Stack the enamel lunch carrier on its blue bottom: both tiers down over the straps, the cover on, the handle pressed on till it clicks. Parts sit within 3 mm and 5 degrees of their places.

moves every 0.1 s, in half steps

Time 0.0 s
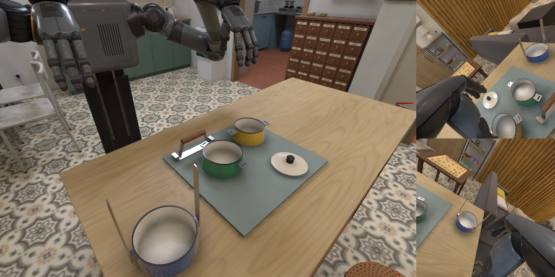C535 R430536365500600499547499412096t517487622i529606624m506607625r482607621e334511367 L517541419500600501452499588096t517513622i529394623m506393625r482393621e507553507

Lm500501500r500501500
R492500503 L499506496500504500500t500495502i499506501m500506500r501506500
R479500507500502500500 L501516490498510500500t500489502i499511501m500512500r501512500
R461500511 L502528482496520501500i499511501m500512500r501512500
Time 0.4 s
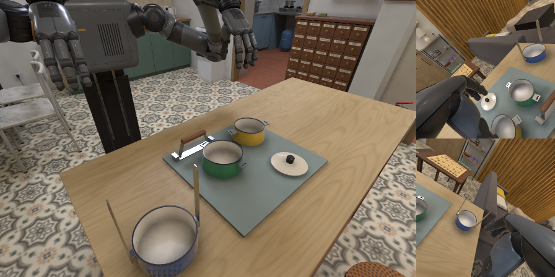C535 R427536366500600499546499411096t517487622i529606623m506607625r482607621e332511367 L518544418500600500457500590086t517505624i528403625m506402625r483402621e507554508

R444498516500504500500 L502540473494530501500t500489500i499512500m500512500r501512500
R436498519502504500500 L502548467494534501500t500490500i499512500m500512500r501512500
R436500519502504500500 L501552466494536499500t500490500i499511500m500512500r501512500
R446502515500504500500 L501554466494536499500t500489500i499511500m500512500r501512500
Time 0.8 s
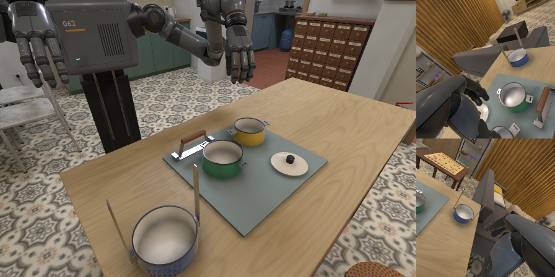C535 R413536370501600500544499410096t517487622i529606623m506607625r482607621e319510372 L518554410499600496482504598059t517493624i527417625m506417625r484417621e504559507

R461500511 L503554465494536501500t500490500i499512500m500512500r501512500
R478498505502502502500 L503552465494536501500t500491500i500505500m500505500r500505500
R492500501 L505552465492538501500t500491500i500505500m500505500r500505500
L505554465492538501500t500497499i500504499
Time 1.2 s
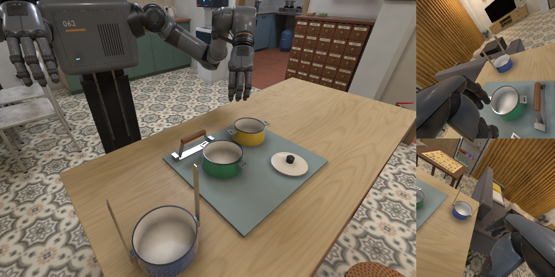C535 R409536371500600500543500410096t517487622i529606623m506607625r482607621e313509375 L518564404497600493507507600041t517483624i526425625m506425625r485425621e502563505

L503554465494536501500t501485497i499512498m500507499
L501552466494536501500t500498500i500501500m500501500
L503552465494536499500t500492499i500503500m500503499
L503552465492536499500t499505501i500495501m500498500
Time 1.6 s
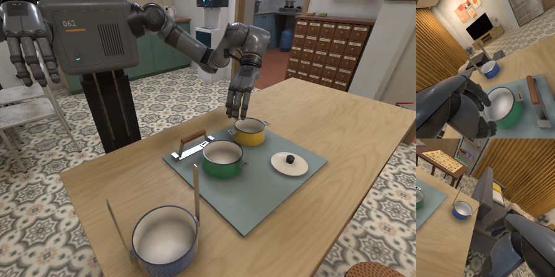C535 R409536371500600500543500410096t517487622i529606623m506607625r482607621e313509375 L519578395493599490537512592027t517474623i525432624m506430624r485428621e502565498

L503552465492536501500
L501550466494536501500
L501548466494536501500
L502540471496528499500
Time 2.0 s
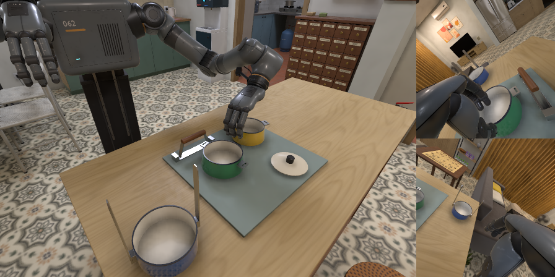C535 R409536371500600500543500410096t517487622i529606623m506607625r482607621e313509375 L519589387489599487560517578034t517479623i526428625m506428624r485428621e502565488

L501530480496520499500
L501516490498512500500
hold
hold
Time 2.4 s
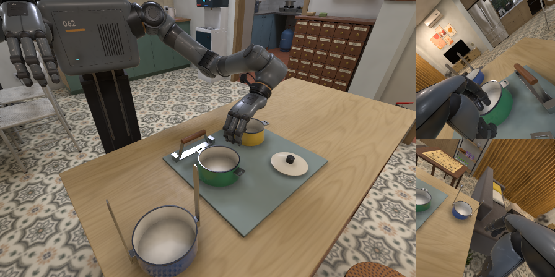C535 R409536371500600500543500410096t517487622i529606623m506607625r482607621e313509375 L519592385488598487566518573034t517479623i526428625m506428624r485428621e502564483

hold
hold
L492502485
L484504470
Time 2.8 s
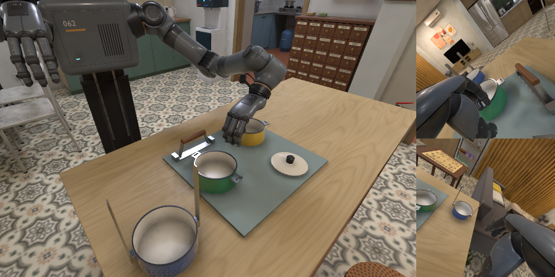C535 R409536371500600500543500410096t517487622i529606623m506607625r482607621e313509374 L518592383488598487565517574034t517479623i526428625m506428624r485428621e502564482

L475504453
L470504443500500498500
L473502449
L481502464
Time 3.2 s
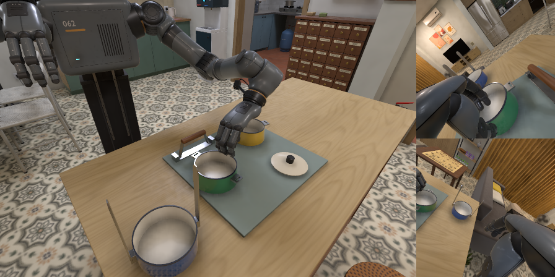C535 R409536371500600500543500410096t517487622i529606623m506607625r482607621e313509375 L513593374489599487566517574034t517479623i526428625m506428624r485428621e500564474

L490500483
hold
hold
hold
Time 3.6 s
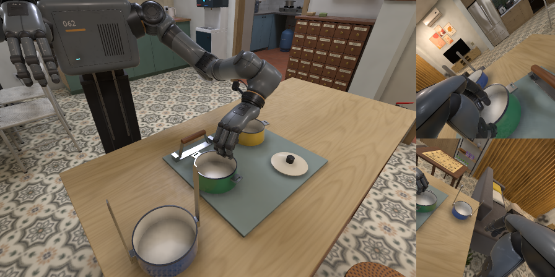C535 R409536371500600500543500410096t517487622i529606623m506607625r482607621e313509375 L512593372489599487566517574034t517479623i526428625m506428624r485428621e500564472

L502512502498498500500
L504526501
L505538503
L505540503
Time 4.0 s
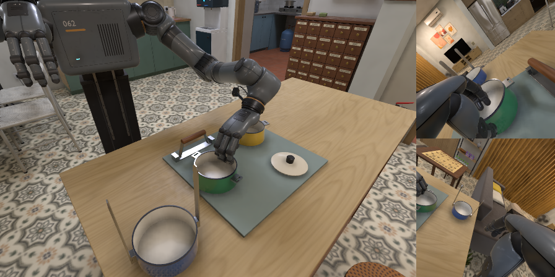C535 R409536371500600500543500410096t517487622i529606623m506607625r482607621e313509375 L513598372489598486565518574034t517479623i526428625m506428624r485428621e499565473

L505536503
L503528504
L500516502
hold
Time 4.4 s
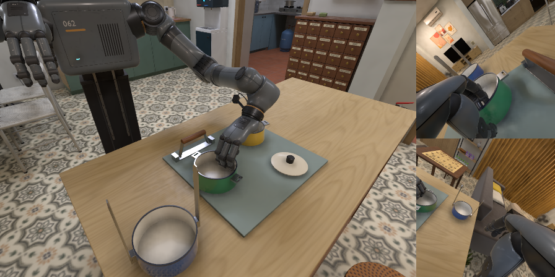C535 R409536371500600500543500410096t517487622i529606623m506607625r482607621e313509375 L513604373489598486565518574034t517479623i526428625m506428624r485428621e498567473

hold
Lt500497500i500503500m500502500r500503500
Lt500495500i500505500m500504500r500505500
Lt500495500i499505500r500505500
Lt500496500i499505500m500504500r500505500
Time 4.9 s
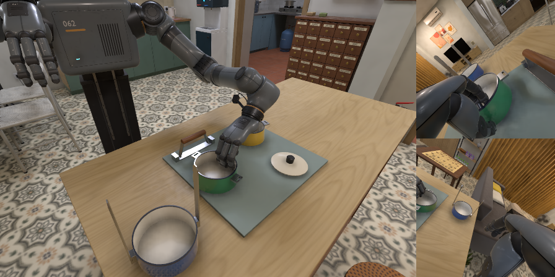C535 R409536371500600500543500410096t517487622i529606623m506607625r482607621e313509375 L513604372489598486565518574025t517474623i525433625m506432624r486433621e498567473

Lt500496500i499505500m500504500r500505500
Li499506500m500504500r500505500
Lt500496500i499506500m500504500r500505500
Lt500496500i499506500m500504500r500505500
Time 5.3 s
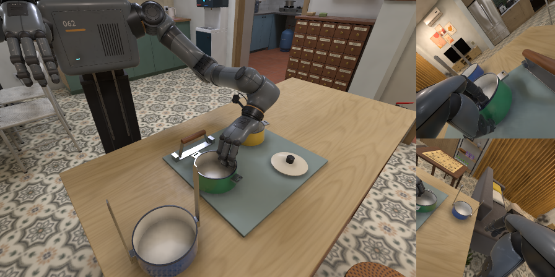C535 R409536371500600500543500410096t517487622i529606623m506607625r482607621e313509375 L513604372489598486565518574017t517471623i525439625m506436624r486438621e498567473

Lt500496500i499506499m500504500r500501500
Lt500501500i499506499m500504500
Lt500501500i499505500m500504500
Li500504500m500504500
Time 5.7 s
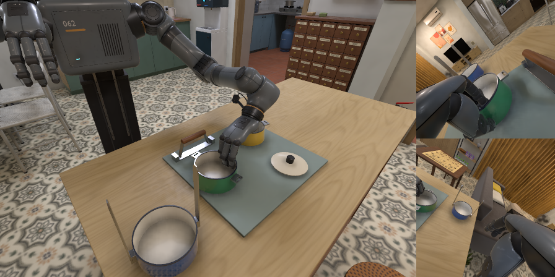C535 R409536371500600500543500410096t517487622i529606623m506607625r482607621e313509375 L513604372489598486565518574009t517470624i524447625m506441624r486438621e498567473

Lm500504500
Lm500504500
Lm500504500
Lt500498500i500499500m500502500r500501499
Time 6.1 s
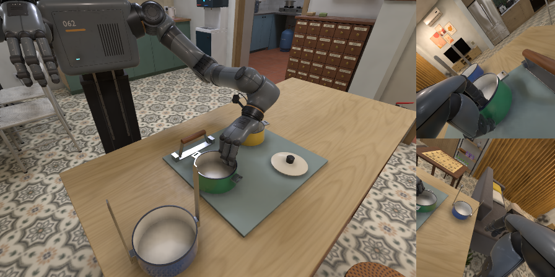C535 R409536371500600500543500410096t517487622i529606623m506607625r482607621e313509375 L513604372489598486565518574006t516470624i524449624m506446624r486438621e498567473

Lt501487497i500506498m500502499r500503499
Lt502481494i499510496m500503498
hold
Lt502482493i499511495m500503498r500503499
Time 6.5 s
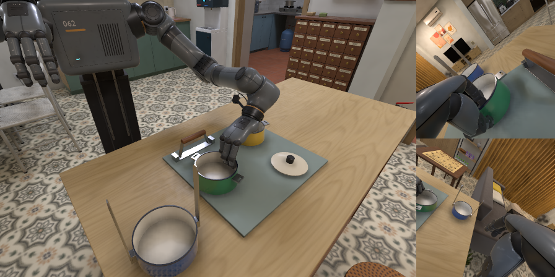C535 R409536371500600500543500410096t517487622i529606623m506607625r482607621e313509375 L513604372489598486565518574000t517465623i524450624m506448623r486439621e498567473

Lt503479492i499513494m500504498r500504499
Lt503478491i499514493m500505498
Lt503477491i499515493
Lm500505498r500504499
hold
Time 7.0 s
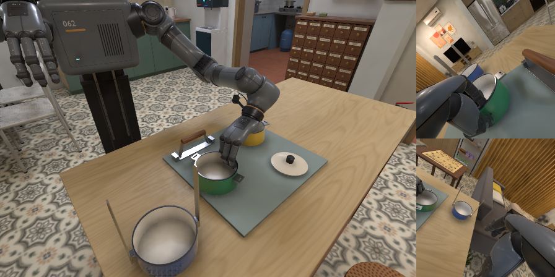C535 R409536371500600500543500410096t517487622i529606623m506607625r482607621e313509374 L513604372489598486565518574000t516464623i524450624m506448623r486440621e498567473

hold
L500496500
hold
hold
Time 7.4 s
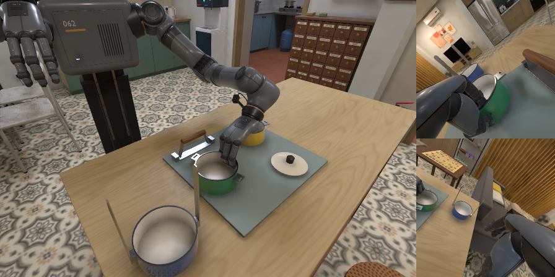C535 R409536371500600500543500410096t517487622i529606623m506607625r482607621e313509375 L513604372489598487565517574000t517464623i524450624m506449623r486440621e498567473

hold
L500478500
L500454500
L498426500
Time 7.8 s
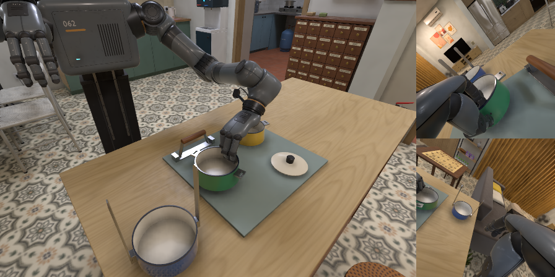C535 R410536371500600500543500410096t517487622i529606623m506607625r482607621e313509375 L513597372489598487565517574000t516464623i524450624m506449623r486440621e499565473

L498406502500500502500t504474489i499518492m500506497r500505498
L496392499t504470486i498520490
L491390491t505467484i498522489m500507496r500506498
L483400482498496500500r500504498
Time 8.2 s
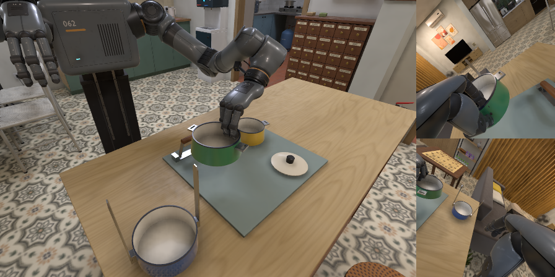C535 R409536371500600500543500410096t517487622i529606623m506607625r482607621e313509375 L512575371489598487565517574000t516464623i524450624m506449623r486442621e502559471

L477412477498492500500
L475438477500480502500i498522488r500504499
L479460481500468502500
L481472482498464502500
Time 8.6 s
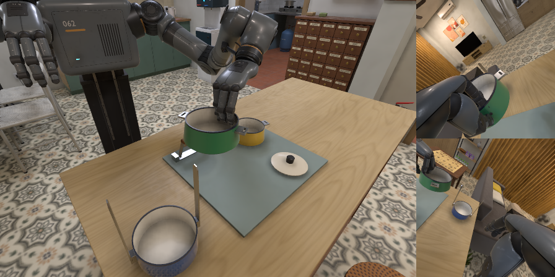C535 R409536371500600500543500410096t517487622i529606623m506607625r482607621e313509375 L507563366491598485550517585000t516464623i524451624m506449623r486441621e503557469

L479472483498464502500
L477476481500464500500
L475478477500464500500
L474478473498462500500
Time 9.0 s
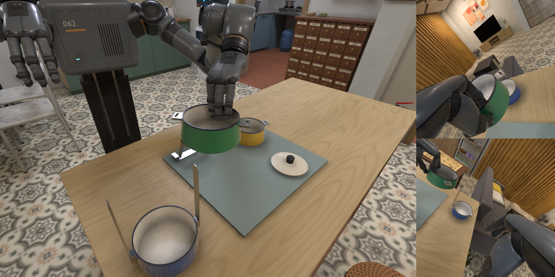C535 R409536371500600500543500410096t517487622i529606623m506607625r482607621e313509374 L503558361495598483525517595000t516464623i524451624m506449623r486442621e502558469

L472480473498462500500
L470480472498464500500
L470482472500464500500
L470484470500462500500
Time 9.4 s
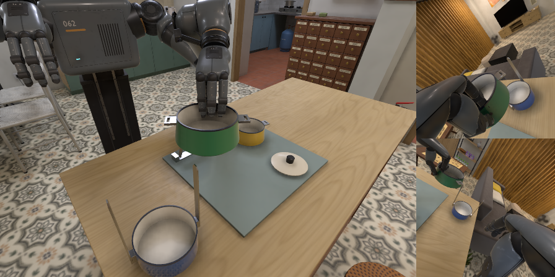C535 R410536371500600500543500410096t517487622i529606623m506607625r482607621e313509374 L497555356499598483501517598000t516464623i524451624m506449623r486442621e500558464

L470486470500462500500
L468486470498464500500
L470488470498464500500
L470490470500464500500
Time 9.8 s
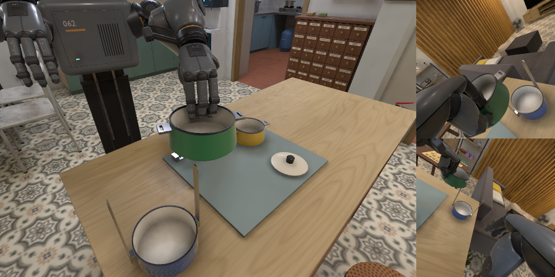C535 R409536371500600500543500410096t517487622i529606623m506607625r482607621e313509374 L491552349504598483474517595000t516464623i524451624m506449623r486442621e496557456

L469490468500464500500
L467492468500464500500
L465494464500468498500
L453496454500482498500
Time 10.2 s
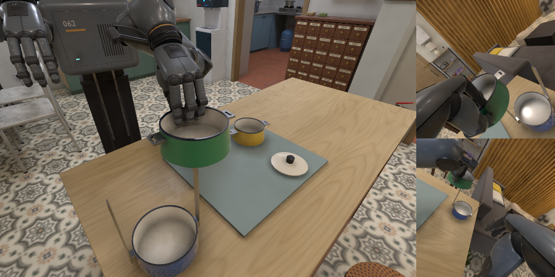C535 R409536371500600500543500410096t517487622i529606623m506607625r482607621e313509374 L483551341508599485449517584000t516464623i524451624m506449623r486442621e489554445

L444496443
L439500438
L441506439498500500500
L453508452
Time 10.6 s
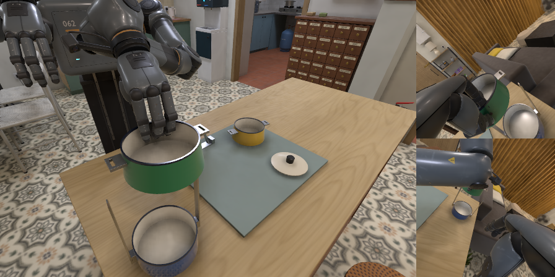C535 R409536371500600500543500410096t517487622i529606623m506607625r482607621e313509374 L471552327508599486448516584000t516464623i524451624m506449623r486442621e480549434

L467506466
L481504482
hold
hold
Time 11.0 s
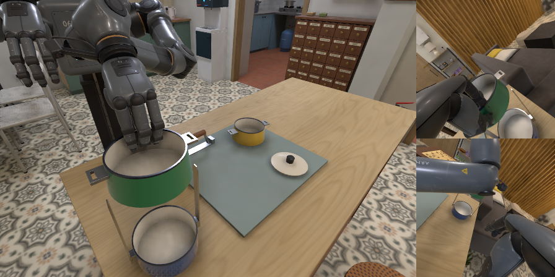C535 R409536371500600500543500410096t517487622i529606623m506607625r482607621e313509375 L467553324508599485448517584000t516464623i524451624m506449623r486442621e476547430

hold
L500498502498500498500t506467484i498523488m500505497r500505498
hold
L500506502500502498500
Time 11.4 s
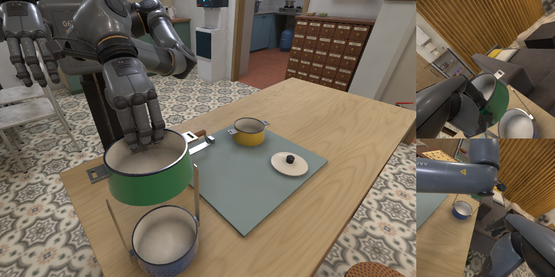C535 R409536371500600500543500410096t517487622i529606623m506607625r482607621e313509375 L468553324509598485448518584000t516464623i524451624m506449623r486442621e476547431

L502520502500506500500
L506534501500508500500
L508542503502508500500
L506542503502508500500
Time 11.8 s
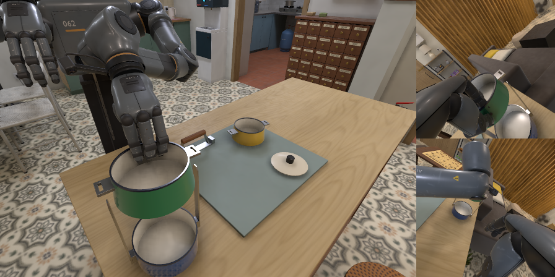C535 R409536371500600500543500410096t517487622i529606623m506607625r482607621e313509375 L469561324508599486453516587000t516464623i524451624m506449623r486442621e477551433

L505536503500508500500
L505524503500506498500
hold
hold
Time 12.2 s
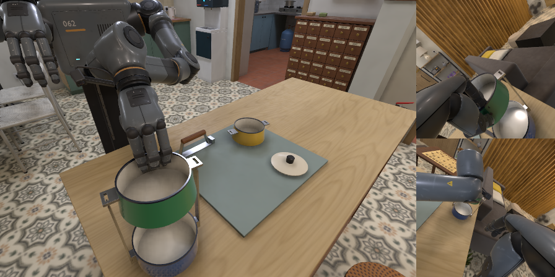C535 R409536371500600500543500410096t517487622i529606623m506607625r482607621e313509375 L470565325508599486456516588000t516464623i524451624m506449623r486442621e478553435

hold
L498498500
L498498500500500502500
L498498500503500504500
L500498500
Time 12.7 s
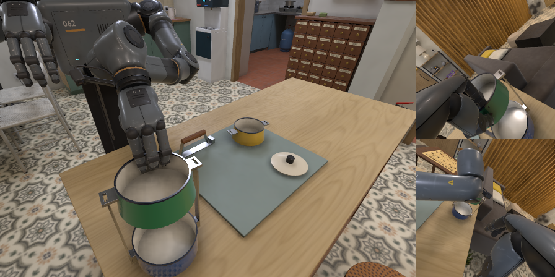C535 R409536371500600500543500410096t517487622i529606623m506607625r482607621e313509375 L469565325507599487456514589000t516464623i524451624m506449623r486442621e477553435

L500500500500500502500
L500502500500500502500
L500504502
L498506502i498523487m500505498r500504499
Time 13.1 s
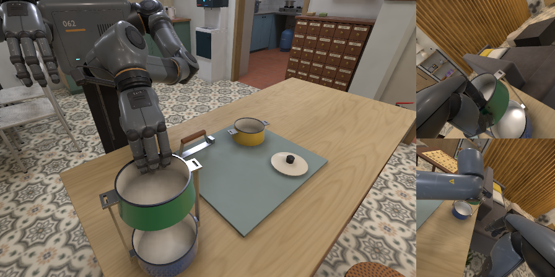C535 R409536371500600500543500410096t517487622i529606623m506607625r482607621e313509375 L469566325505599488456513589000t516464623i524451624m506449623r486442621e477553435

L498510500
L500510500
L500506500500500500500
hold
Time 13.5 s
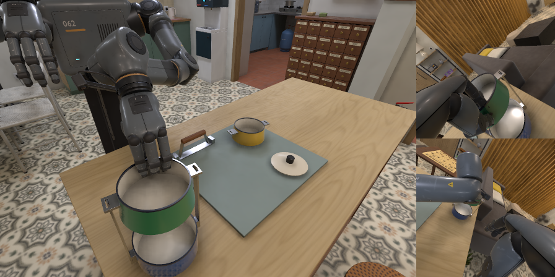C535 R409536371500600500543500410096t517487622i529606623m506607625r482607621e313509375 L469568325505599488455513589000t517464623i524451624m506449623r486442621e477554435

L500498502
L500498502
hold
hold
L500518500
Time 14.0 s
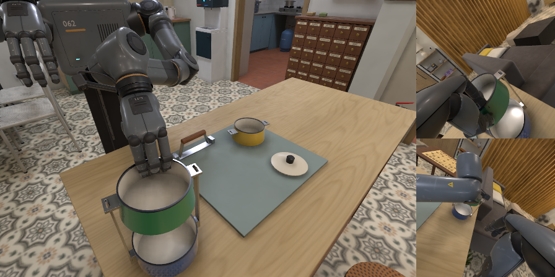C535 R409536371500600500543500410096t517487622i529606623m506607625r482607621e313509375 L469569325505599488456513589000t517464623i524451624m506449623r486442621e477554435

L500538500500500498500
L500554502499500496500e502518512
L500560500e502520514
L500564502498500498500e498522514
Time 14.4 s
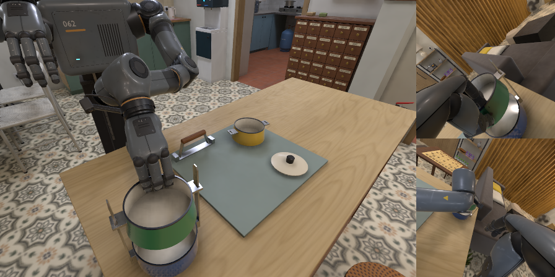C535 R409536371500600500543500410096t517487622i529606623m506607625r482607621e313509375 L469579325507599489456513589000t517464623i524451624m506449623r486442621e477558437

L500562502498500498500
L500552500
L498540500
L498526500
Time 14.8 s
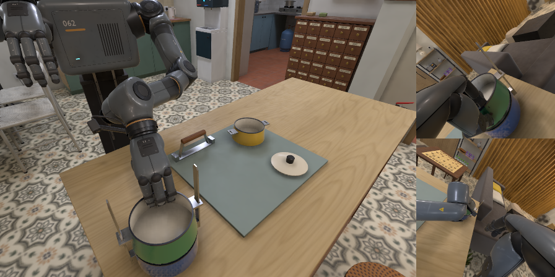C535 R409536371500600500543500410096t517487622i529606623m506607625r482607621e313508375 L469592325507599488456514589000t517464623i524451624m506449623r486442621e475561439

L500520502500500498500t504475490i499518491m500503499
Lt501491497i499506497m500501499r500501500
L500502502500500500500t500501500i500499500m500499500r500499500
L500502500t500501500i500499500m500499500r500499500
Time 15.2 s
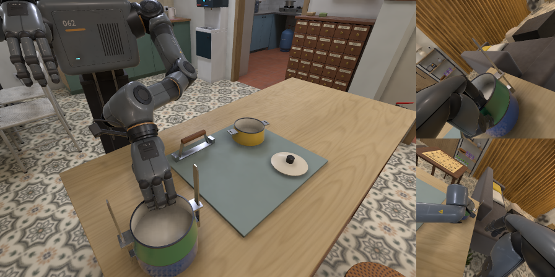C535 R409536371500600500543500410096t517487622i529606623m506607625r482607621e313508375 L469593325508599488456514589001t516466623i524449625m506448624r486441621e475562440

L500502500t500502500i500499500m500498500r500498500
Lt500502500i500498500m500497500r500497500
Lt500505500i501491501m500493500r500495500
Li501490500m500493501r500497500
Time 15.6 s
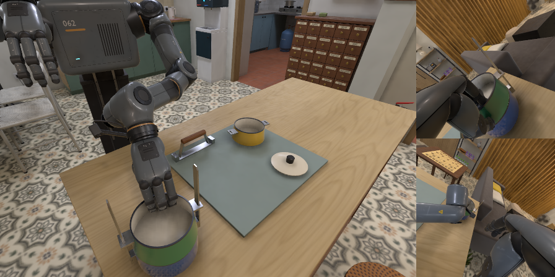C535 R409536371500600500543500410096t517487622i529606623m506607625r482607621e313508375 L469594325508599488456514589010t516470623i524444625m506443624r486437621e475562440

Lt500501500m500494501r500499500
Lt500498500r500502500
Lt500497500i500499500
hold
hold
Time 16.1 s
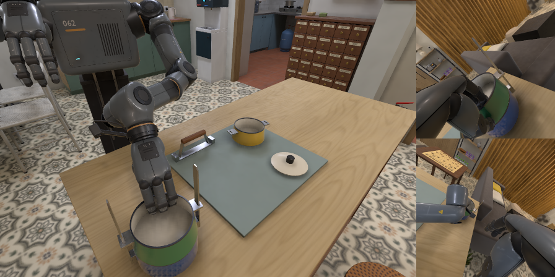C535 R409536371500600500543500410096t517487622i529606623m506607625r482607621e313508375 L469594325508599488456514589013t516469623i525438625m506439625r486438621e475562440

L500478498t500506500i501494500m500493500r499494500
L504456499i501493500r499493500
L514442516m500494500
L527442537i500498500m500498500r500498500
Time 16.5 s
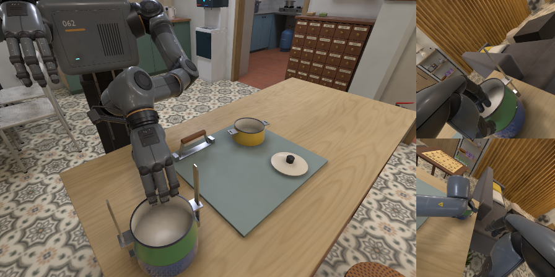C535 R409536371500600500543500410096t517487622i529606623m506607625r482607621e313508375 L471584327508599488456514589026t516474623i525432625m506432625r486432621e477561440

L543466565498500500500t500505500i500496500m500495500r500496500
L554494586m500496500e557530575
L559510595
L560512597500500498500
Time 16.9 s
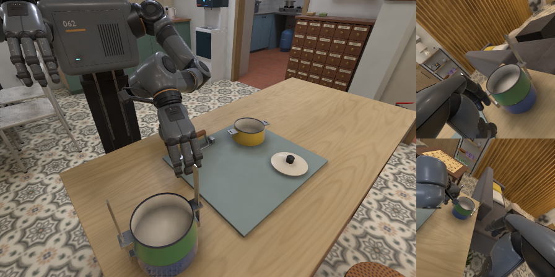C535 R409536371500600500543500410096t517487622i529606623m506607625r482607621e313509375 L481582342508599486456516588033t516478623i526429625m506428625r485428621e488566454

L558512597
L556512597500500500500
L556512597
L558512597500500500500
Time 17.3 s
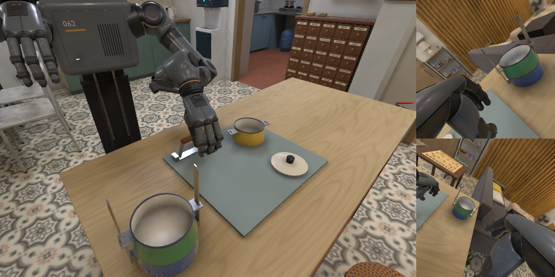C535 R409536371500600500543500410096t517487622i529606623m506607625r482607621e313509375 L495585365508599485456517588034t516479623i526428625m506428625r485428621e495571476

L560510597e525496610
L560512597500500500500
L558510597
L555510595498500500500
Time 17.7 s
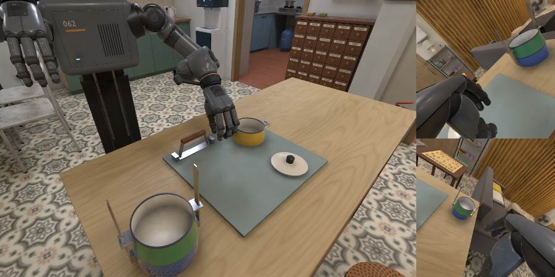C535 R409536371500600500543500410096t517487622i529606623m506607625r482607621e313509375 L507587386508598484456518588034t516479623i526428625m506428625r485428621e498570499

L555510595498500498500
L557510595
L557510595500500500500
L555510593
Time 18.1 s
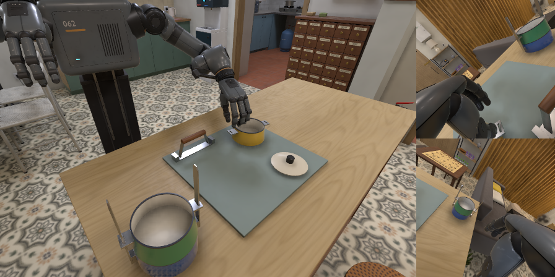C535 R409536371500600500543500410096t517487622i529606623m506607625r482607621e313509375 L520589407508598483457519588034t516479623i526428625m506428625r485428621e495564522

L555510591500500500500
L552510584498500498500
L539508567e477468556
L526504545e487476536
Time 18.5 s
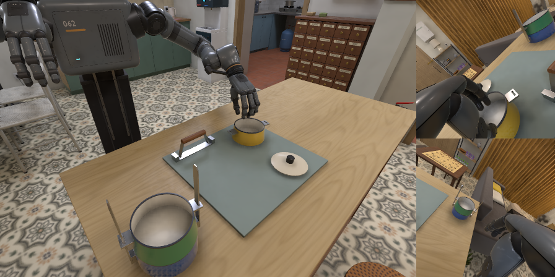C535 R409536371500600500543500410096t517487622i529606623m506607625r482607621e313509374 L529591423509598481457521588034t516479623i526428625m506428625r485428621e489557538

L513502522
hold
hold
L500500500
L500502500
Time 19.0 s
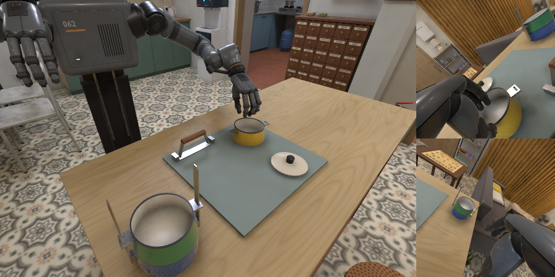C535 R409536371500600500543500410096t517487622i529606623m506607625r482607621e313509374 L530591425509598482457520588034t516479623i526428625m506428625r485428621e488556540

L500514498
L500528498
L500540500502500500500
L498548502
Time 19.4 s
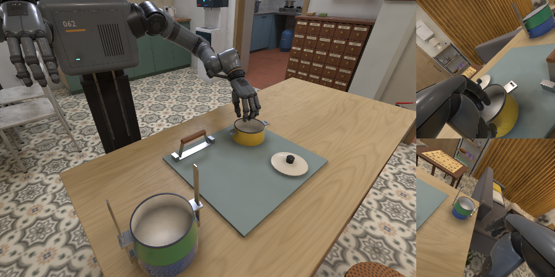C535 R409536371500600500543500410096t517487622i529606623m506607625r482607621e313509375 L530595425509598482457520588034t516479623i526428625m506428625r485428621e488558540

L497542505
L497532505
L498518502
hold
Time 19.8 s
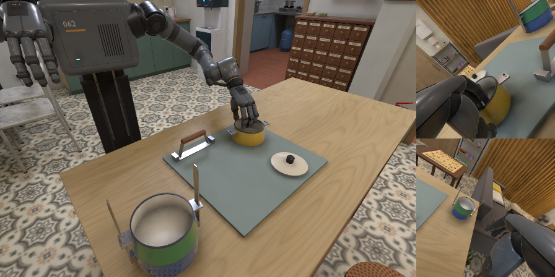C535 R409536371500600500543500410096t517487622i529606623m506607625r482607621e313509375 L530603425509598482457520588034t516479623i526428625m506428625r485428621e485561540

hold
Lt501497500i500503500m500503500r500504500
Lt501495500i500505500m500505500r501506500
Lm500505500
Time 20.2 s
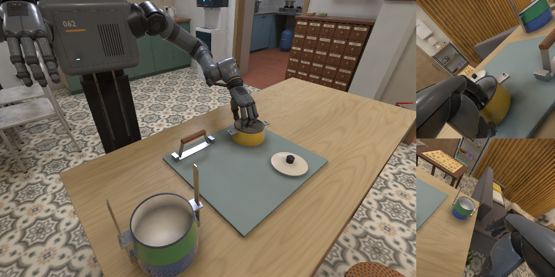C535 R409536371500600500543500410096t517487622i529606623m506607625r482607621e313509374 L530604425509598482457520588027t517475623i525432625m506431625r486433621e485561540

Lt500496500i500505500m500505500r501506500
Lt500497500i500505500m500505500r501506500
Lt500497500i500505500m500505500r501506500
Lt500497500i500505500m500506500r501506499
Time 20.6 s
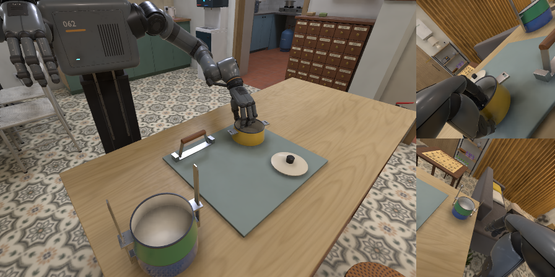C535 R409536371500600500543500410096t517487622i529606623m506607625r482607621e313509375 L530604425509598482457520588018t517472623i525437625m506438625r486439622e485561540

Lt500497500i500505500m500506500r500502499
Lt500499500i500505500m500506500
Lt500501500i499505500m500506500
Li499506500m500506500
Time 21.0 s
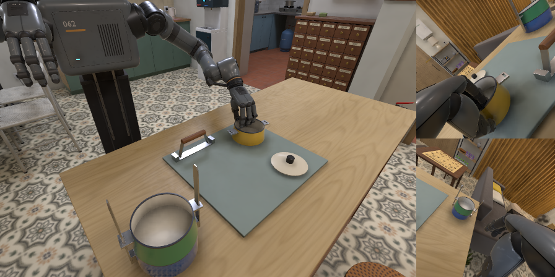C535 R409536371500600500543500410096t517487622i529606623m506607625r482607621e313509375 L530604425509598483457520588011t517471624i524443625m506444625r486440621e485561540

Li499506500
Lt500493499i500504499m500502499
Lt501482495i499508496m500504497r500502499
Lt502480495i499508496m500504498
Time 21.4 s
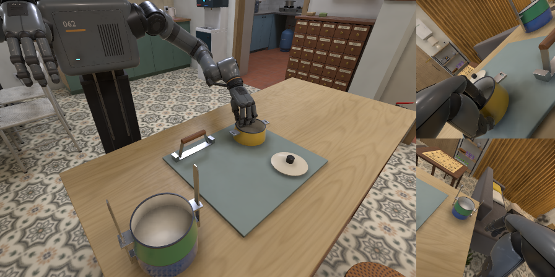C535 R409536371500600500543500410096t517487622i529606623m506607625r482607621e313509375 L530604425509598483457520588000t517466622i524449624m506449624r486440621e485561540

Lt502483495i499507497m500504498
Lt502482493i499510495m500505497r500502499
Lt502479491i499513493m500507496r500503499
Lt502479492
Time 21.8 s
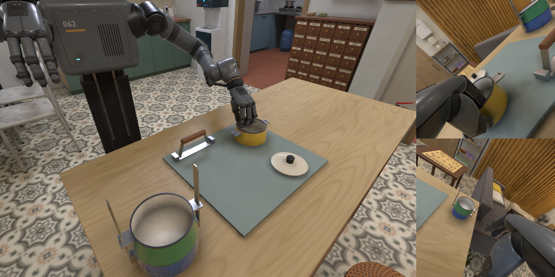C535 R409536371500600500543500410096t517487622i529606623m506607625r482607621e313509374 L530604425509598483457519588000t517464622i524449624m506449624r486441620e485561540

L500494500i499514494m500508497
L500476500
L498454498
L490430485
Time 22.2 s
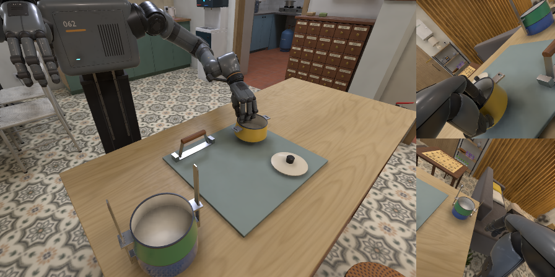C535 R410536371500600500543500410096t517487622i529606623m506607625r482607621e313509374 L530599425509598483457519588000t517464623i524449624m506450624r486441620e487559540

L480414468t503477491i499515493m500507496
L466418444500498500500t503473488i499517491m500508495
L455434423t504470486i498519490m500509494r500503499
L450448412498498500500t504469484i498520489m500510494
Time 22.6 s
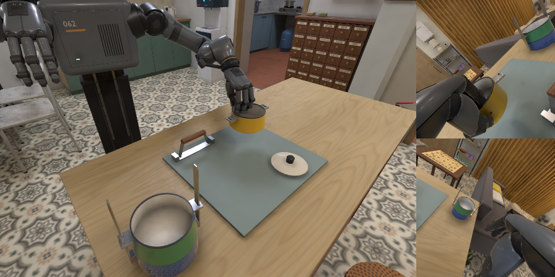C535 R409536371500600500543500410096t517487622i529606623m506607625r482607621e313509374 L523583414509598483456519588000t517464622i524449624m506450624r486441620e495557531

L447452410498498500500t504469485
L447452410498496500500
L447450410
L446452412498498500500
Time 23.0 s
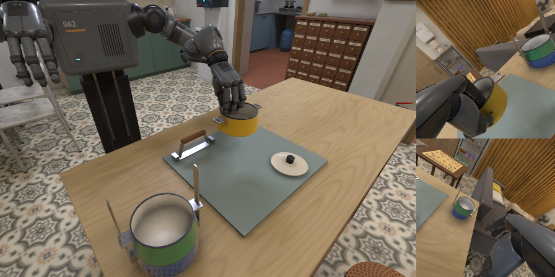C535 R409536371500600500543500410096t517487622i529606623m506607625r482607621e314509374 L511572392509598483454519586000t517464622i524449624m506450624r486442620e504558510

L446452412498498500500
L446452410498498500500
L447452410498498498500
L446452410498498500500
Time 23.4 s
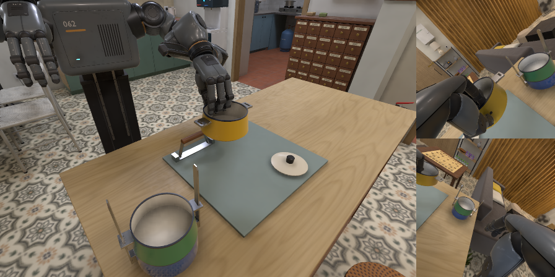C535 R410536371500600500543500410096t517487622i529606623m506607625r482607621e314509374 L499562373510598483452520585000t517464622i524449624m506450624r486442620e506558485

L446450410498496500500
L446454412
L446458412498498500500
L446466410498498500500
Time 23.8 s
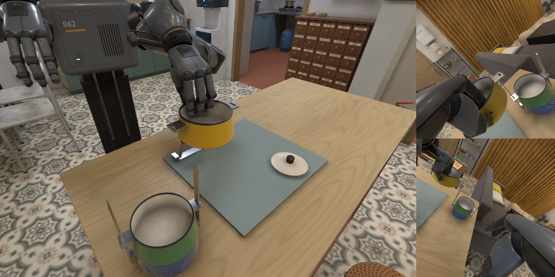C535 R409536371500600500543500410096t517487622i529606623m506607625r482607621e314509374 L489554356510598483450519584000t517464622i524449624m506450624r486442620e502553460

L447474408498496498500
L450484414
L451492420498500500500
L453500424
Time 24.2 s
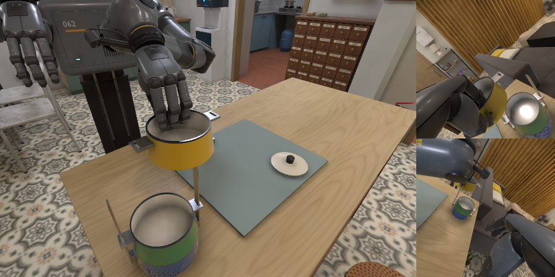C535 R409536371500600500543500410096t517487622i529606623m506607625r482607621e314509374 L478550337511598484448519583000t517464622i524449624m506450624r486442620e491546442

L458506427
L466510440e462478461
L474508457
L487504480
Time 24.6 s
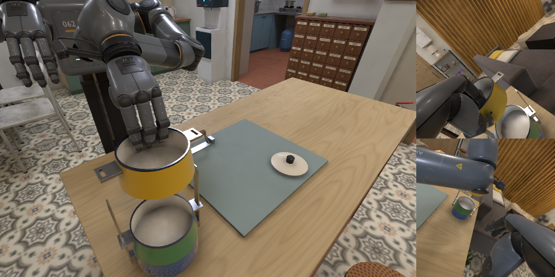C535 R409536371500600500543500410096t517487622i529606623m506607625r482607621e313509374 L469552323511598484449520584000t517464622i524449624m506450624r486442620e482541432

hold
L504500501
hold
hold
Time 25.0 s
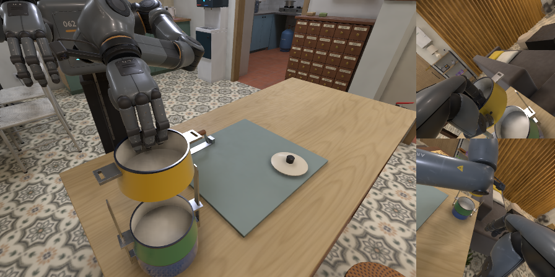C535 R409536371500600500543500410096t517487622i529606623m506607625r482607621e313509374 L470552323510598483449520583000t517464622i524449624m506450624r486442620e482541432

L500500502498506498500
L501502504500512498500
L503502504500514498500
L503504504500516498500
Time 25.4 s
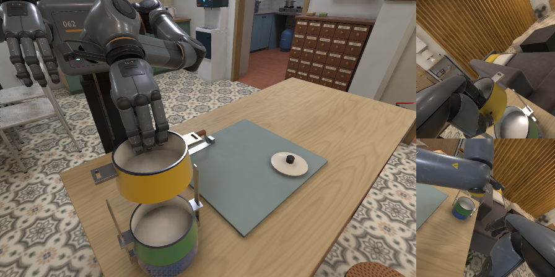C535 R409536371500600500543500410096t517487622i529606623m506607625r482607621e313509374 L470553323510598482455521587000t517464622i524449624m506450624r486442620e484542433

L505514503500514500500
L503524504500510500500
L500536502
L500544502
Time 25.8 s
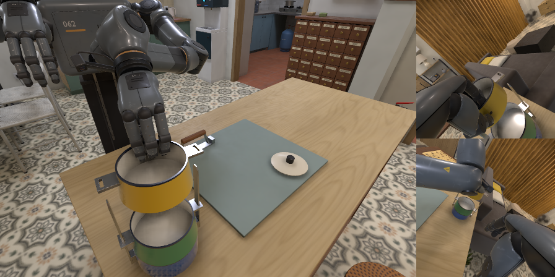C535 R409536371500600500543500410096t517487622i529606623m506607625r482607621e313509374 L470560324509598482462520590000t517464622i524449624m506450624r486442620e485545436

L500544500
L500536500
L500520502
L498504502
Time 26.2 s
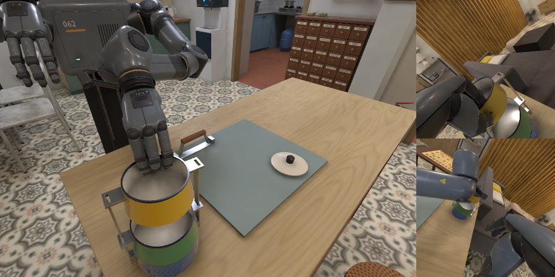C535 R409536371500600500543500410096t517487622i529606623m506607625r482607621e313509374 L470566324509598482462520590000t517464622i524449624m506450624r486442620e485549437

hold
hold
L498498500500502500500
L496496499
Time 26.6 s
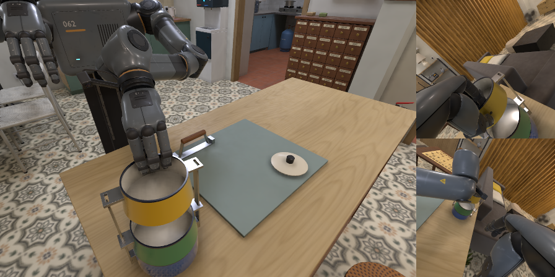C535 R409536371500600500543500410096t517487622i529606623m506607625r482607621e313509374 L470566324509598482462520590000t517464622i524449624m506450624r486442620e485549437

L496496501
hold
hold
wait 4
L500500502
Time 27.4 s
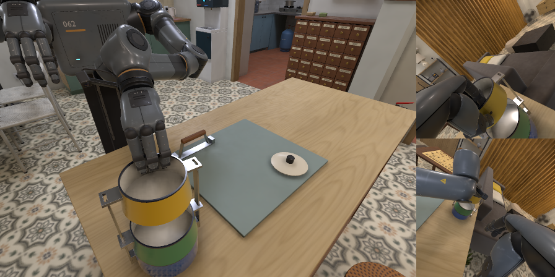C535 R409536371500600500543500410096t517487622i529606623m506607625r482607621e313509374 L470566324509598482462520590000t517464622i524449624m506450624r486442620e485549437

hold
hold
hold
L500500500
L500504500
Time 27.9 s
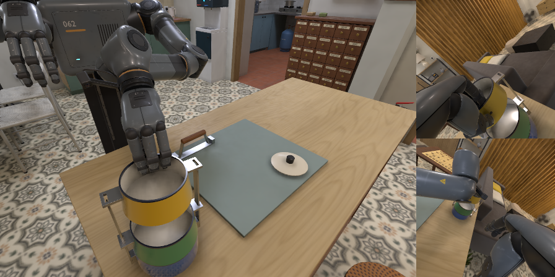C535 R409536371500600500543500410096t517487622i529606623m506607625r482607621e313509374 L470566324509598482462520590000t517464622i524449624m506450624r486442620e485549437

L498508500
L498508500t505470485i498521489r500502500
L500508500
L500508500
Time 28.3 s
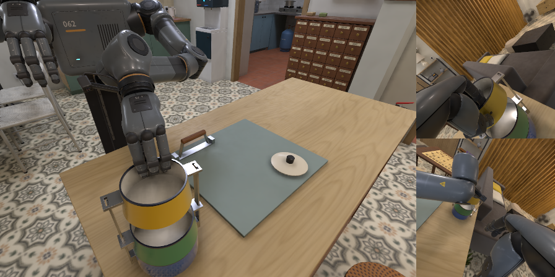C535 R409536371500600500543500410096t517487622i529606623m506607625r482607621e313509374 L470568324509598482462520590000t517464622i524449624m506450624r486442621e485550438

L500506500
hold
hold
hold
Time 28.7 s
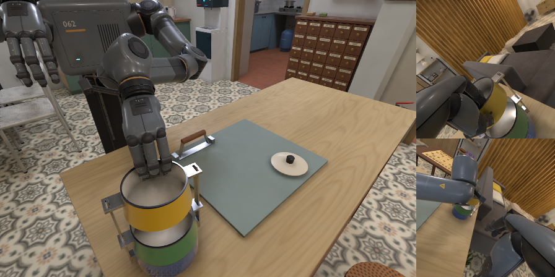C535 R409536371500600500543500410096t517487622i529606623m506607625r482607621e313509374 L470569323509598482462520590000t517464622i524449624m506450624r486442621e484550438

L500512502
L500528502e500506502
L500540502502500500500e501508506
L502542502
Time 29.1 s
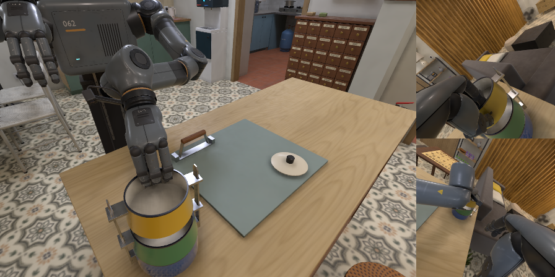C535 R409536371500600500543500410096t517487622i529606623m506607625r482607621e313509375 L470576324509598483462519591000t517464622i524449624m506450624r486442621e484551439

L500534500
L500522500
L500516502
L500514502t503477491i499516492m500508496
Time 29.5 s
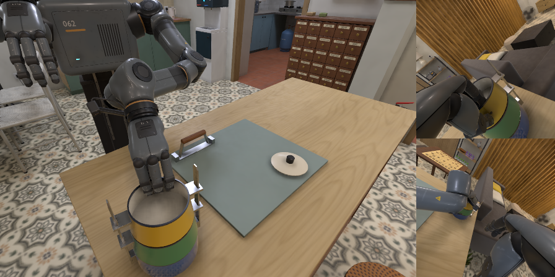C535 R409536371500600500543500410096t517487622i529606623m506607625r482607621e313509375 L470581324509598483462519591000t517464622i524449624m506450624r486442621e484554440

L500506500t501492498i500506498m500503499r500501500
L500502500t500501500i500499500m500499500r500499500
Lt500501500i500499500r500498500
Lt500501499i500498499m500498499r500498500
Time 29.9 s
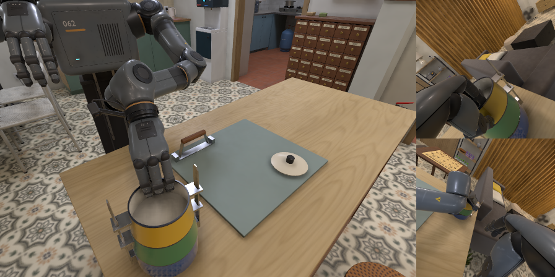C535 R409536371500600500543500410096t517487622i529606623m506607625r482607621e313509375 L470581324509598483462519591002t517466623i524447624m506448624r486440621e484554440

Lt500502500i500498500m500498500r500497500
Lt500504500i501494500m500493500r500496500
Lt500505501i501492501m500492501r500498500
Lt500503501r500501500
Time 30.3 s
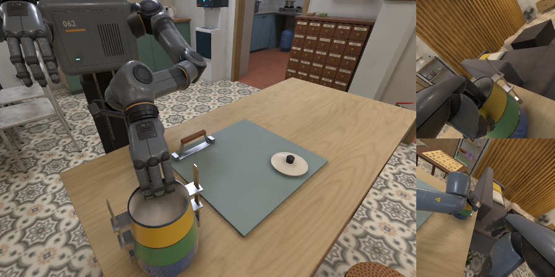C535 R409536371500600500543500410096t517487622i529606623m506607625r482607621e313509375 L470582324509598483462519591013t517470623i525440624m506441624r486437621e484554440

Lt500499500i500497500m500496500r500501500
Lt500497500m500498500r500501500
hold
hold
L500480498t500506500i501493500m500493500r499493500
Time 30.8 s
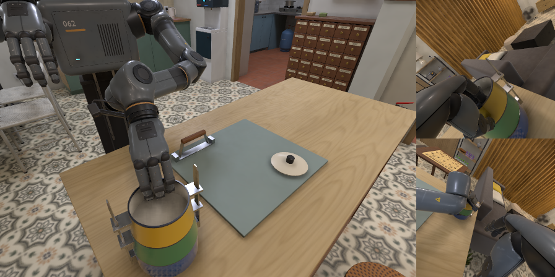C535 R409536371500600500543500410096t517487622i529606623m506607625r482607621e313509375 L470582324509598483462519591013t517468623i525439624m506438624r486438621e484554440

L502458500
L504438514500498500500
L513432535502496500500
L528456559502494502500t500507500i501494500m500494500r499494500
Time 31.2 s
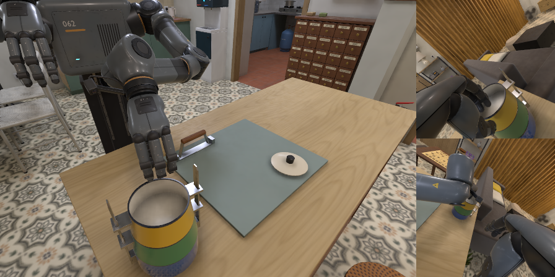C535 R409536371500600500543500410096t517487622i529606623m506607625r482607621e313509375 L472569328509598483461519590026t517474623i525432624m506432624r485431621e486551440

L549488576505492503500t500508500i501493500m500493500r499493500e548512556
L572516571505490503500e547514560
L588526553506490503500e538510555
L595532544506488503500e531508550
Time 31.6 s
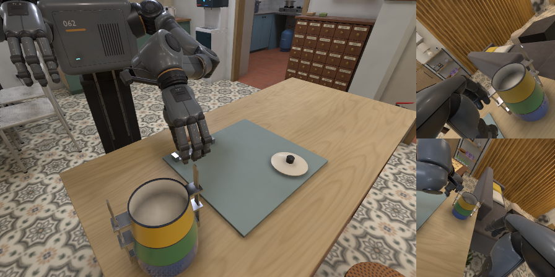C535 R410536371500600500543500410096t517487622i529606623m506607625r482607621e313509375 L488572342508599487454515587040t517482623i526425624m506425624r485425621e496554452

L594532542505488503500e529506549
L594530542505488503500
L595530544505490503500
L597530543505490503500
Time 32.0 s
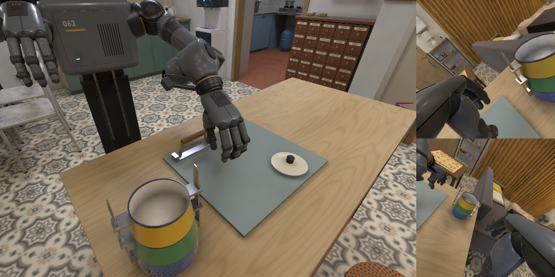C535 R409536371500600500543500410096t517487622i529606623m506607625r482607621e313509375 L506578350506599490447511584040t517482623i526425624m506425624r485425621e501555463

L596530541505488503500
L596528541505488503500
L592530542505488503500e516492532
L594530542504488501500e516490528
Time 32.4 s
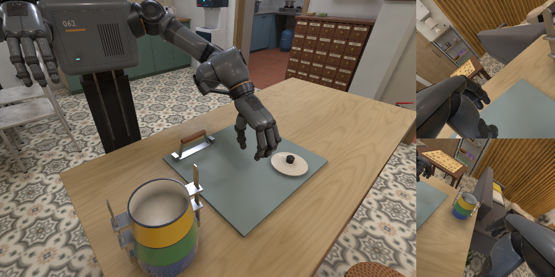C535 R409536371500600500543500410096t517487622i529606623m506607625r482607621e313509375 L529585360504600495439506579040t517482623i526425624m506425624r485425621e505555471

L594530542504488501500
L594528542505490503500
L594528542505490503500
L590528540505488503500
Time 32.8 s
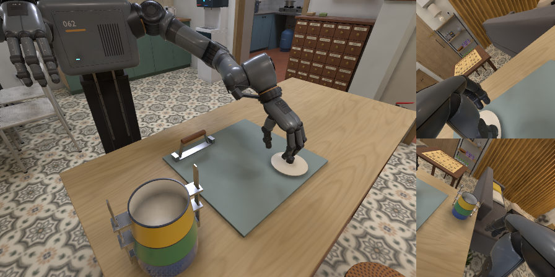C535 R409536371500600500543500410096t517487622i529606623m506607625r482607621e313509375 L550592369501600499433502574040t517482623i526425624m506425624r485425621e507553475

L582526537502488502500
L564520528502492502500
L543514520
L521506509500498500500
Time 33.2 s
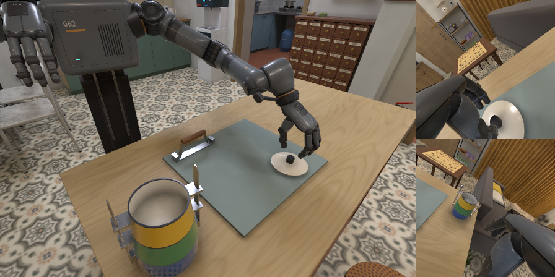C535 R410536371500600500543500410096t517487622i529606623m506607625r482607621e313509374 L562596375500600500429500571040t517482623i526425624m506425624r485425621e507552474

hold
hold
hold
hold
hold
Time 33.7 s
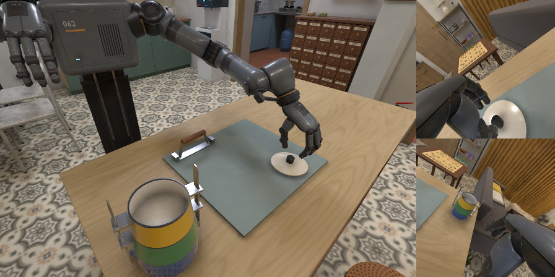C535 R409536371500600500543500410096t517487622i529606623m506607625r482607621e313509374 L562596375500600500429500570040t517482623i526425624m506425624r485425621e507552474

L500518502
L502538502
L502546502
L500540500
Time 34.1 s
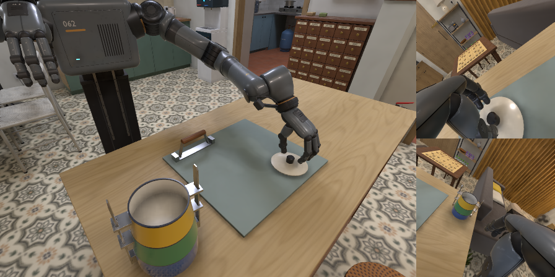C535 R409536371500600500543500410096t517487622i529606623m506607625r482607621e313509374 L562602375500600500429500570040t517482623i526425624m506425624r485425621e506554474

L500524502
hold
L498500500
Lt500497500i500502500m500503500r500503500
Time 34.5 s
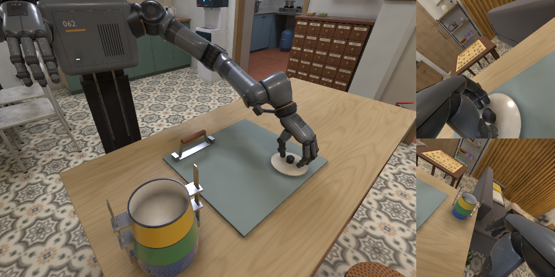C535 R409536371500600500543500410096t517487622i529606623m506607625r482607621e313509374 L562605375500600500429500570040t517482623i526425624m506425624r485425621e506555474

Lt500495500i500504500m500505500r500505500
hold
Lt500496500i500504500m500505500r500505500
Lt500496500i500504500m500505500r500505500
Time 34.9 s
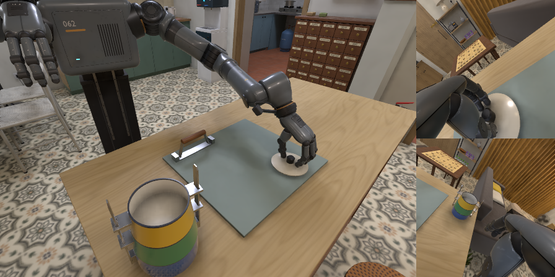C535 R409536371500600500543500410096t517487622i529606623m506607625r482607621e313509374 L562605375500600500429500570033t517478623i526429624m506430624r485429621e506555474

Lm500505500r500505500
Lt500496500i500504500m500505500r500505500
Lt500496500i500504500m500505500r500505500
Lt500496500m500505500r500505500
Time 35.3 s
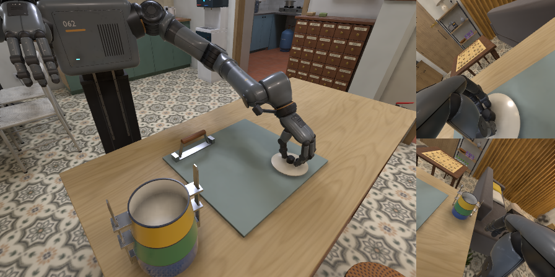C535 R409536371500600500543500410096t517487622i529606623m506607625r482607621e313509374 L562605375500600500429500570023t517475623i525434624m506437625r486436621e506555474

Lt500496500i500504500m500505500r500505500
Lt500501500i500504500m500505500r500505500
Li500504500m500503500r500505500
Lt500498500i500499500m500501500
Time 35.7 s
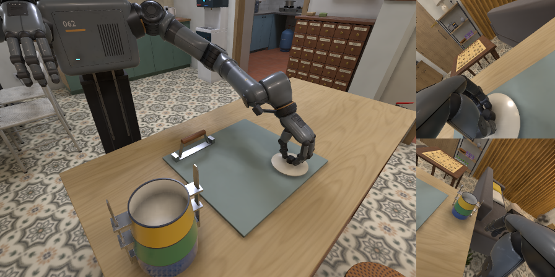C535 R409536371500600500543500410096t517487622i529606623m506607625r482607621e313509374 L562605375500600500429500570018t517475624i525438625m506441625r486442621e506555474

Lt501490498i500502499m500501499
L500502502t501482496i500506498m500503498
Lt502479494i499510497m500506497
hold
Lt502484495r500501500
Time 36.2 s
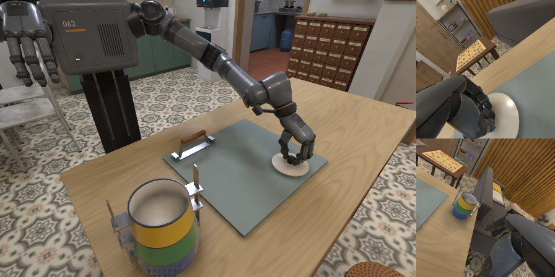C535 R409536371500600500543500410096t517487622i529606623m506607625r482607621e313509374 L562605375500600500429500570015t517471623i525438624m506441625r487445621e506555474

Lt501487497i499508498
Lt502485495i499509497
Lt501488497i499508498m500506498
L500498500
L500482500t501487497
L500458498e511480505
L495428495t502486496
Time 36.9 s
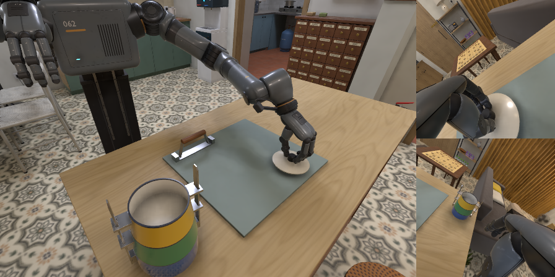C535 R410536371500600500543500410096t517487622i529606623m506607625r482607621e313509374 L562601375500600500429500570015t516471624i525438625m506441625r487445621e507554474

L487408492
L474400483t502484495i499509497m500507497
L464402473500502500500t502482495i499510497
L450414462500510500500t502481494i499511496m500508497
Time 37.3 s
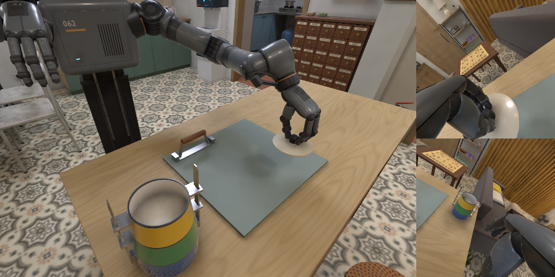C535 R409536371500600500543500410096t517487622i529606623m506607625r482607621e313509374 L558581372501600500429501570015t517471623i525438625m506441625r487445621e509547473

L437428454500518500500
L426444447502520500500
L422454442502518502500
L419462438500518502500e488482455
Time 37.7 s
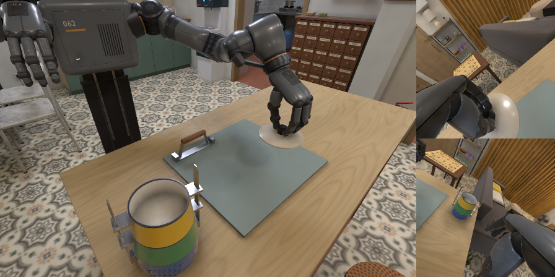C535 R409536371500600500543500410096t517487622i529606623m506607625r482607621e313509374 L543568361500600501439500579014t516471623i525438625m506441625r487445621e508544465

L417468439500518500500
L417470439500516500500
L417470439498516500500
L417468439498516500500
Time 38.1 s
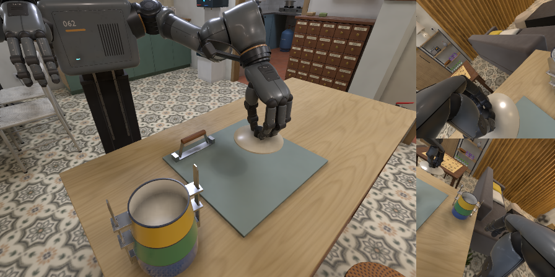C535 R409536371500600500543500410096t517487622i529606623m506607625r482607621e313509374 L527563349500600500448500585014t516471623i525438625m506441625r487445621e503541454

L417470439500516500500
L417468439500518500500
L415468439500518500500
L417468441498516500500
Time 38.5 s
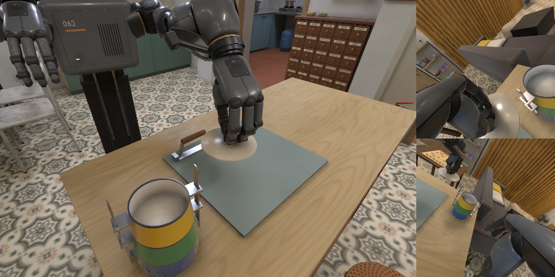C535 R409536371500600500543500410096t517487622i529606623m506607625r482607621e313509374 L509556335500600500460500592014t516471623i525438625m506441625r487445621e496536442

L417470441498516500500
L417474439500518500500
L415480439500518500500
L422504442498518500500
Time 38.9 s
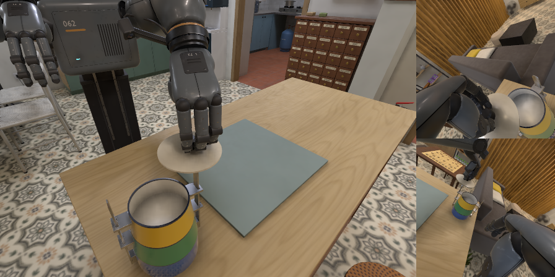C535 R409536371500600500543500410096t517487622i529606623m506607625r482607621e313509374 L489550320500600501473499596014t516471623i525438625m506441625r487445621e483529430

L431532449498516500500
L453556466
L475570481e481522493
L493566491e494524501
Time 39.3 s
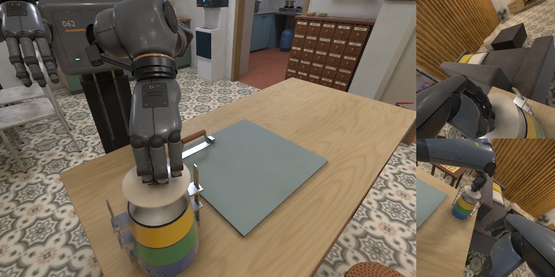C535 R409536371500600500543500410096t517487622i529606623m506607625r482607621e313509375 L477560312500600501480499598014t516471623i525438625m506441625r487445621e474529425

L498548498e498522500
L500524500e501512504
hold
hold
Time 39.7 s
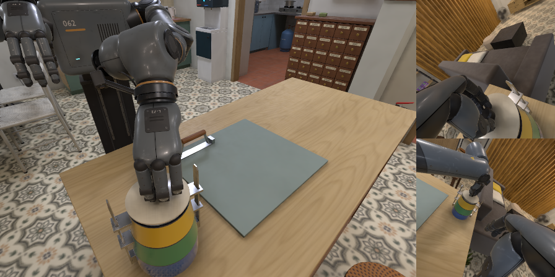C535 R409536371500600500543500410096t517487622i529606623m506607625r482607621e313508374 L477567312500600500480500598014t516471623i525438625m506441625r487445621e474532425

L500498502
hold
hold
L498504502
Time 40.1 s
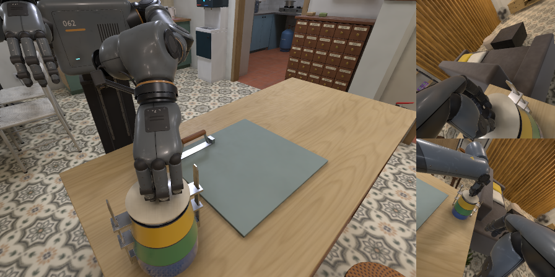C535 R409536371500600500543500410096t517487622i529606623m506607625r482607621e313508375 L477567312500600500480500598014t516471623i525438625m506441625r487445621e474532425

L498510502498500498500t503482494m500508496
L498512502
L500512502t502486496i499508497m500506497
L500508502t500495499i500503499m500502499
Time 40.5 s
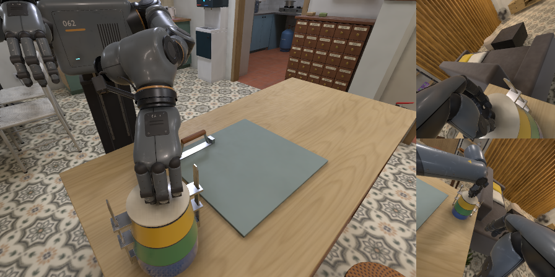C535 R409536371500600500543500410096t517487622i529606623m506607625r482607621e313508375 L477570312501600499480501598015t517471623i525438624m506441625r487445621e475534426

Lt499500500i500499500m500499500r500499500
Lt500501500i500499500m500499500r500498500
Lt500502500i500498500m500498500r500497500
Lt500502500i500498500m500498500r500497500
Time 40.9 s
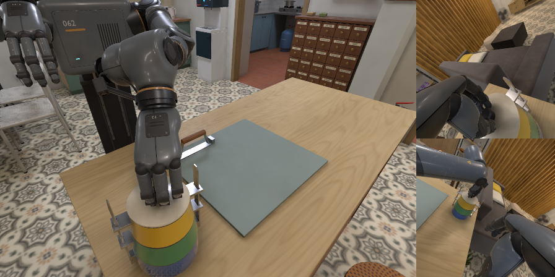C535 R409536371500600500543500410096t517487622i529606623m506607625r482607621e313508375 L477570312501600499480501598019t517473623i525436625m506439625r487443621e475535426

Lt500506500i501495500m500493500r499493500
Lt500506500m500491500r499491500
Lt500506500m500494499r499490500
hold
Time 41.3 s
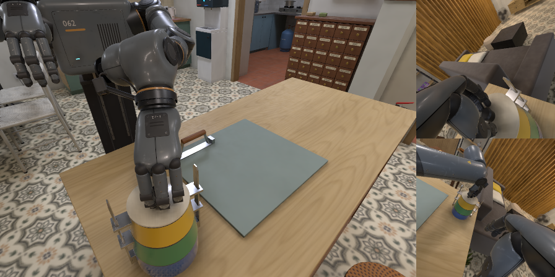C535 R409536371500600500543500410096t517487622i529606623m506607625r482607621e313508375 L477570312501600499480501598031t516478623i526431625m506431625r486433621e475535426

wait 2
Lt501500500
Lt501499500
hold
L500498500t500502500i500497500m500497500r500497500
L500482500
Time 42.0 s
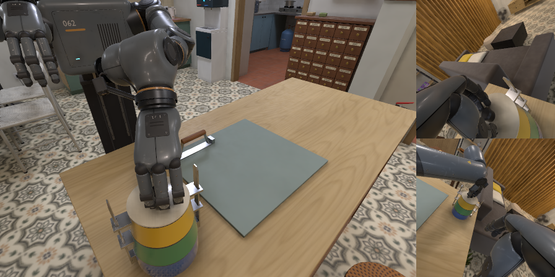C535 R409536371500600500543500410096t517487622i529606623m506607625r482607621e313508375 L477570312501600499480501598033t517479623i526430625m506430624r485430621e475535426

L500462502t500501500
L503442520500498500500t500498500
L504438544500494500500
L510470571498488498500
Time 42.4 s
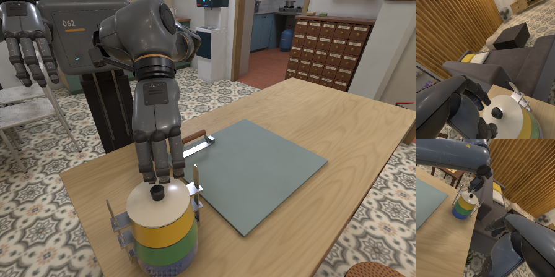C535 R409536371500600500543500410096t517487622i529606623m506607625r482607621e313508375 L477558318501600498477502597035t517479623i526428625m506428624r485428621e480533428

L510510591496482499500
L511536599498480498500e565564578
L511542597498480498500
L509544596498482498500
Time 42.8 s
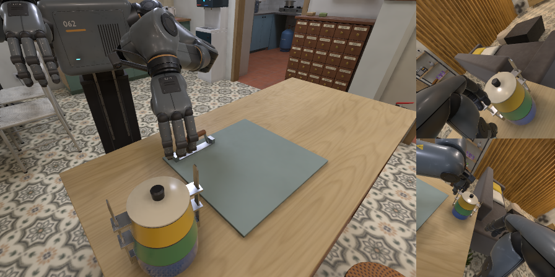C535 R410536371500600500543500410096t517487622i529606623m506607625r482607621e313509375 L480564336503600495465506594034t517479623i526428625m506428624r485428621e494546444

L509544598498482498500
L509544598498482498500
L509544598498482500500
L509544598500480500500
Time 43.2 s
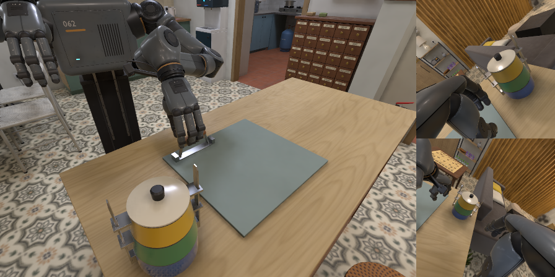C535 R409536371500600500543500410096t517487622i529606623m506607625r482607621e313509375 L482573357505600492453509588034t517479623i526428625m506428624r485428621e500557462

L509544598500480498500e516528587
L509544598498482498500e514522589
L509546598498482498500e508520592
L509544594498482498500
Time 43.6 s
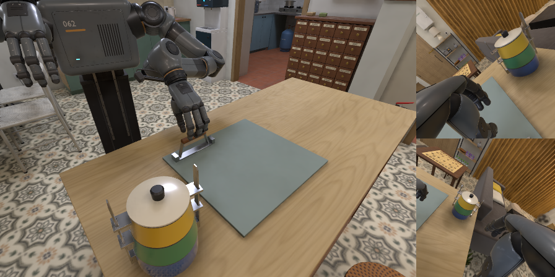C535 R409536371500600500543500410096t517487622i529606623m506607625r482607621e313509375 L484583380508599490440512579034t517479623i526428625m506428624r485428621e503563482

L508538586498484498500
L507530566500488498500
L504522546500490498500
L501512522
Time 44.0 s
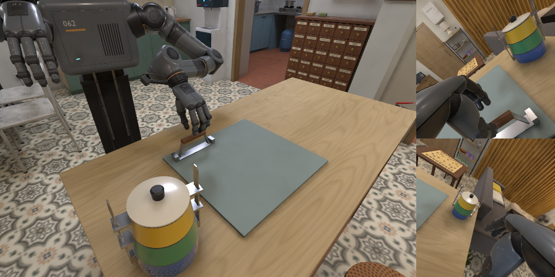C535 R409536371500600500543500410096t517487622i529606623m506607625r482607621e313509375 L485588392509599489434514574034t517479623i526428625m506428624r485428621e502565496

hold
hold
hold
hold
L500514502
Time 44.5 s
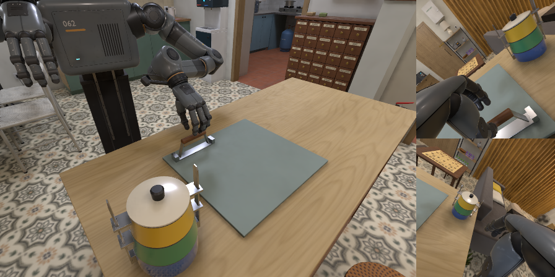C535 R409536371500600500543500410096t517487622i529606623m506607625r482607621e313509374 L485589393510599490434514573034t517479623i526428625m506428624r485428621e502565497

L501530504500500502500
L502544502
L504548497e495506507
L503544495e497504505
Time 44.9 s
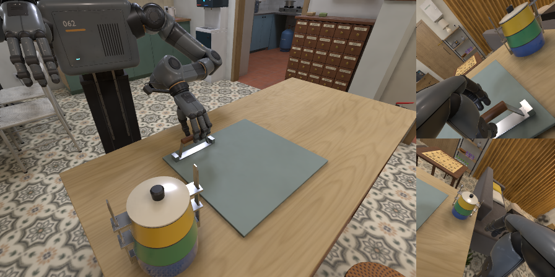C535 R409536371500600500543500410096t517487622i529606623m506607625r482607621e313509375 L486597393509599490433513573034t517479623i526428625m506428624r485428621e501566499

L504532497
L502518500
L500506500
hold
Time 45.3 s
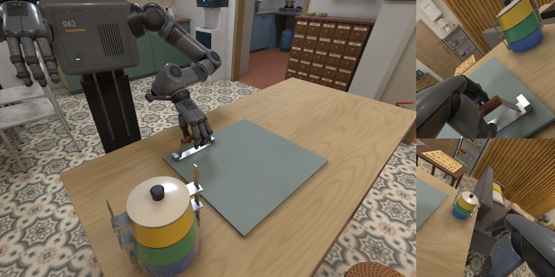C535 R409536371500600500543500410096t517487622i529606623m506607625r482607621e313509375 L486602393509599490434513573034t517479623i526428625m506428624r485428621e500567500

Lt500498500i500503500m500502500r500503500
Lt500496500i500505500m500504500r500505500
Lt500496500m500504500
Lt500496500i500505500m500504500r500505500
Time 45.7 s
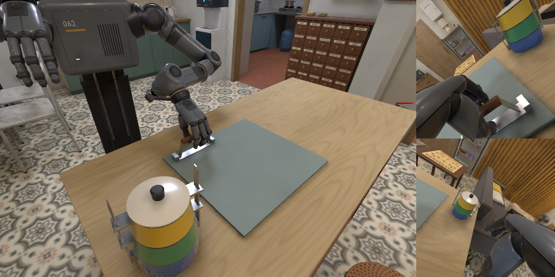C535 R409536371500600500543500410096t517487622i529606623m506607625r482607621e313509375 L486602393509599490434513573026t517475623i525433625m506431624r486432621e500567500

Lt500497500i500505500m500504500r500505500
Lt500497500i500505500m500504500r500505500
Lt500497500i500505500m500505500r500505500
Lt500496500i500505500m500505500r500505500
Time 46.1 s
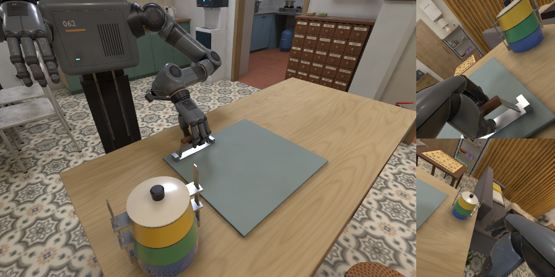C535 R409536371500600500543500410096t517487622i529606623m506607625r482607621e313509375 L486602393509599490434513573018t517472623i525438625m506436624r486438621e500567500

Lt500496500i499505500m500505500r500505500
Lt500496500i499505500m500505500r500505500
Lt500496500i499506500m500505500r500505500
Lt500496500i499506500m500505500r500505500
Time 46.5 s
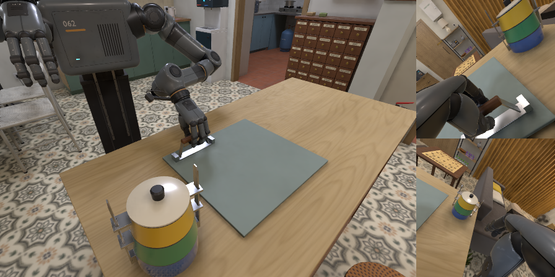C535 R409536371500600500543500410096t517487622i529606623m506607625r482607621e313509375 L486602393509599490434513573006t517467623i524445625m506443625r487445621e500567500

Lt500496500m500505500r500504500
Lt500496500m500505500r500503500
hold
Lt500492497i499507497m500501499r500505500
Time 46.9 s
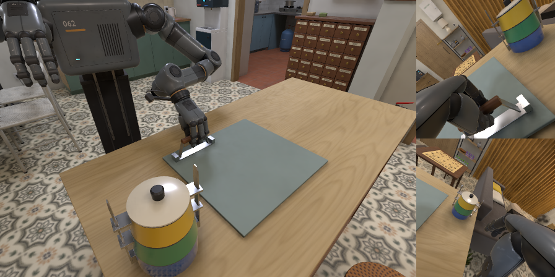C535 R409536371500600500543500410096t517487622i529606623m506607625r482607621e313509375 L486602393509599490433513573000t517464624i524447625m506448625r487449621e500567500

Lt502483493i499513494m500503497
Lt503476490i499516493m500504497
Lt503479491r500505498
L500496500r500506497
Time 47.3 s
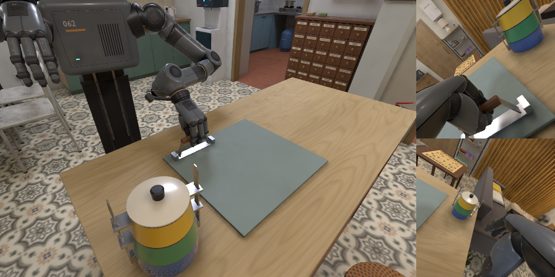C535 R409536371500600500543500410096t517487622i529606623m506607625r482607621e313509375 L486602393509599490434513573000t517460622i524449624m506451622r487451621e500567500

L500480500i499515493
L500458498i499516493r500504498
L498436488
L497420476
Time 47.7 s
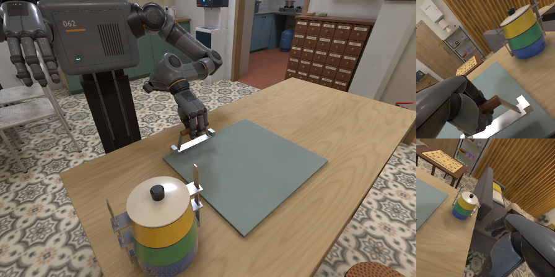C535 R409536371500600500543500410096t517487622i529606623m506607625r482607621e313509374 L486591391509599489433514573000t517460622i524450624m506451622r487453621e501566497

L492416453500502500500e511484430
L491424433500504500500
L489434419502506500500
L488442413500506500500
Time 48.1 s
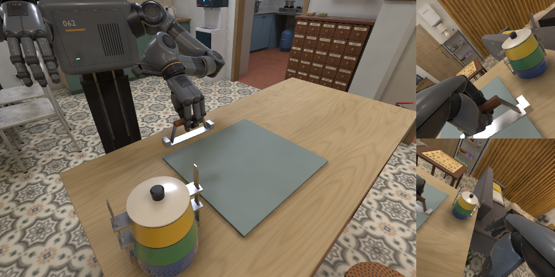C535 R409536371500600500543500410096t517487622i529606623m506607625r482607621e313508374 L484576376509599490436513576000t517460622i524450624m506451622r487453621e502563480

L488442413500506500500
L488442415500506500500
L488442415498506498500
L488442413
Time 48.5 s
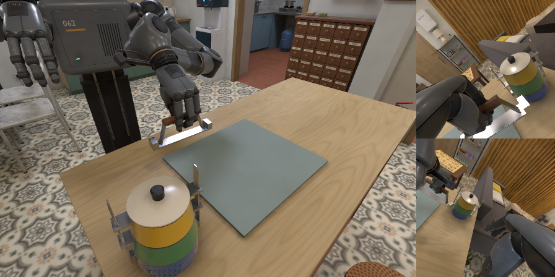C535 R409536371500600500543500410096t517487622i529606623m506607625r482607621e313508374 L482564357509599490439513578000t517460622i524450624m506451622r487453621e499556459

L488444413498504500500
L488444413498506500500e476446427
L490444413498506500500
L490448413498506500500
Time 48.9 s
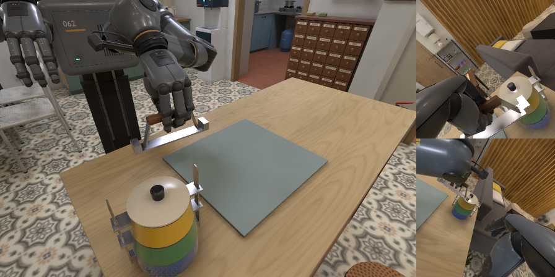C535 R409536371500600500543500410096t517487622i529606623m506607625r482607621e313509374 L479552338508599490442513580000t517460622i524450624m506451622r487453621e493545443

L490460409498506500500
L490474409t504481492m500502499
L488492413498502498500
L489508419
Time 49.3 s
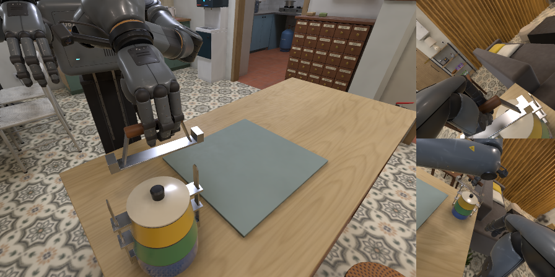C535 R409536371500600500543500410096t517487622i529606623m506607625r482607621e313509374 L476548319508599490444512582000t517460622i524450624m506451622r487453621e481534429

L493514436
L498512458
L501508480496500501500
hold
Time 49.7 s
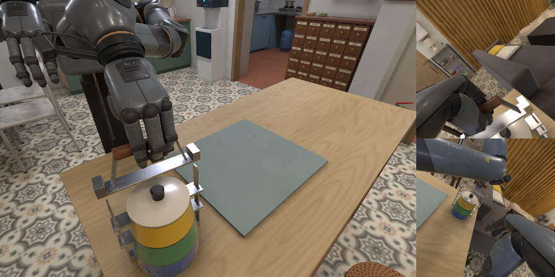C535 R409536371500600500543500410096t517487622i529606623m506607625r482607621e313509374 L475550311508599489444513582000t517460622i524450624m506451622r487453621e472529423

hold
hold
hold
hold
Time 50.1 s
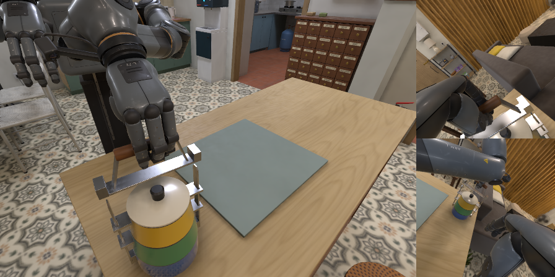C535 R409536371500600500543500410096t517487622i529606623m506607625r482607621e313509374 L476550311508599489444514582000t517460622i524450624m506451622r487453621e472529424

L500500500
L500500500
hold
L498500500
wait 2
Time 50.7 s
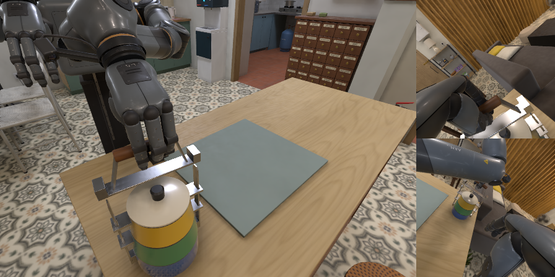C535 R409536371500600500543500410096t517487622i529606623m506607625r482607621e313509375 L475551310508599489444514582000t517460622i524450624m506451622r487453621e472530423

L502500500
L502504500
L500508502498498498500
L500510502
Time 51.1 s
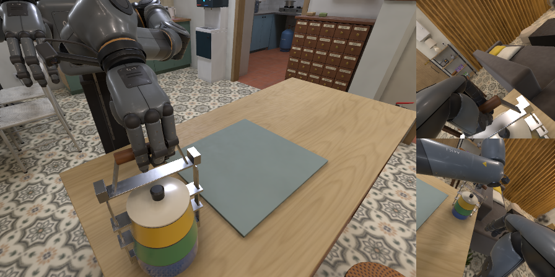C535 R409536371500600500543500410096t517487622i529606623m506607625r482607621e313509374 L476552310508599488444515582000t517460622i524450624m506451622r487453621e472530424

L502508500498500498500
L500508500498500498500
L500508502498500498500
L500508500
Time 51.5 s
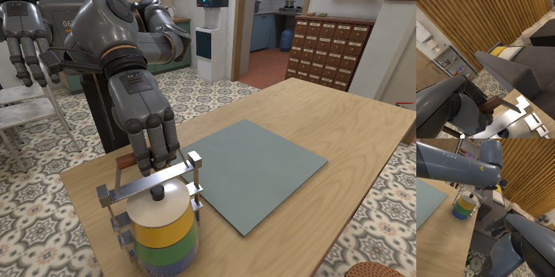C535 R409536371500600500543500410096t517487622i529606623m506607625r482607621e313509374 L476554310510599486444517581000t517460622i524450624m506451622r487453621e473532424

L500510500498500500500t505481493
L500510500
L500508502
L500508502
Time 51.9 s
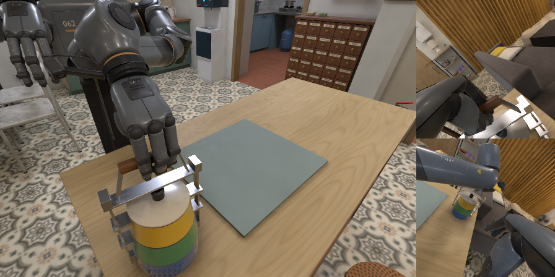C535 R409536371500600500543500410096t517487622i529606623m506607625r482607621e313509374 L476556310509599486444517581000t518460622i524450624m506451622r487453620e473534425

L500510500
L500510500
L500508500
hold
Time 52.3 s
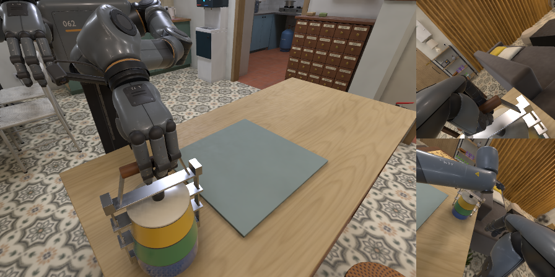C535 R409536371500600500543500410096t517487622i529606623m506607625r482607621e313509375 L476558310509599486444517581000t518460622i524450624m506451622r487453620e473535425

hold
Lt504483493i499514494
L500504500t503488496i499511495m500499500r500502499
L500508500t503492498i499509497m500498501
L500514500t503494498i499507497r500501499
L500518500t502496499i499507497m500498501
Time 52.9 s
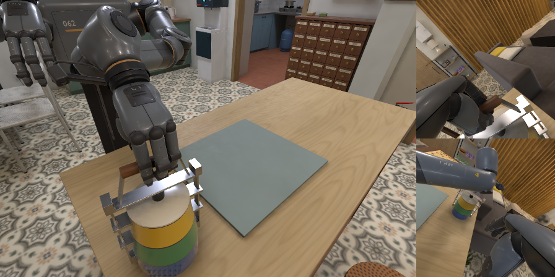C535 R409536371500600500543500410096t517487622i529606623m506607625r482607621e313509374 L476559310510598485444517581000t518461622i524449625m506450623r487454620e473535425

L500522500502498500500t501496499i499507497r499500500
L500516500t499496499i500504499r500498501
L500512502i500503499r500496501
L500510502t500497499i500503499
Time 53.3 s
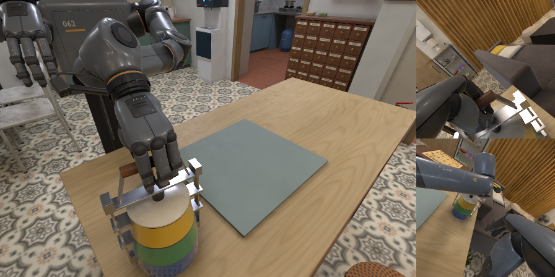C535 R409536371500600500543500410096t517487622i529606623m506607625r482607621e313509374 L476563310510599486444517581000t517461622i524450625m506448623r487451620e473537425

L500510502i500504499r500499500
L500512500i500503499r500499500
L500512500i500504499
L500518500
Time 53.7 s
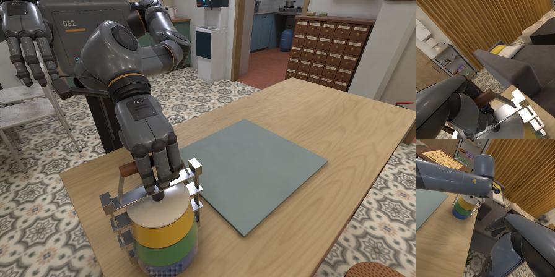C535 R409536371500600500543500410096t517487622i529606623m506607625r482607621e313509374 L476564310510599486443517581000t517461622i524449625m506448623r487450620e472537425

L500522500t501498500
L500526500
L502530498
L502534498
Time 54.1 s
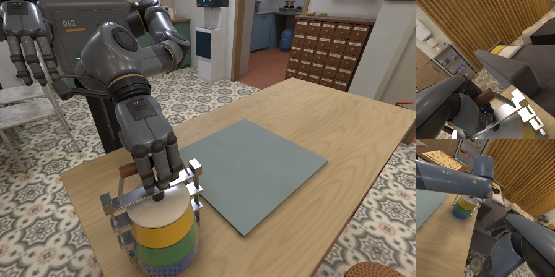C535 R409536372500600500543500410096t517487622i529606623m506607625r482607621e313509374 L476564311510598486443517581000t516459622i524448625m506448623r487450620e472537425

L502540498
L503504495
L501504496
L501506496
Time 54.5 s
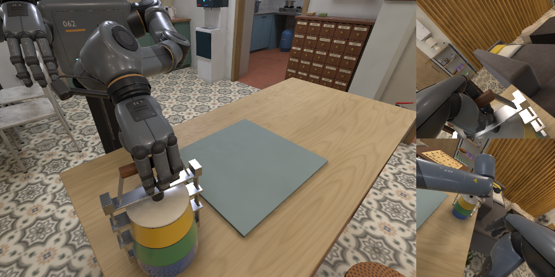C535 R409536371500600500543500410096t517487622i529606623m506607625r482607621e313509375 L476564310509599487443516581000t516461623i524450625m506448623r487450620e472537425

hold
hold
hold
hold
L500502502t501502500i500501499m500497501r500496501
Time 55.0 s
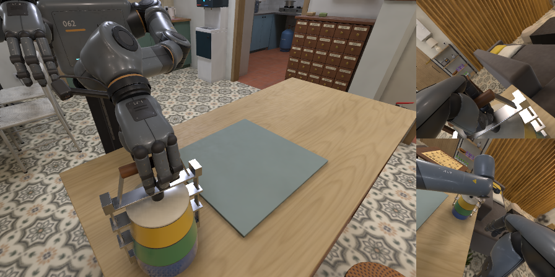C535 R409536371500600500543500410096t517487622i529606623m506607625r482607621e313509375 L476564310510599486443517581000t517460623i524449625m506448623r487450621e472537425

L500496502t500513501i501488502m500485502r499487502
L500492502t500524501i502477501m500480501r498478501
L498488502t500525501i503473500m500479500r498477500
L498486502t500522500i502480499m500485500
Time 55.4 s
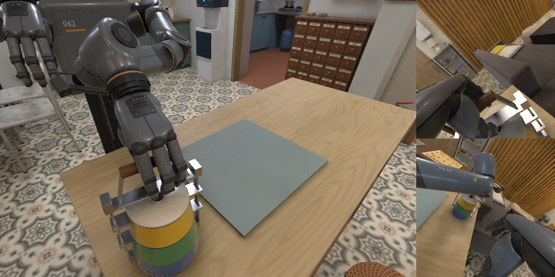C535 R409536371500600500543500410096t517487622i529606623m506607625r482607621e313509374 L476563310510599486443517581033t517480624i525431627m506429625r485429622e472537425

L500486500t500509500i501488498m500490500r499490499
L502486498t500502500
L500484500
L498470500
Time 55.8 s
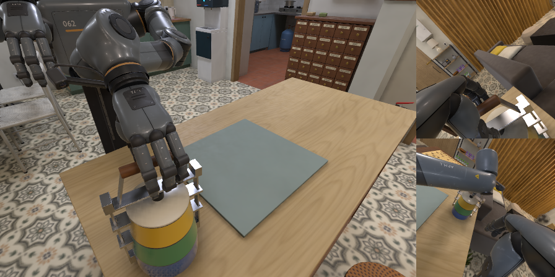C535 R409536371500600500543500410096t517487622i529606623m506607625r482607621e313509375 L476559310510599486444517581052t517488624i527419625m506419625r484419621e472536425

L500452500
L500426502
L495408509t500502500i500498500m500498500r500497500
L478416531t500507500i501493500m500492500r499492500
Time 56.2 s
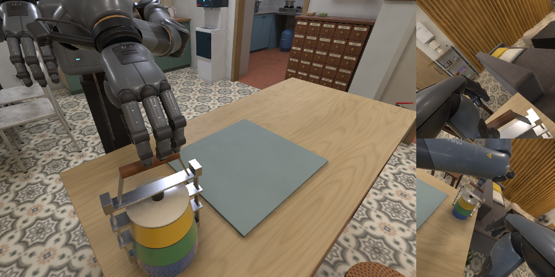C535 R409536371500600500543500410096t517487622i529606623m506607625r482607621e313509374 L475542312510598486443517581054t517489624i527418625m506418625r484418621e472529423

L459436556t500510500i501490500m500490500r499490500e535498518
L449460573e537520523
L448482578e531528522
L456494562i500499500e521528519
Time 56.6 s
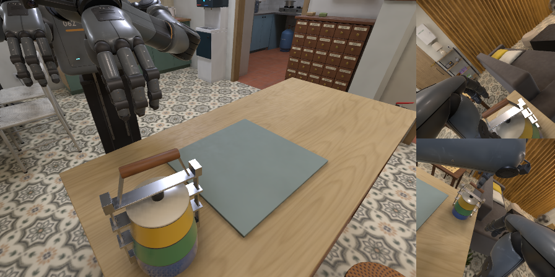C535 R409536371500600500543500410096t517487622i529606623m506607625r482607621e313508375 L466535325510598485443518580072t517498624i528409625m506409625r483409621e479532428

L469498542
L483500521
L495502507
hold
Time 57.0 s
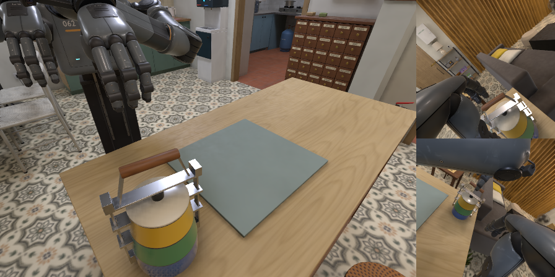C535 R409536371500600500543500410096t517487622i529606623m506607625r482607621e313509375 L462535331510598486443517581073t517498624i528409625m506409625r483409621e480534429

hold
hold
hold
hold
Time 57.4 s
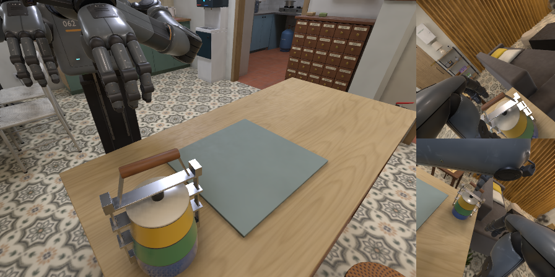C535 R409536371500600500543500410096t517487622i529606623m506607625r482607621e313509375 L462535331510599486443517581073t517498624i528409625m506409625r483409621e480534429

hold
hold
hold
hold
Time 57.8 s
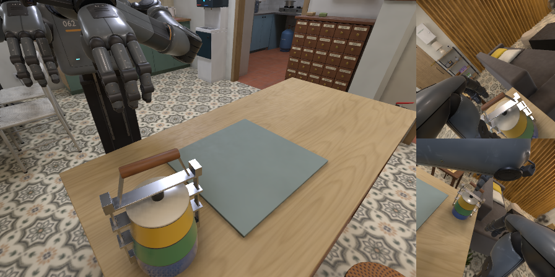C535 R409536371500600500543500410096t517487622i529606623m506607625r482607621e313509375 L462535331510599486443517581073t517498624i528409625m506409625r483409621e480534429

done
